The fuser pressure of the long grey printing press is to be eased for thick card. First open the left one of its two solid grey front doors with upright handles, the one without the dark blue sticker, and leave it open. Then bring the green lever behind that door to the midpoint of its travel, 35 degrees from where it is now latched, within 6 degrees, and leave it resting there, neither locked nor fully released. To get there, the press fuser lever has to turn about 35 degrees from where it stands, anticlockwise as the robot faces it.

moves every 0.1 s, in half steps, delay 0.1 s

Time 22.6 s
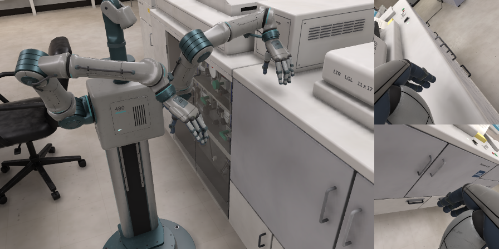C531 R494644471500600500590500456093t515490622i521603619m504605623r487605619l472601598e385589480 L576632548501600500462500592093t515510622i521397619m504395623r487394619l472398598e503592521

hold
R500496500 L500496500
R500486500e500486500 L500486500e500486500
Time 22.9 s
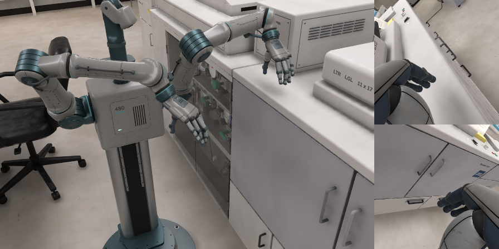C531 R494644471500600500590500456093t515490622i521603619m504605623r487605619l472601598e385589480 L576632548501600500462500593093t515510622i521397619m504395623r487394619l472398598e503592521

R500472500e500470500 L500472500e500470500
R500460500e500460500 L500460500e500460500
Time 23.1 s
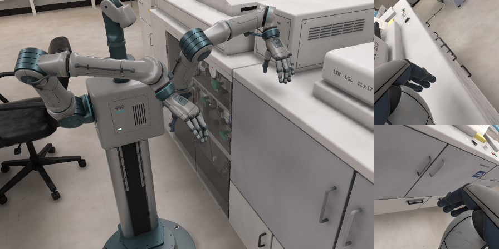C531 R494642471500600500590500456093t515490622i521603619m504605623r487605619l472601598e385588480 L576631548501600500462500593093t515510622i521397619m504395623r487394619l472398598e503591521

R500450500e500458500 L498450501e499456503
R500446500e500456500 L500446500e499454503
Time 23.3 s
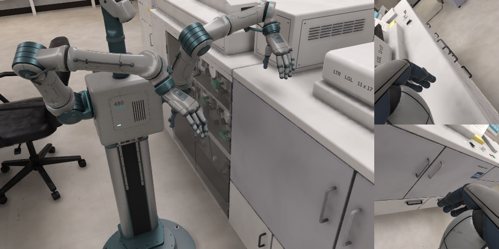C531 R494637471500600500590500456093t515490622i521603619m504605623r487605619l472601598e385584480 L576625548501600500462500593093t515510622i521397619m504395623r487394619l472398598e503587521

R500454500e500456500 L500454500e501456502
R500458500e500458500 L500458500e500456500
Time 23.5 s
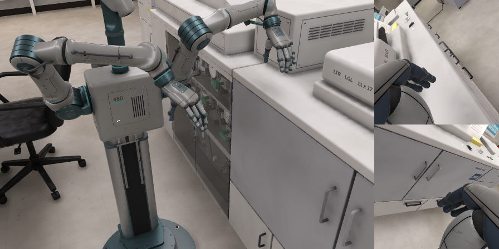C531 R494632471500600500590500456093t515490622i521603619m504605623r487605619l472601598e385579480 L576620548501600500462500593093t515510622i521397619m504395623r487394619l472398598e503581521

R500458500e500458500 L500458500e500458500
R500460500e500458500 L500458500e500458500
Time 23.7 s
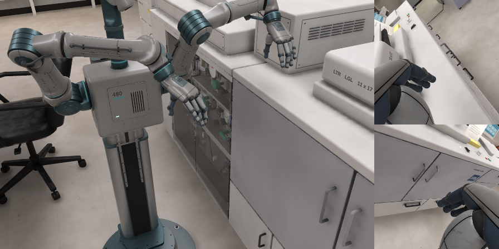C531 R495626471500600500590500456093t515490622i521603619m504605623r487605619l472601598e385575480 L576614548501600500462500592093t515510622i521397619m504395623r487394619l472398598e503577521

R500462500e500458500 L500462500e502460499
R500460500e500458500 L500462500e500458500
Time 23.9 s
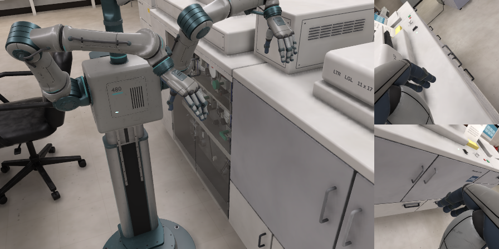C531 R494622471500600500590500456093t515490622i521603619m504605623r487605619l472601598e385570480 L575610548501600500462500592093t515510622i521397619m504395623r487394619l472398598e503572521

R500458500e500458500 L500458500e500458500
R500458500e500458500 L500456500e500458500
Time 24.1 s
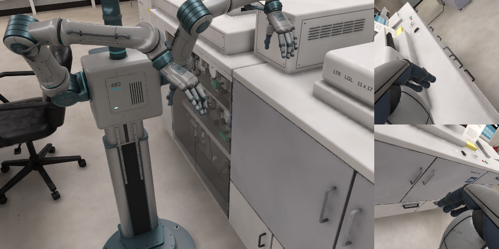C531 R494617471500600500590500456093t515490622i521603619m504605623r487605619l472601598e385565480 L576606548501600500462500593093t515510622i521397619m504395623r487394619l472398598e503568521

R500462500e500458500 L500462500e502460499
R500470500e500460500 L500470500e503462497
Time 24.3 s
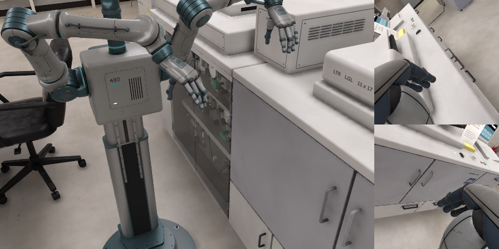C531 R494613471500600500590500456093t515490622i521603619m504605623r487605619l472601598e385561480 L575601548501600500462500592093t515510622i521397619m504395623r487394619l472398598e503563521

R500484500e500472500 L500484500e503474497
hold
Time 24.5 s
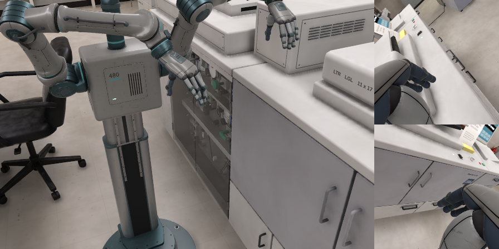C531 R494610471500600500590500456093t515490622i521603619m504605623r487605619l472601598e385556480 L575598548501600500462500593093t515510622i521397619m504395623r487394619l472398598e503559521

hold
R500498500
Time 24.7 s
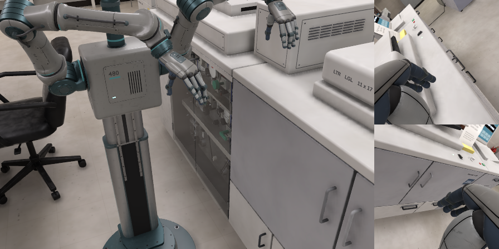C531 R494610471500600500590500456093t515490622i521603619m504605623r487605619l472601598e385555480 L575598548501600500462500592093t515510622i521397619m504395623r487394619l472398598e503557521

hold
hold
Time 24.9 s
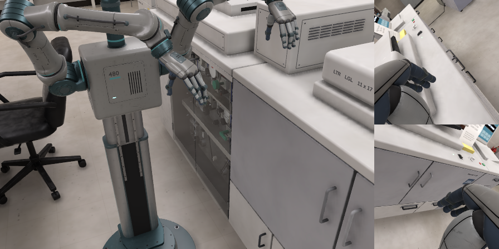C531 R494610471500600500590500456093t515490622i521603619m504605623r487605619l472601598e385555480 L576598548501600500462500592093t515510622i521397619m504395623r487394619l472398598e503558521

R503510497502504493500t500501500i500499500m500499500r500499500 L493516494495506498500t500496501i500502501m500501500r500501500l500501500
R505522490502508484500m500499500r500498500l500499501 L488536485491512493500t500490502i500505502m500503501r500503500l500502501
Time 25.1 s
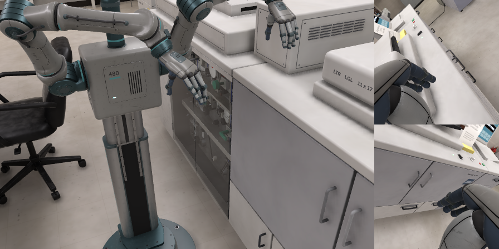C531 R495610471501600500590499456093t515490622i521603619m504605623r487605619l472601598e385555480 L575598547501600500462500593093t515510622i521397619m504395623r487394619l472398598e503558521

R506534483502512478500t500507501i500497501m500498500 L486548473485518489500t500495501i500502501m500502500r500503500
R507540478503512475500t500503500m500497500r500497500l500498501 L483550461481524484500t500486502i500507502m500505501r500504500l500502502
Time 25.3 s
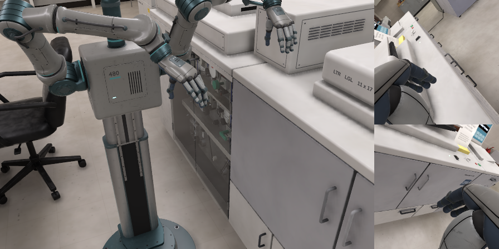C531 R496613469508600501588493452093t515491622i521602619m504604623r487604620l472601599e384555480 L574603545504600496468506595091t515504623i521400620m504397623r487396620l472400599e502557520

R508544476504510477500t500510501i500496501r500498500 L487546454478526483500t500500499i500502501m500500499
R508544471504508477500t500501499i500499500m500497500r500497500l500498501 L488542447478524481500t500489500i500508502m500503500r500504500l500503502
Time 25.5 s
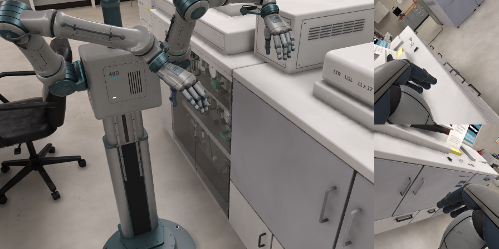C531 R497617467517599502585486448092t515495622i521601620m504603623r488602620l472600599e383556479 L573609540510599487478515596083t515499624i521402621m504399624r488399620l472401600e500557521

R511542468503506480500t500504500 L492538441479522478500t500506498i500501500m500499499l500502501
R510542464504504483500t501515500i500492502m500492500r500498500l500498501 L493534436479522478500t500495500i500507501m500504500r500504500l500503501
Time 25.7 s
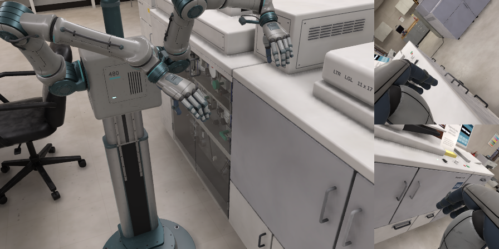C531 R498621464523597502582481446087t515498623i521599620m504601623r488601620l472599600e382556478 L572612536514597480485522597082t515498623i521404621m504399623r488400620l472402600e499556521

R508540460505502485500t500499500i500498501m500498500e513508489 L494534434481522477500t500504499i500499500m500504500r500502500l500502501e493502494
R508540460505500485500t500497499i500498501m500498500r500498500l500498501 L494532429480520476500t500496500i500503501m500502501r500503500l500503501e496506491
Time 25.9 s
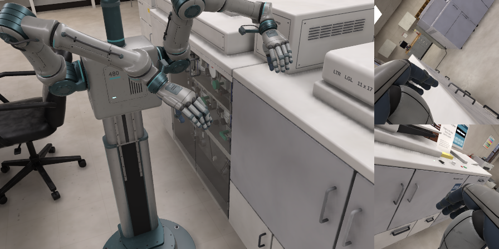C531 R499626459531595504580476445077t515505623i521596621m504597623r488600620l472598600e383557477 L571617527522593469498532595078t515498623i521408622m504401623r488403620l472404601e497555521

R510538458506498487500r500498500 L494534427479518474500t500486499i500507501m500505500
R510538453506498489500t500498500i500501500r500497500l501500500 L493536426480514471500t500499499i500502500r500504500
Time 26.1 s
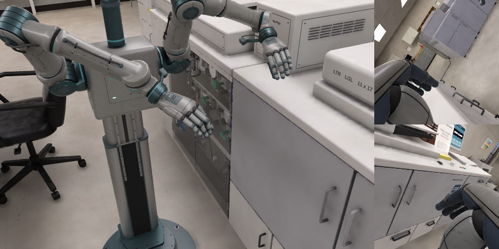C531 R501631455536593505579473445082t515500622i521596621m504597623r488598620l472597601e385559475 L571620518528588461509538592077t515497623i521408622m504402623r488404620l472406602e497556520

R510538447505496490500t500506500i500498500m500498500l500498501 L492540424482512469500i500499500m500503499l500499500
R509536445505494492500t500503500i500497501m500496500r500497500l500501500 L491546420482510469500t500505500i500498500m500504500r500504500l500503502
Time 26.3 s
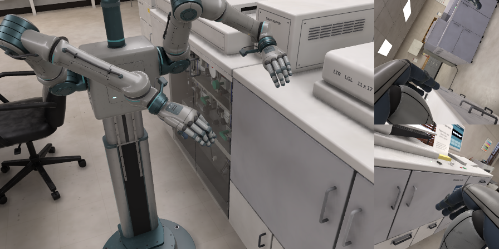C531 R502635450539592508578471445083t515499622i521597621m504597623r488597620l472597601e385563470 L571624510535581453518543588068t515491622i521411623m504406623r488406620l472406602e496557519

R509536445508494493500t500510500i500495501m500497500l500497501 L490550423482508469500t500502500i500502500m499500500r500503500
R512536448509492495500t500501500i500497501m500496500r500497500l500499500 L490556424483504468500t500493500i500509501m500502500r500505500l500506502e508524471
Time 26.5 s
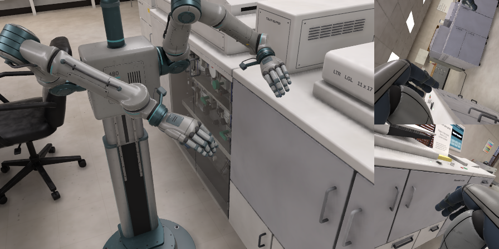C531 R503639444541590511579470446077t515503622i521594622m504595623r488595620l472596601e386567466 L570629501543573447527546585072t515495622i521410623m504407623r488408620l472407603e496558517

R512534446509490495500m500498500l500496502 L489562427485500465500t500497500i500503500m500505500e509532462
R512528442509490495500t500499500i500498501m500497500r500497500l500501500 L489570427486496465500t500497500i500503500r500504500l500503501
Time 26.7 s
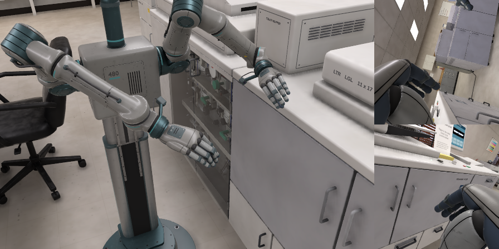C531 R504643439543589516580471448072t515506622i521592622m504593623r488594620l472594602e391568466 L569635492551564442534547582066t515492622i521415623m504408623r488411620l472411604e497561514

R508530443510490498500t500503500i500495501m500499500l500497502 L487578426489492466500t500499500m500505500r500503500l500499500
R506528444511488500500t500502500i500497501m500496500r500496500l500499500 L485582427491488465500i500503500m500505500r500505500l500504501
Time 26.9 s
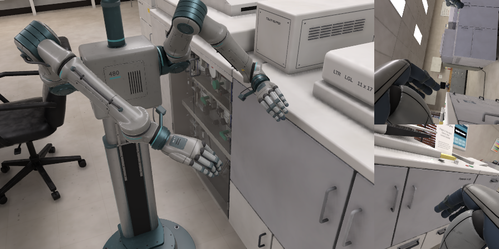C531 R506646432543588520582471450072t515505622i521591622m504592623r488592620l472594602e399567468 L569642484560554440538546580063t515491622i521415623m504412623r488413620l472412605e499565510

R508524448513486499500t500509500i500495501l500496502 L485586433493484466500t500498500m500505500l500502501
R507524452513486501500t500502500i500498500m500496500r500496500l500497501 L488592436496480467500t500497500i500504500m500505500r500505500
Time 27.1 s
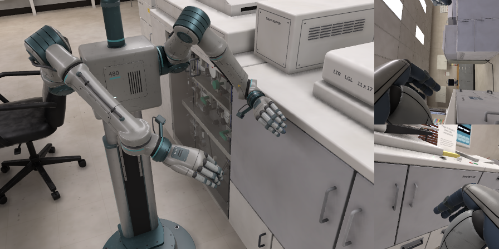C531 R506648428542587525584473453068t515507622i521588623m504591623r488591620l472592603e405570467 L568649478566546441540544580060t515490622i521416623m504414623r488415620l472412605e500570505

R507522457516488502500t500508500i500495501l500496501 L492596439499476470500t500497500m500505500l500501500
R507518461516488502500t500499500i500499500m500497500r500497500l501497501 L495594442503474473500t500497500i500505500m500505500r500504500l500503501
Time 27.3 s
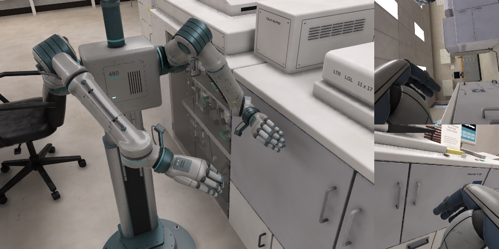C531 R507651422540586533587476457062t515511622i521586623m504588623r488588620l472590604e409575464 L567661470578534447539539583055t515489622i521419623m504418623r488419620l472414605e501578500

R504514466518488502500t500506499i500497500m500497500l501497501 L498592445506472476500t500497500i500503500m500504500
R503508473519488504500t500497500i500501500m500498500l500501500 L505586447509470479500t500497500l500501500
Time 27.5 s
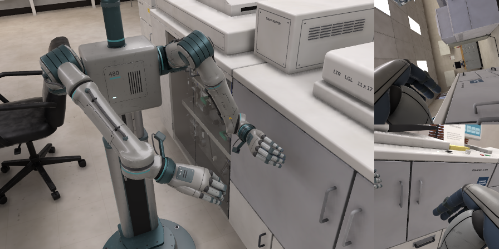C531 R508653418537584540589480460058t515512622i521584623m504586623r488587620l472588605e413582462 L567671464586527456534535587051t515487622i521421623m504421623r488421620l472416606e502586496

R501506480521490505500t500507499i500498500m500497500l500499500 L514578447513468484500t500497500l500503501
R501502487521492505500t500496500i500502500m499500500 L523566448517468487500t500497499i500503500m500502500l500504501
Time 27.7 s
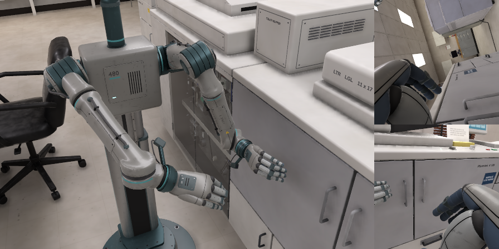C531 R508654416534581548591484462057t515513622i521584623m504585623r488586620l472588605e416588460 L568680458592522467526529592048t515485622i521422623m504422623r488421620l472417606e503593494

R500500496521492505500m500501500 L531554447521470492500t501489498i500507500m500504499e534528504
R498496501521494505500m500501500 L539540446523472498500t500498499i500502500m500501500
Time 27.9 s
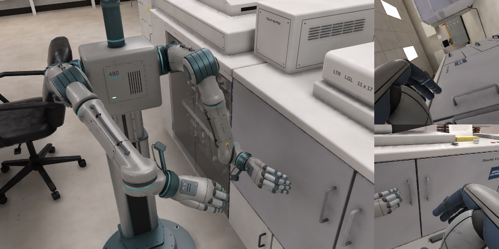C531 R508654415531577556593489464056t515514622i521584623m504584623r488586620l472587605e418595458 L570687454596520480515522596045t515483622i521424623m504423623r488422620l472420607e505598493

R496494506521496505500 L547524450525474503500t500501500i500498500m500499500
R497494510521498505500 L549510454524478506500t499504501
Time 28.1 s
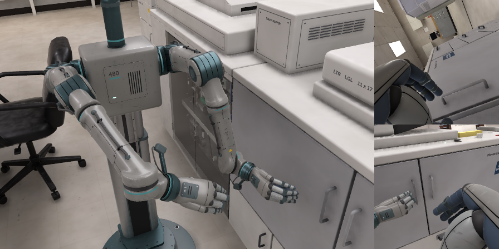C531 R507654415528573562594494466060t515511622i521585623m504585623r488586620l472587605e419601458 L575691448598521493505513599038t516479621i521426623m504425623r488422620l472421607e510600494

R497494510517498504500 L541500463519484505500i500497500m500498500
R499496509511498502500 L530498473513488506500
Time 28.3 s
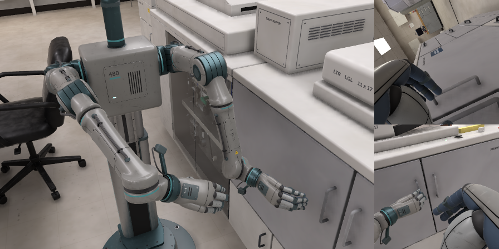C531 R507653416526570567594497466060t515510622i521586623m504585623r488586620l472587605e420604457 L579692445597522500498506600043t515481622i521424623m504423623r488422620l472421607e513601495

R500496504 L517496487
L505498496
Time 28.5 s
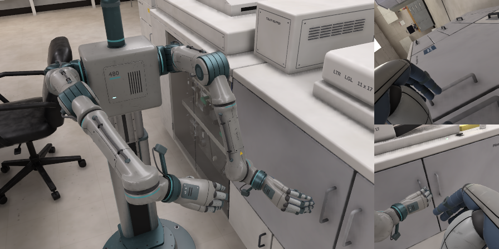C531 R507652417525567570594500466060t515510622i521586623m504585623r488586620l472587605e421606457 L583692442597524507493501600045t515482622i521423623m504422623r488422620l472421607e514601496

hold
hold
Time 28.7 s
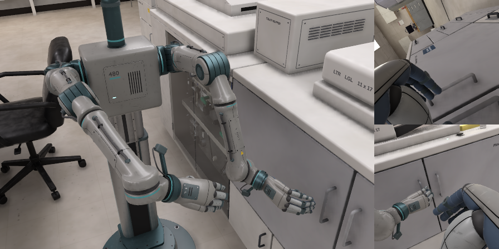C531 R507652418525566570594500467060t515510622i521586623m504585623r488586620l472587605e421606457 L583692442597525507493500600045t515482622i521422623m504422623r488422620l472421607e515601496

L520502501502500499500t500499500r500502500l500501500
L540506504t500493499i500503500m500502500r500503500l500502500
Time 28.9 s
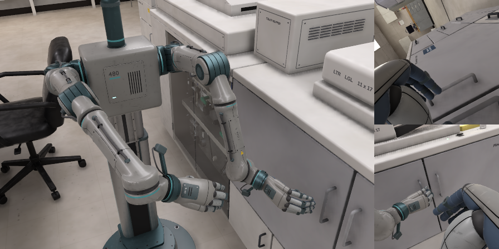C531 R506652418525567570594500467060t515510622i521586623m504585623r488586620l472587605e421606457 L583692442597525507493500600045t515482622i521422623m504422623r488422620l472421607e515601496

L547508506t500497500m500503500
L546508504t501491499i500505500r500503500l500502501
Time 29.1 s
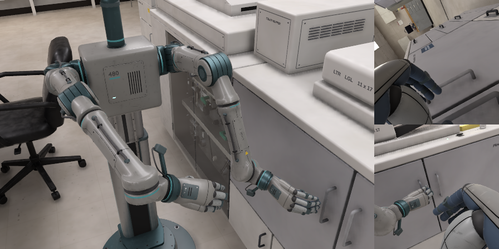C531 R506652417525567570594500467060t515510622i521586623m504585623r488586620l472587605e421606457 L587693442597524507492500600043t515481622i521423623m504422623r488423620l472422607e517603497

L542506503t500500501i500502500m500503500
L536506504500502500500t500493499i500504500r500502500l500502501
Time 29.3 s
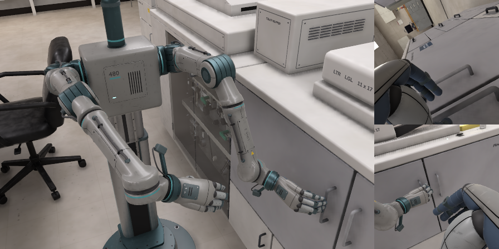C531 R507652418525567570594500467060t515510622i521586623m504585623r488586620l472587605e421606457 L594694443597524508492499600035t515476621i521426623m504425623r488425620l472423607e519604498

L531504503t499502500i499500500m500499500
L529504502t500496500i500505500m500505500r500506500l500505500
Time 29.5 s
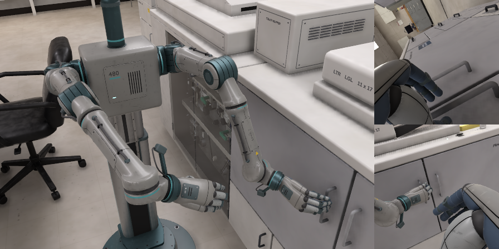C531 R506652417525567570594500467060t515510622i521586623m504585623r488586620l472587605e421606457 L596694443597524507493499600034t515476622i521427623m504426623r488426620l472424607e521606499

L524504501i500510500m500512500r500511500l500511500
L518502502i500505500r500506500l500507500
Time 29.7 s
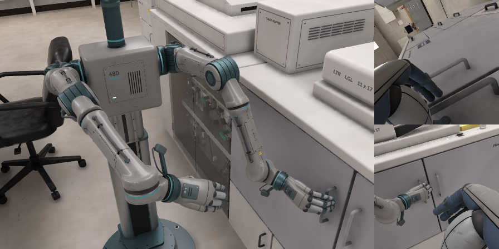C531 R507652417525567570594500467060t515510622i521586623m504585623r488586620l472587605e421606457 L600695443597524507493499600030t515474622i521430623m504428623r488429620l472427608e522607499

L511500500t500497500i500506500m500505500r500506500l500506500
Lt500496500m500502500l500503500
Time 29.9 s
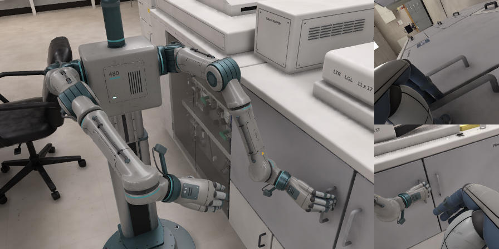C531 R507652417525567570594500467060t515510622i521586623m504585623r488586620l472587605e421606457 L602695444597524507493500600021t515472622i521435623m504437623r488435620l472433608e523608500

L501502502
Lt499500500
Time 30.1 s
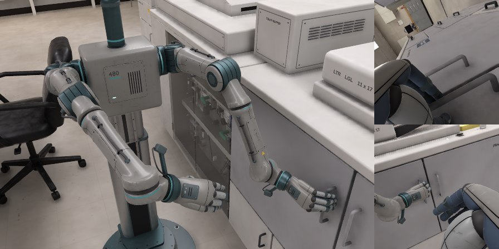C531 R507652417525567570594500467060t515510622i521586623m504585623r488586620l472587605e421606457 L602695443597524507493500600018t515470622i521437623m504437623r488437620l472435608e524609500

Lt500494498i500504499m500503499
Lt499500500i500501500m500501500
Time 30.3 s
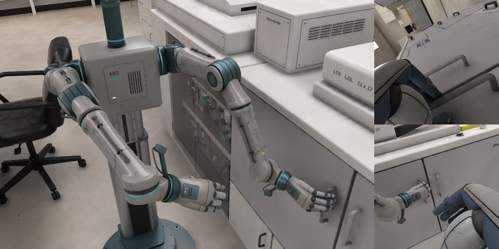C531 R507652417525567570594500467060t515510622i521586623m504585623r488586620l472587605e421606457 L602695444597524507493500600016t515469622i521438623m504438623r488437620l472436608e524609500

Lt501491497i500505499m500502499r500506500l500506500
Lt500498501i500501500m500504501l500504500
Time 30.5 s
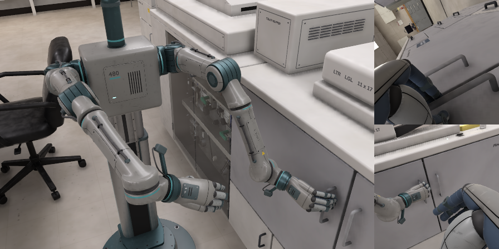C531 R507652418525567570594500467060t515510622i521586623m504585623r488586620l472587605e421606457 L602695444597524507493500600012t515467621i521440622m504439623r488437620l472436608e524609500

Lt500498501i500503499r500506500l500505500
Lt499500502i500504499m500504501r500506500l500505499
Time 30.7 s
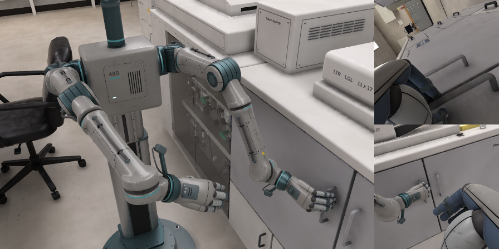C531 R507652418525567570594500467060t515510622i521586623m504585623r488586620l472587605e421606457 L602695444597524507493500600007t515463621i521442622m504441623r488442620l472440608e524609500

Lt500497501i500503500m500506500r500505500
Lt500496500i500498501m500506500l500504499
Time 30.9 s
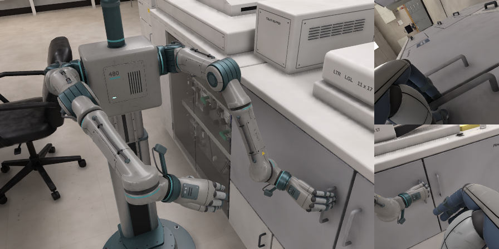C531 R507652418525567570594500467060t515510622i521586623m504585623r488586620l472587605e421606457 L602695444597524507493500600005t515464622i521444621m504443623r488446620l472443607e524609500

Lt500495500i500503500l500501500
Lt500495500i500504499l500499501
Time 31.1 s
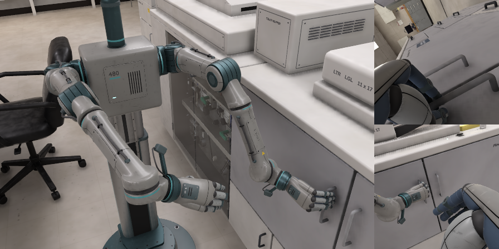C531 R507652417525567570594500467060t515510622i521586623m504585623r488586620l472587605e421606457 L602695444597524507493500600001t515461622i521443622m504448623r488448620l472445607e524609500

L495500498t500495500l500499500
L485500495500502500500t501491496i500504499m500504498r500505500l500506499
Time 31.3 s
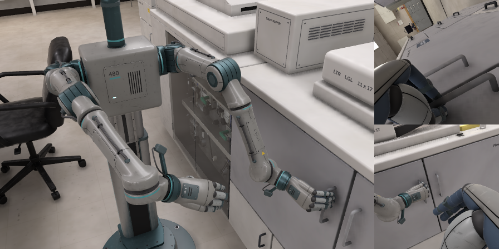C531 R507652417525567570594500467060t515510622i521586623m504585623r488586620l472587605e421606457 L602695444597524507493500600000t515459622i521446621m504449623r488448620l472444607e524609500

L471498492499506503500t503478488i499510496m501508496e495488498
R498500501 L458498486500508504500t506467479i499517493m501511494e496482500
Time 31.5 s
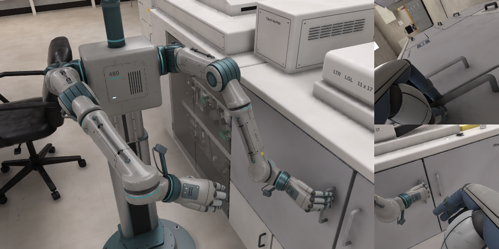C531 R507652418525567570594500467060t515510622i521586623m504585623r488586620l472587605e421606457 L601695443597524506494500600000t515458622i521446621m504450623r488450620l472446607e523608500

L442498484500510504500t506467479i499518493r501506497l502503499
L429498482498512507500r501506497l502504499
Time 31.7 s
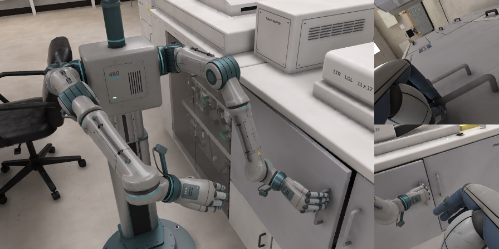C531 R507652418525567570594500467060t515510622i521586623m504585623r488586620l472587605e421606457 L597695442597526503497499600000t515457621i520447620m505452622r488451620l471447607e523607500

L423496482498514507500
L414496483499516509500m500508496r500503499l501502499
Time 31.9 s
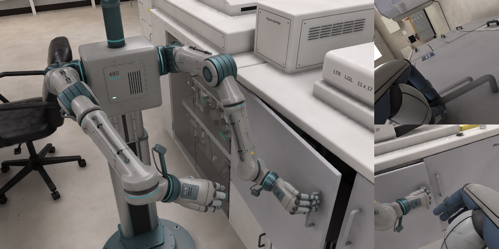C531 R506652417525567570594500467060t515510622i521586623m504585623r488586620l472587605e420606457 L588695439596528498503499600000t515457621i519448620m505453621r488454619l472448607e520604499

L409496486499516509500r500502499l501503499
L408496488499516509500
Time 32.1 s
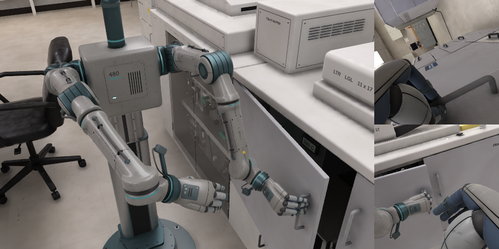C531 R507652417525566570594500467060t515510622i521586623m504585623r488586620l472587605e420606457 L578695437595531492509498600000t515457621i519448620m505453622r487454619l472448607e517601497

L407496491499516509500i501517492l500502499e477474496
L405496493499516509500t505468480
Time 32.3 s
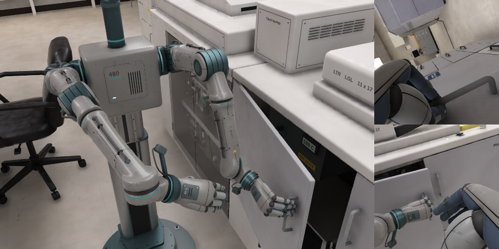C531 R507652417525566570594500467060t515510622i521586623m504585623r488586620l472587605e421606457 L568695435593534486515498599000t515457621i519448620m506453622r487455618l473449606e513598496

L407494497499516509500r501500500
L408494499500516511500t504468480i500518492m500509495
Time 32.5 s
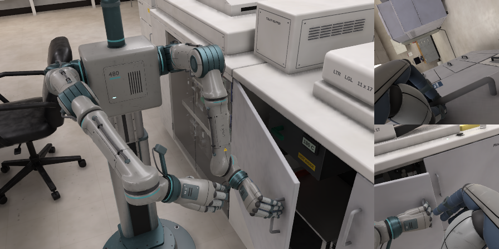C531 R507652417525566570594500467060t515510622i521586623m504585623r488586620l472587605e421606457 L560695434592536482520498598000t516456621i519447620m506453622r487454618l473449606e511595496

L406496502500516511500l499501500
L405496504502516510500e477478500
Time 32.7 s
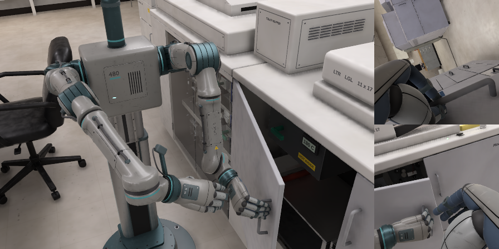C531 R507652417525566570594500467060t515510622i521586623m504585623r488586620l472587605e421606457 L548695434588540475527499596000t516456621i521447621m504454621r488455618l473449606e507592495

L407494508502516510500i498519491e480476503
L408494512502516510500r499499500l500502500e480478503
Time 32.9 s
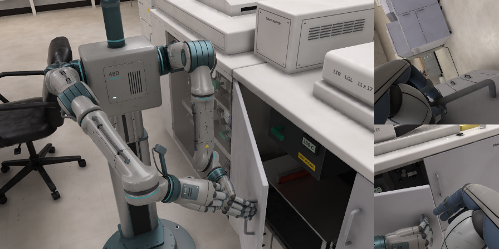C531 R506652417525566570594500467060t515510622i521586623m504585623r488586620l472587605e421606457 L537695434586542470533499594000t516456621i522447621m503455621r489455618l472449606e504590495

L411494515502514512500r499498501
L414494516502514512500
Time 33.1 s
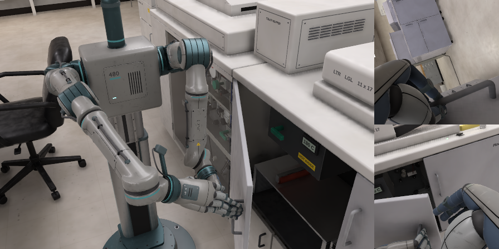C531 R507652417525566570594500467060t515510622i521586623m504585623r488586620l472587605e420606457 L530695435583544466538499592000t516456621i522447621m503455621r488455618l472449606e501588495

L425494516502512510500
L437494515502510510500r499496502
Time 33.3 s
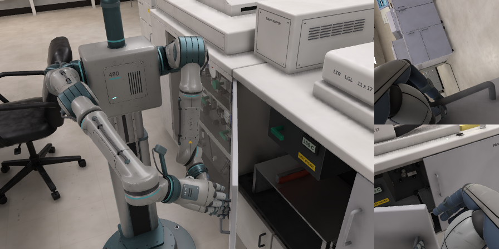C531 R506652417525566570594500467060t515510622i521586623m504585623r488586620l472587605e420606457 L518695436579547461545499589000t515457622i522447621m503455621r488455617l472449606e498587495

L452494514504508509500
L466496511504504509500
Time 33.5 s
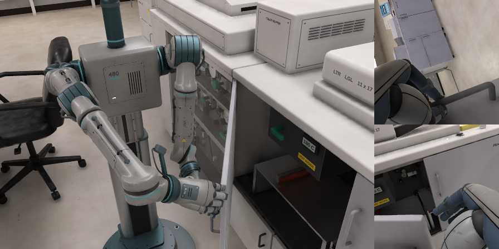C531 R506652417525566570594500467060t515510622i521586623m504585623r488586620l472587605e420606457 L512695437577548458549499587000t516457622i522447621m503455621r488456617l472450606e495586495

L479496508501502508500
L491496505
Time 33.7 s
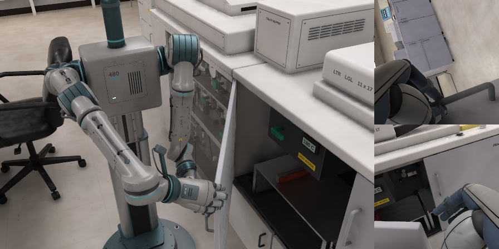C531 R506652417525566570594500467060t515510622i521586623m504585623r488586620l472587605e420606457 L508695438576549457550498586000t515457622i522447621m503455621r488456617l472450606e493585495

Lt504466479m502507496r499494503
hold
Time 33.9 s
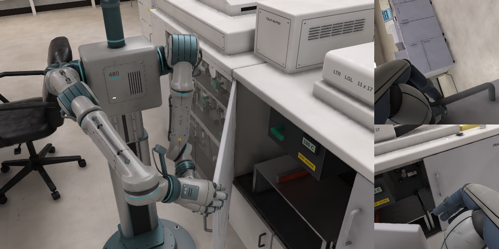C531 R506652417525566570594500467060t515510622i521586623m504585623r488586620l472587605e420606457 L507695438575549456551499586000t515457622i522447621m503455621r488456617l472450606e493585495

hold
L499498503500500500500
hold
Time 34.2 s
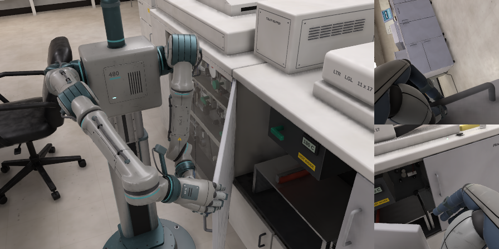C531 R506652417525566570594500467060t515510622i521586623m504585623r488586620l472587605e420606457 L507695438575549456551499586000t516457622i522447621m504455621r489456617l472450606e493585495

L501498502t503467479i498520491r498493503l501502499
hold
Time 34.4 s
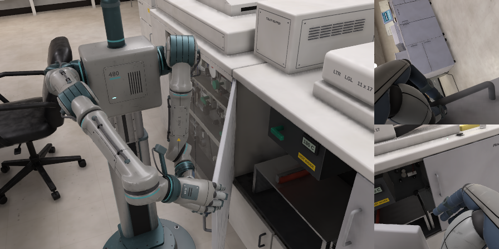C531 R506652417525566570594500467060t515510622i521586623m504585623r488586620l472587605e420606457 L507695438576547455552498586000t516457622i522447621m504455621r489456617l472450606e492586494

Lt503470482i498518492
R507508512 Lt501485493i500508497m501503498r500497502
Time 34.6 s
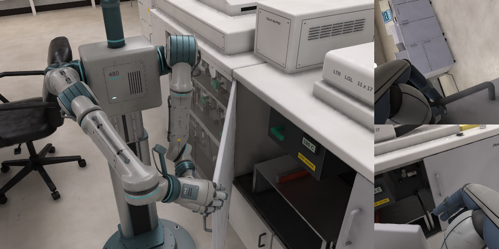C531 R506652417525567570594500467060t515510622i521586623m504585623r488586620l472587605e420606457 L507695438576548456551498586000t515457621i520447621m504455621r488455617l472451606e492586494

R513520527 Lt500501500i501499500m500499500r501500500l501500500
R519528538 Lt500503500i500498501m500497500r500497500l500498501
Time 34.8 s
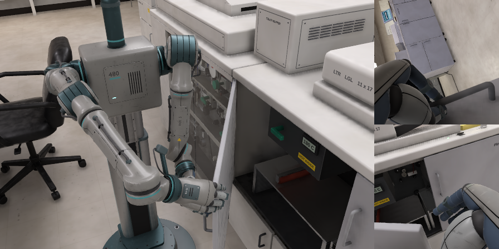C531 R507654419525566570594500467060t515510622i521586623m504585623r488586620l472587605e421605457 L508695438576548456551498586000t516457622i521446621m504455621r489456617l472451606e492585494

R521530543500502500500t500502500i500501500m500498500r500498500l500504499 Lt500504500i500496501m499495501r499493502l499495501
R523532545t500511500i500491500m500488500r500489500l500496501 Lt499513500i500488502m499483501r499481502l498483502
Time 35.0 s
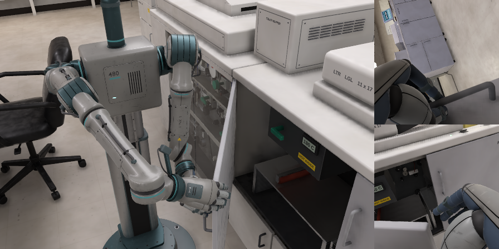C531 R510657423525566570594500467060t515510622i521586623m504585623r488586620l472587605e421603458 L508695438576548456551499586000t516459622i522444621m504453621r489454617l473449606e492585494

R522532541m500488500r500489500l500495502 Lt499510500m499488501r499485502l500482501
R519532538t500509500m500488500r500488500l500493502 L496498501501500502500t500511500i500489501m500487500r500486500l501484500
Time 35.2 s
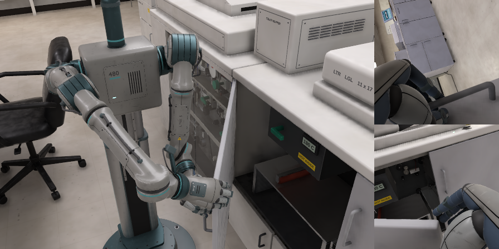C531 R512661428526566570594500466049t515516622i521581624m504579623r488580620l472586605e421601459 L508695438575549456551499586009t515466622i522438623m503444622r488443619l471440608e493585495

R517526532i500495500m500495500r500494500l500494502 L493496503502498506500t500508500i500493500m501488500r500489500l501493500
R510516520t500503500i500491500m500495500r500494500l500491502 L478490509i500495500r500491500l500495500
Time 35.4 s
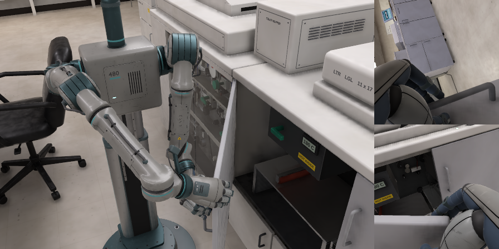C531 R514664432526566570594500466039t515521622i521577623m504572623r488573620l472582606e422600459 L507695438575550456551499586021t515471622i522432623m503438622r488436619l472430608e493585495

R505506509t500503500l500490501 L460486518501498502500t500499500i500502499m501498500r500499500l500501500e507488506
Rl500495501 L455472522499492503500t500502500i500498499m500497500r500497500l500498500e509482512
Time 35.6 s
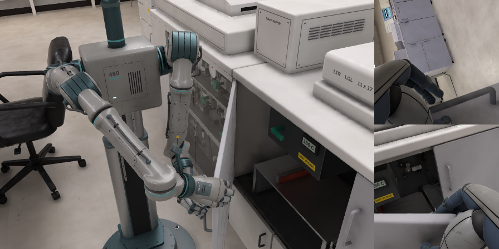C531 R515665434526567570594500466035t515522622i521574623m504570623r488571620l472579607e423600460 L505694439574551457550499587029t515474622i522430624m504431622r488431619l472428608e493583495

Rt500505499i500494499m500497499l500496500 L465458526499484503500t500501500i499500499m500499500r500499500l500499500e498468518
Rt499500500i500499500m500499500 L470436533497476503500t500504500i500496500m500496501r500496500l500496500
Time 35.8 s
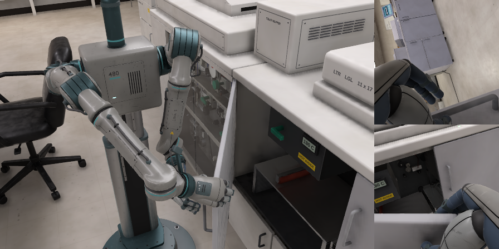C531 R515666434526566570594500466030t515524622i521568623m504568623r488569620l472573608e423600460 L499690442575552460547501589029t515474622i521430623m504430622r488430619l472428608e494582496

R497498499t500503499i500498499 L472418539496468506500t500503500r500497500
R492498501t500501500i500502500m500501500 L475408540496464506500t500503500i500497500m500497500l500498500
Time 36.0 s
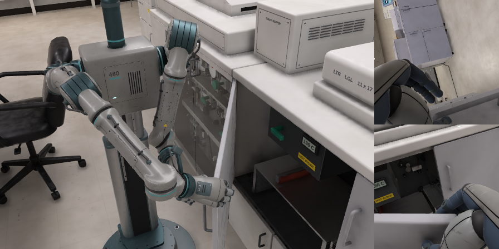C531 R515665434526566570594500466027t515525622i521567623m504567623r488569620l472571608e423600460 L496683446578553467538502593033t515476622i521428623m504428623r488428619l472426608e493576499

R488500502502502499500t500502500m500501500 L482406537493464505500t500502500m500498500r500498500l500498500
R481500505504502499500 L491406533491464505500t500502500i500498500m500498500r500498500l500498500e507446553
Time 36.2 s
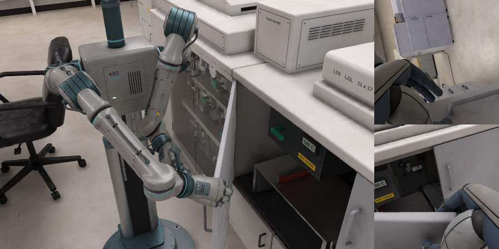C531 R514665434526566570594500466026t515526621i521567623m504568623r488569620l472571608e422599460 L494673451581554476525505597036t515478622i521427623m504427623r488426619l472425608e492569505

R470500505506502498500 L503408531491464505500t500503500i500498500m500498500r500498500l500498500e514452554
R454500509507504497500l501499500 L516412526490464502500i500498500m500498500r500498500l500498500e512458553
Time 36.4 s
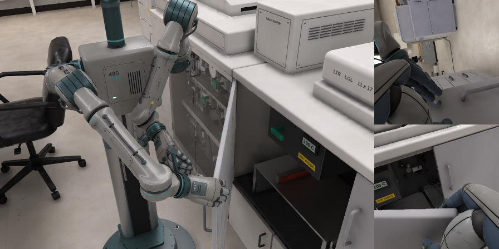C531 R512665435527565571594500465026t515527622i521568623m504568623r488569620l472571608e420598459 L493663455582555485512509599038t515479622i521426623m504426623r488425619l473424607e492563510

R441502514509506496500 L526416524487464501500i500498500m500498500r500498500l500498500
R424502519511508496500 L535424523485464499500t500502500i500498500m500497500r500498500l500497500
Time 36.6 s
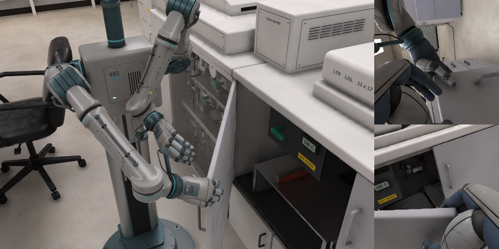C531 R506665436529562573593500463026t515527622i521568623m504568623r488569620l472571608e416595458 L495653458583556494499513599041t515480622i521425623m504425623r488424619l473422607e494558516

R412500523515508494500e427462489 L545436521483466500500t500502500i500498500r500498500
R404500528517508494500 L552450519482468498500t500503500i500497500m500497500r500497500l500498500
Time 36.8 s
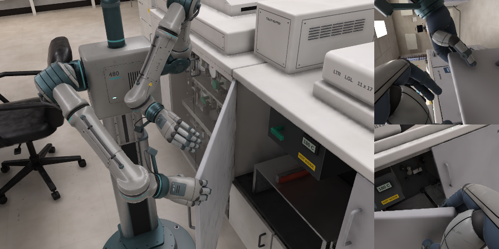C531 R498665438533559574592500460026t515527622i521568623m504568623r488569620l473571608e409591456 L499646461583556501486519597043t515481622i521423623m504423623r488423619l473421607e495555522

R400502534517508494500 L559462520483468494500l500498500
R397502539517508494500 L561476524482470492500t500503500i500497500m500498500r500497500l500498499
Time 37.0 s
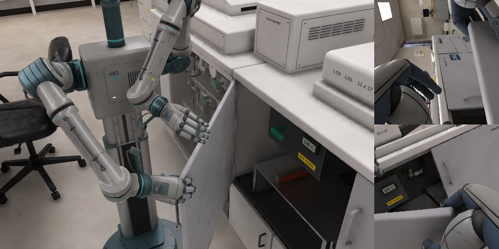C531 R487665441537553576590500457026t515527622i521568623m504568623r488569620l473571608e401587455 L506640464583556507474526593046t515483622i521422623m504421623r488421619l473420607e495552526

R398502541518510491500 L561488526480470493500
R400502547518510491500e411492508 L565500531479470491500t500502500i500498500m500498500r500498500l500498500
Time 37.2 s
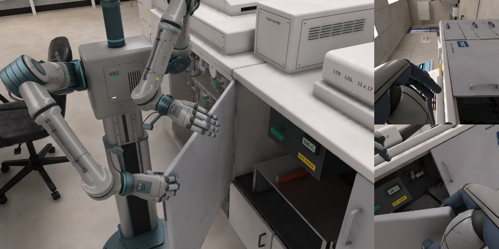C531 R476665446541547578588500453026t515527622i521568623m504568623r488569620l473571608e390585455 L512638467583554513465533587049t515484622i521420623m504420623r488420619l473419606e495551527

R403504550516508492500e417494512 L567510534480472488500
R406502551516508492500e417498517 L568522538479472489500
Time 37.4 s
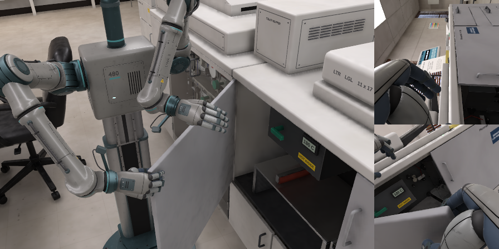C531 R466665451546540579586500449026t515527622i521568623m504568623r488569620l473571608e380584455 L519638470583552518457541580051t515485622i521419623m504419623r488419619l473418606e494552527

R409502552516508492500e418502521 L568532543478472487500
R412504555516508492500e422506526 L564542549479472484500
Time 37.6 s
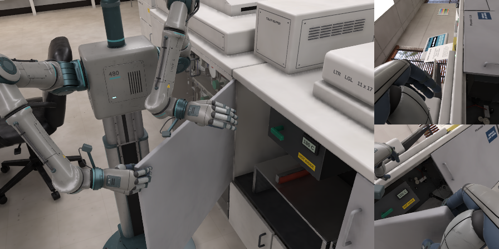C531 R456665457550534579584500446026t515527622i521568623m504568623r488569620l473571608e370584457 L527641475583551523450550571051t515485622i521419623m504419623r488418619l473417606e493553524

R414504556515508490500e429506527 L562546551479474484500
R418502559515508490500 L562552556477474485500
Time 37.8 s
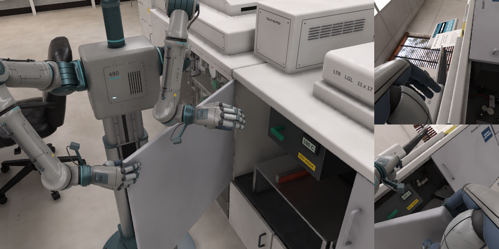C531 R449666461553529579583500444026t515527622i521568623m504568623r488569620l473571608e361584460 L532644479584548526448556564051t515485622i521419623m504419623r488418619l473417606e493556519

R424502559514506491500 L559556559477474485500
R430504559514506491500 L557562564478476483500
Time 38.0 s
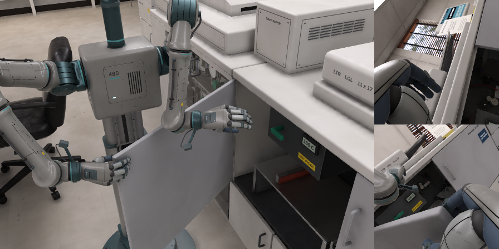C531 R438665469558521578580500440026t515527622i521568623m504568623r488569620l473571608e354585463 L540651487583546531445566551051t515485622i521419623m504419623r488418619l473417606e494562512

R436504557512506491500e464504524 L555566565478478481500
R442504550510506494500 L553568565478478481500
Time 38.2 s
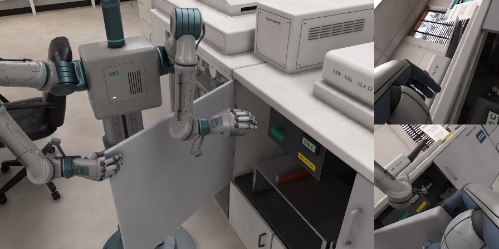C531 R431665476561515578579500438026t515527622i521568623m504568623r488569620l473571608e347586467 L547658494584542535446574540051t515485622i521419623m504419623r488418619l473417606e496569505

R452502542509504495500 L551566566478480481500e549592460
R460502537509502495500 L552566570477482479500
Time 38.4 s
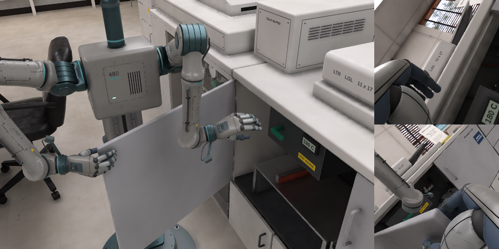C531 R426665481564511576577500436026t515527622i521568623m504568623r488569620l473571608e344586469 L552665501584539538449581529051t515485622i521419623m504419623r488418619l473417606e500579499

R467504532507502495500 L551568571477482479500
R473504525505502496500t500501500 L548566569476484477500
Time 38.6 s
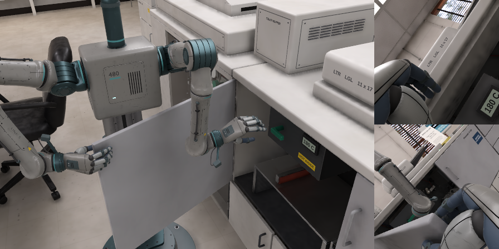C531 R422665484565508576576500435027t515526622i521568623m504568623r488569620l473571608e343586471 L556670507584537539453586521051t515485622i521419623m504419623r488418619l473417606e506590496

R480502520503502497500 L548564569478486476500
R486500514 L550560569478488476500
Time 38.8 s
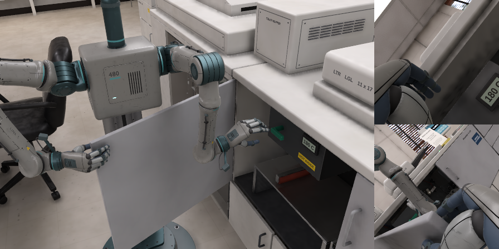C531 R419666488566505575575500434027t515527622i521568623m504568623r488569620l473571608e341587471 L563679517585531541462592509051t515485622i521419623m504419623r488418619l473417606e511601494

R491500510502500499500 L546556564480490476500
L537544552483494479500
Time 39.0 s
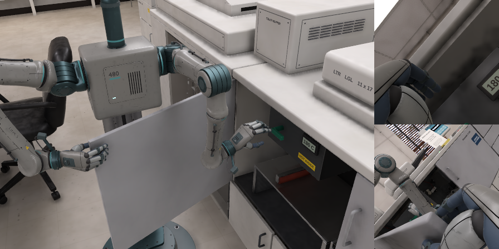C531 R418666489566505575575500434027t515527622i521568623m504568623r488569620l473571608e341587472 L568685524586527543471596500051t515485622i521419623m504419623r488418619l473417606e516611495

R498502501 L526530535487496483500
L515514518493498492500
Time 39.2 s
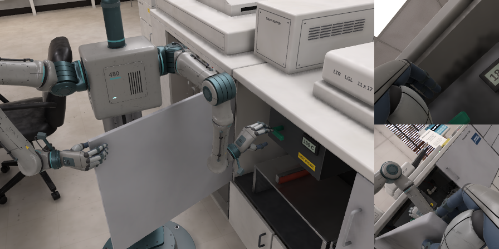C531 R418666489566504575575500434027t515527622i521568623m504568623r488569620l473571608e341587472 L572690530588522543479597494051t515485622i521419623m504419623r488418619l473417606e520620498

hold
R498500501 L500500500
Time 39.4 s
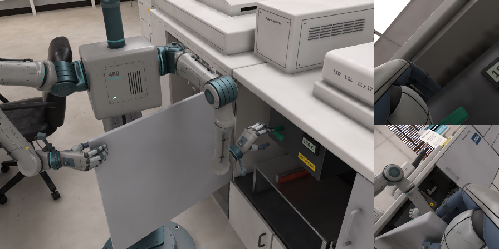C531 R418666489566504575575500434027t515527622i521568623m504568623r488569620l473571608e341587472 L573691531588521543481598492051t515485622i521419623m504419623r488418619l473417606e522623499

L498500501500500500500
L500500500
Rt500497500i500503500m500503500r500502500l500503500 Li500501500m500501500r500501500l500501500
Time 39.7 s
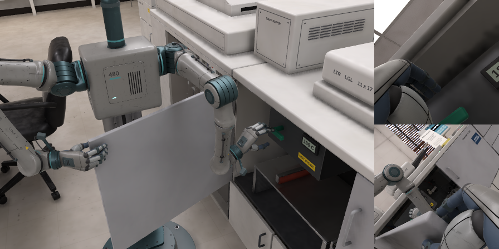C531 R417666489566504575575500434027t515527622i521568623m504568623r488569620l473571608e341587472 L573691531588521543481598491051t515485622i521419623m504419623r488418619l473417606e522623499

R491500488t500494500i500506500m500506500r500506500l500506500 L508502503
R477498474t500497500i500502500m500502500r500502500l500502500 L519506510t500498500i500502500m500502500r500502500l500501500
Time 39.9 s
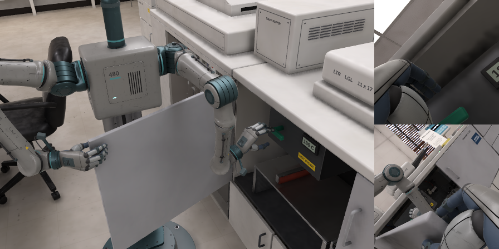C531 R417666489566504575575500434027t515527622i521569623m504569623r488569620l473571608e341587472 L574691531588521543481598491051t515485622i521419623m504419623r488419619l473417606e522623499

R469498465t500490500i500509500m500509500r500510500l500509499 L527508513t501496500i500503500l500501500
R467498463t500498500i500502500m500502500r500502500l500502500 L528506513498500501500t501500500i500502500l500499500
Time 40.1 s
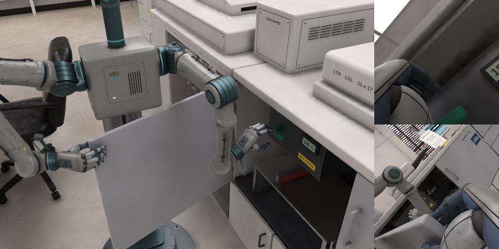C531 R415666487566504575575500434035t515523622i521572623m504573623r488573620l473575608e341586472 L575691532588521543481598492050t515485622i521420623m504420623r488419619l473418606e523624500

R467498463t500488500i500512500m500512500r500512500l500511498e502496499 L527506513t501497500i500503500m500501500r500502500l500501501
R470498466t500495500i500502500m500502500r500502500l500502500 L525506514t500502500i500501500m500501500r500501500l500499500
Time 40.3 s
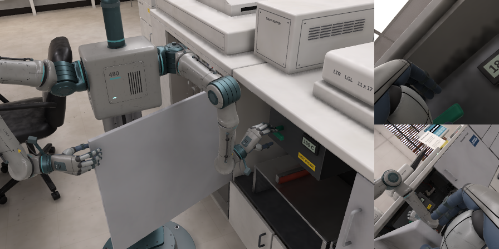C531 R411665483566504575575500434043t515519622i521576623m504577623r488577620l473579607e341585473 L579692533588521543481598491047t515483622i521422623m504421623r488420619l473418606e525625501

R473500470t500488500i500512500m500512500r500512499l500508498 L524506512t500496500i500503500m500502500r500502500l500503501
R476500471t500496500i500505500m500504500r500504499l499504499 L521506511t500501500i500501500r500501500l500501500
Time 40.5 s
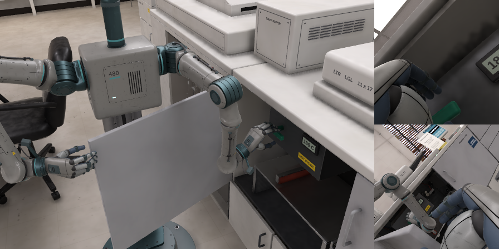C531 R408665479566504575575500434052t515514622i521581623m504581623r488582620l473583606e341585473 L581693535588521543481598491046t515483622i521423623m504421623r488421619l473418606e526625502

R477498474t500493500i500508500m500508500r500508500l499508498 L518504508t500496500i500503500r500502500l500503501
R481498477r500504500 L516504509t500501500i500501500m500501500r500501500
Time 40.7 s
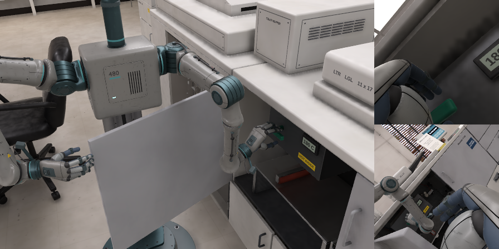C531 R406665476566504575575500434059t515510622i521585623m504584623r488585620l473585606e340585473 L583693536588521543481598491044t515482622i521424623m504422623r488422619l473419607e528626504

R482500481 L514504508t500489500i500510500m500512500r500512500l500512501
R485500482 L513504506i500505500
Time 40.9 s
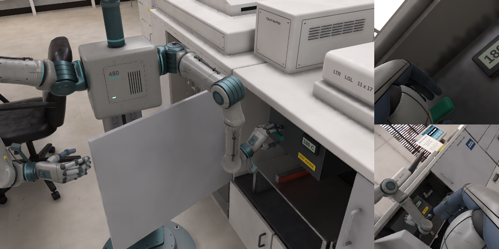C531 R403665473566504575575500434067t515507622i521589623m504588623r488589620l472590604e340585474 L585694537588521543481598491042t515481622i521425623m504423623r488423619l473421607e529626504

R489500489 L510502503i500505500m500506500r500505500l500504500
Li500504500m500503500r500503500l500503500
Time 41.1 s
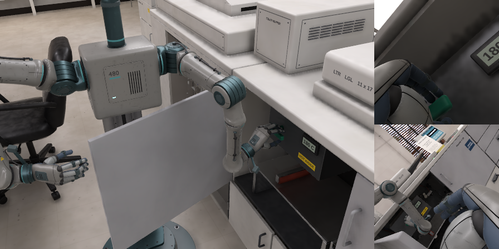C531 R401665471566504575575500434069t515505622i521589623m504589623r488590619l472591604e339585474 L587694538588521543481598491029t515475622i521431623m504431623r488431619l473429608e529627505

R500500500 Lt500496498i500504499m500502499
Lt499500500i500502500m500502500r500501500
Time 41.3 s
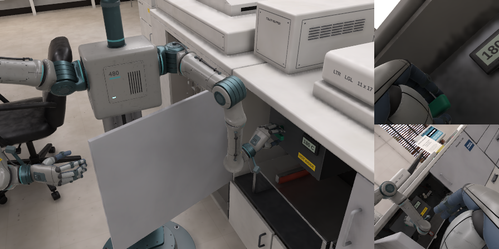C531 R401665471566504575575500434069t515505622i521589623m504590623r488590619l472591604e339586474 L587694538588521543481598491024t516472622i521432623m504433623r488432619l473429608e530627505

Lt500495498i500504499m500502499r500506500l500506500
Lt501485496i500508499m500504499
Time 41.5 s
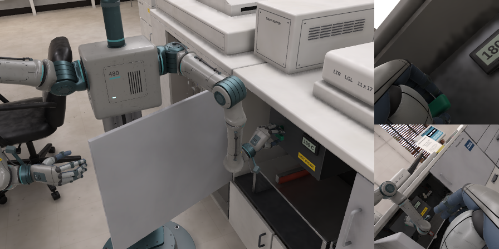C531 R401665471566504575575500434069t515505622i521589623m504590623r488590619l472591604e339586474 L587694538588521543481598491021t515471621i521435623m504434623r488434619l473432608e530627505

Lt503473489i499515496m500507497
Lt504467484i499518495m501509497r500506498
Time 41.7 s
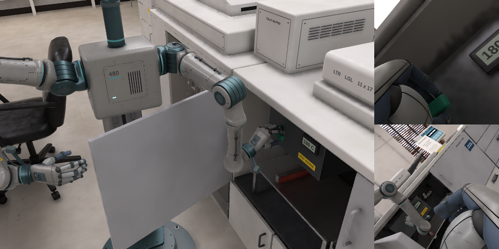C531 R401665471566504575575500434069t515505622i521589623m504590623r488590619l472591604e339586474 L587694538588521543481598491020t515470621i521436623m504435622r488436620l473434608e530627505

Li499517494r501508498
L498498501495500498500t504468484i499519494m501510497l500502500
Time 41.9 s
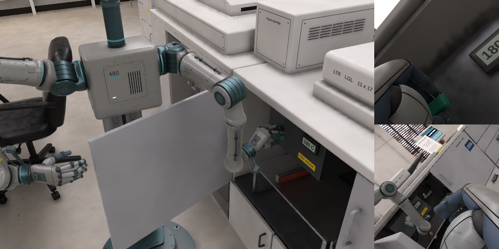C531 R401665471566504575575500434069t515505622i521589623m504590623r488590619l472591604e339586474 L587694538588521543481598491016t515468621i521438623m504437622r487436620l473437608e530627505

L498496501490500495500r501507498
L498492501485500493500t504468483r500508497
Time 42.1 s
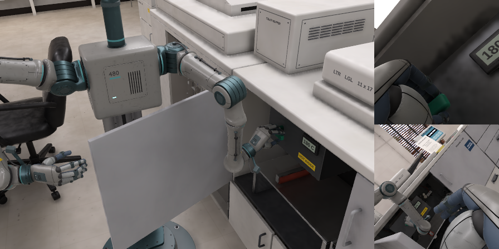C531 R401665471566504575575500434069t515505622i521589623m504590623r488590619l472591604e339586474 L587694538588521543481598491015t515468621i521438622m505437622r488436620l473437608e530627506

L498490501480500493500l500502500
L499488503475500490500
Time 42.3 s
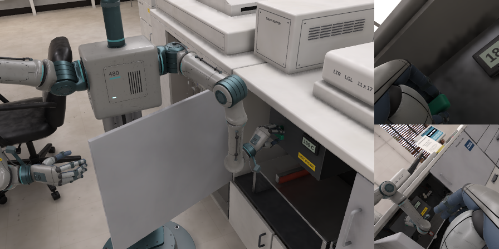C531 R401665471566504575575500434069t515505622i521589623m504590623r488590619l472591604e339586474 L587694538589522541483597485015t515468621i520438623m505438623r488436620l473438608e531626506

L497486503472500489500
L497488503472500489500t504470485m500508496r501507498
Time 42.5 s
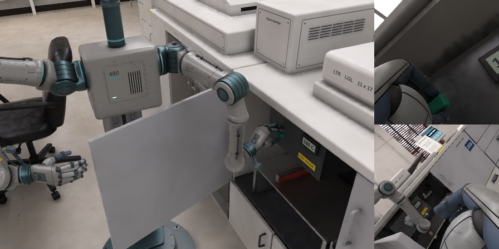C531 R401665471566504575575500434069t515505622i521589623m504590623r488590619l472591604e339586474 L587693538589522540485597479015t515467621i520438623m505438623r487436620l473438608e532624507

L497488503472500487500e519480516
L497488503472500487500t503471486i500518494e520482518
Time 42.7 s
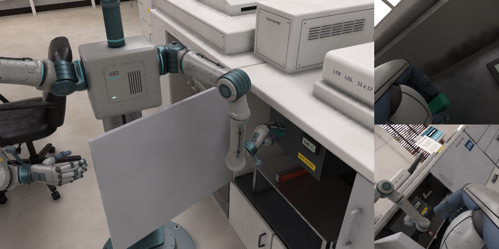C531 R401665471566504575575500434069t515505622i521589623m504590623r488590619l472591604e339586474 L587691539590523537490594466015t515467621i520437623m505438623r487436620l473439608e534622508

L497488503472498489500e520480520
L497490503475498490500
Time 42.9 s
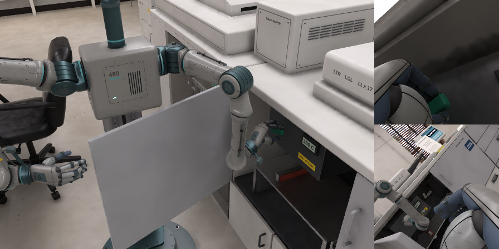C531 R401665471566504575575500434069t515505622i521589623m504590623r488590619l472591604e339586474 L587690539591523535493591459015t515467621i520437623m504438623r487436620l473439608e536620511

L497490503477500490500
R499500498 L497492503479500491500t504470485
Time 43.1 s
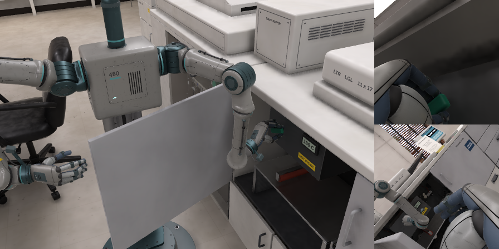C531 R401665471566504575575500434069t515505622i521589623m504590623r488590619l472591604e339586474 L587689540592523532497586448015t515467621i521438622m504438622r487436620l473439608e538618513

L499494503485500493500i500518494
L498496501
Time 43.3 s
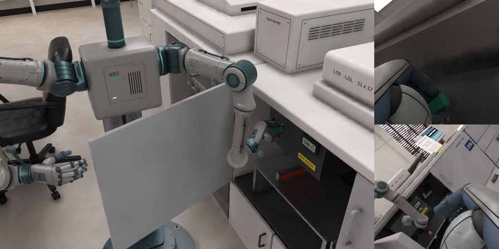C531 R401665471566504575575500434069t515505622i521589623m504590623r488590619l472591604e339586474 L587688540593522530500581442015t515467621i521438622m504438622r487436620l473439608e540616514

L499498498497500497500
hold
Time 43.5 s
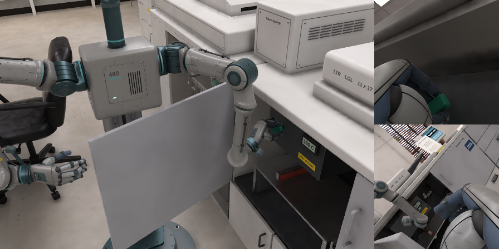C531 R401665471566504575575500434069t515505622i521589623m504590623r488590619l472591604e339586474 L587687540593522530501579439015t515467621i521438622m504438622r487436620l473439608e540615515

hold
L499500498
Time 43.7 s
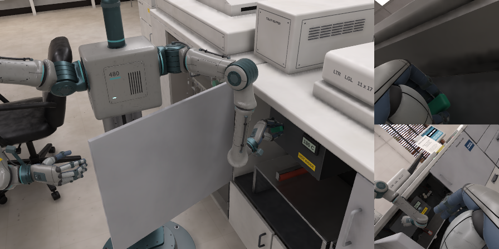C531 R401665471566504575575500434069t515505622i521589623m504590623r488590619l472591604e339586474 L587687541593522529501579439015t515467621i522438622m504438622r487436620l473439608e540616515

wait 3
Lt502476489i498514496m500506497r501506498
Lt501491497i499505499m500502499r500502499l500501500
Lt500501500i500499500m500499500r500499500l500499500
Lt500503500i501497500m500497500r500497500l500498500
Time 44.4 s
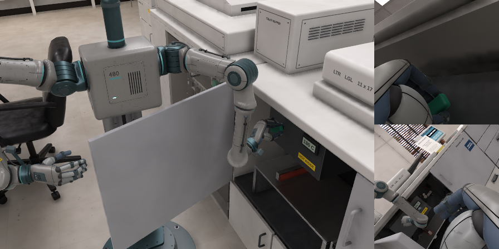C531 R401665471566504575575500434069t515505622i521589623m504590623r488590619l472591604e339586474 L586687540593521529501579439016t515468621i521437623m504437623r487435620l473438608e540616515

Lt500505500i501496500m500495500r500495500l500495500
R500500500 L500500500t500509500i500490500m500491500r500492500l501490500
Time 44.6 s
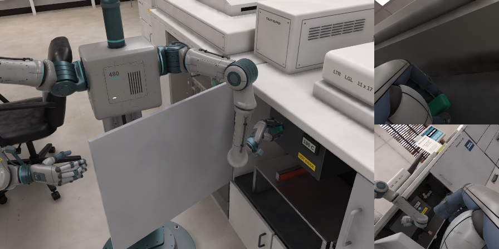C531 R401665471566504575575500434069t515505622i521589623m504590623r488590619l472591604e339586474 L586687540593521529501579439020t515470621i522435623m504435623r488433620l473437608e540616515

Li499492500m500494500r500494500l501492500
Lt500504501i499497500r500497500l500493500
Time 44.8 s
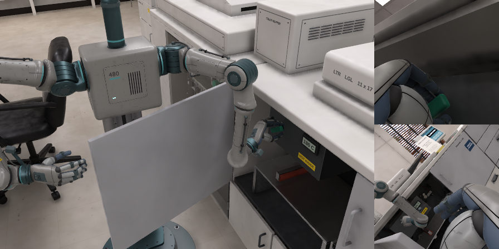C531 R401665471566504575575500434069t515505622i521589623m504590623r488590619l472591604e339586474 L586687540593521529501579439027t515473621i522432623m504431623r487430620l473433608e540616515

L497498499t500506501i499496500m500495500r500495500l499492499
L480496493501500502500i500496500m500495500r500495500l499492499
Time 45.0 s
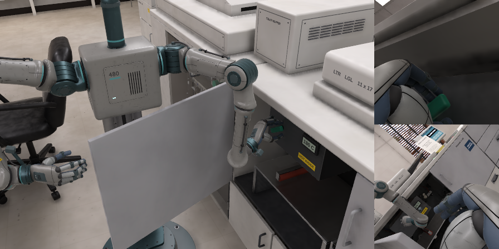C531 R401665471566504575575500434069t515505622i521589623m504590623r488590619l472591604e339586474 L586687540593521529501579439035t515478622i521427623m504428623r487427620l473427608e540616515

L458492484t500505500i500495500m500495500r500495500l499494499
L432488473498500505500t500509500i500490500m500491500r500491500l500492498
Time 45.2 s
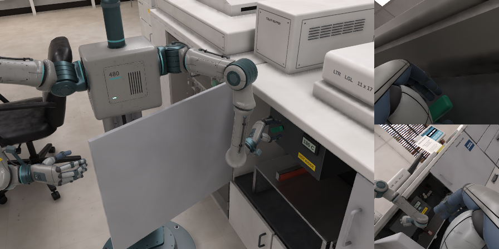C531 R401665471566504575575500434069t515505622i521589623m504590623r488590619l472591604e339586474 L585687540593522530501579439041t515481622i521425623m504425623r487424620l473423607e539615514

L414488466497502510500t500505500i500495500m500495500r500495500l500496499
L412488465498502511500t500513500i500487499m500487500r500488500l500492498e462472463
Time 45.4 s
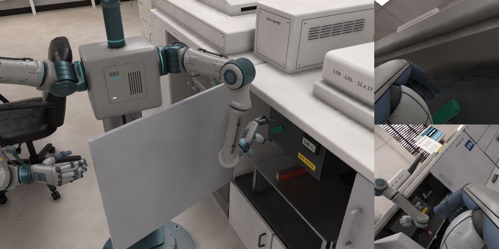C531 R401665471566504575575500434069t515505622i521589623m504590623r488590619l472591604e339586474 L575685536592525529498578438052t515486622i521419623m504419623r487418620l473418606e537613511

L417490468496502512500t500505500i500495500m500495500r500495500e458474463
L434492474497502510500t500510500i500490499m500490500r500490499l499490497
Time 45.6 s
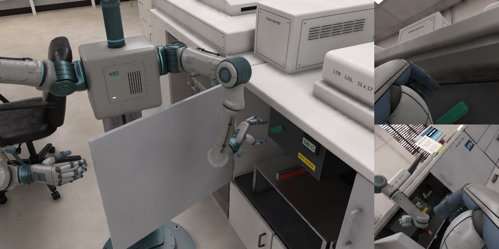C531 R401665471566504575575500434069t515505622i521589623m504590623r488590619l472591604e339586474 L566684532592529528494578437063t515491622i521413623m504413623r487413620l473414605e533610508

L457496482
L479498491499500503500
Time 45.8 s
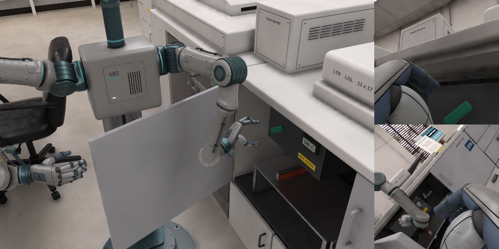C531 R401665471566504575575500434069t515505622i521589623m504590623r488590619l472591604e339586474 L560684530591532527491577437068t515494622i521411623m504411623r487411620l472411604e529608504

Lr500498500
hold
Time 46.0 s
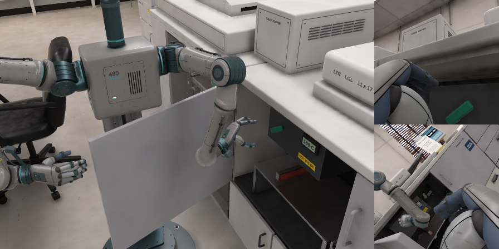C531 R401665471566504575575500434069t515505622i521589623m504590623r488590619l472591604e339586474 L557684529591533526491577436077t515498622i521406622m504407623r487406619l472406602e528608503

hold
hold
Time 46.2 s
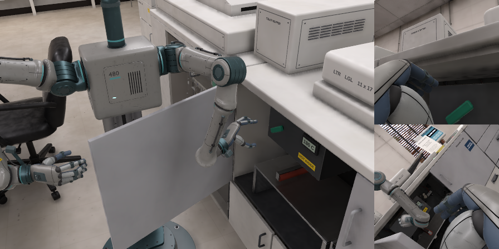C531 R401665471566504575575500434069t515505622i521589623m504590623r488590619l472591604e339586474 L557684529591533526491576436077t515499622i521406622m504406623r487405619l472406602e528608504

hold
hold
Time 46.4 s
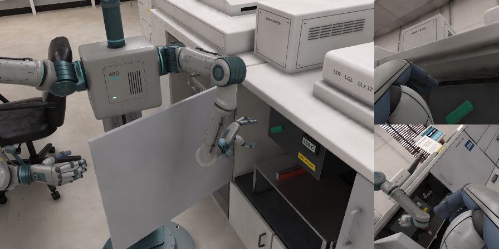C531 R401665471566504575575500434069t515505622i521589623m504590623r488590619l472591604e339586474 L557684529591533527491576436077t515499622i521406622m504406623r487405619l472406602e528608504

hold
hold
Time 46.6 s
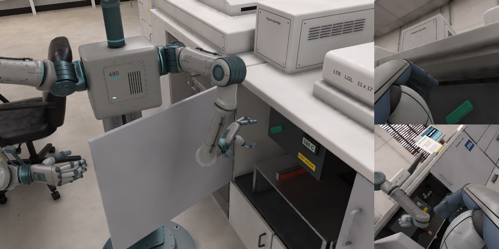C531 R401665471566504575575500434069t515505622i521589623m504590623r488590619l472591604e339586474 L558684529591533527491577436077t515499622i521406622m504406623r487405619l472406602e528608504

hold
hold
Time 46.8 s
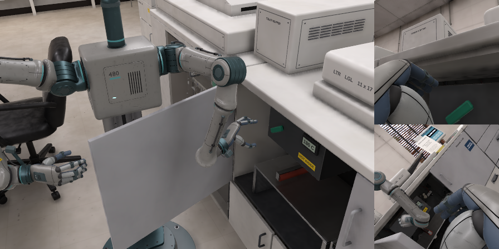C531 R401665471566504575575500434069t515505622i521589623m504590623r488590619l472591604e339586474 L558684529591533527491577436077t515499622i521406622m504406623r487405619l472406602e528608504

done
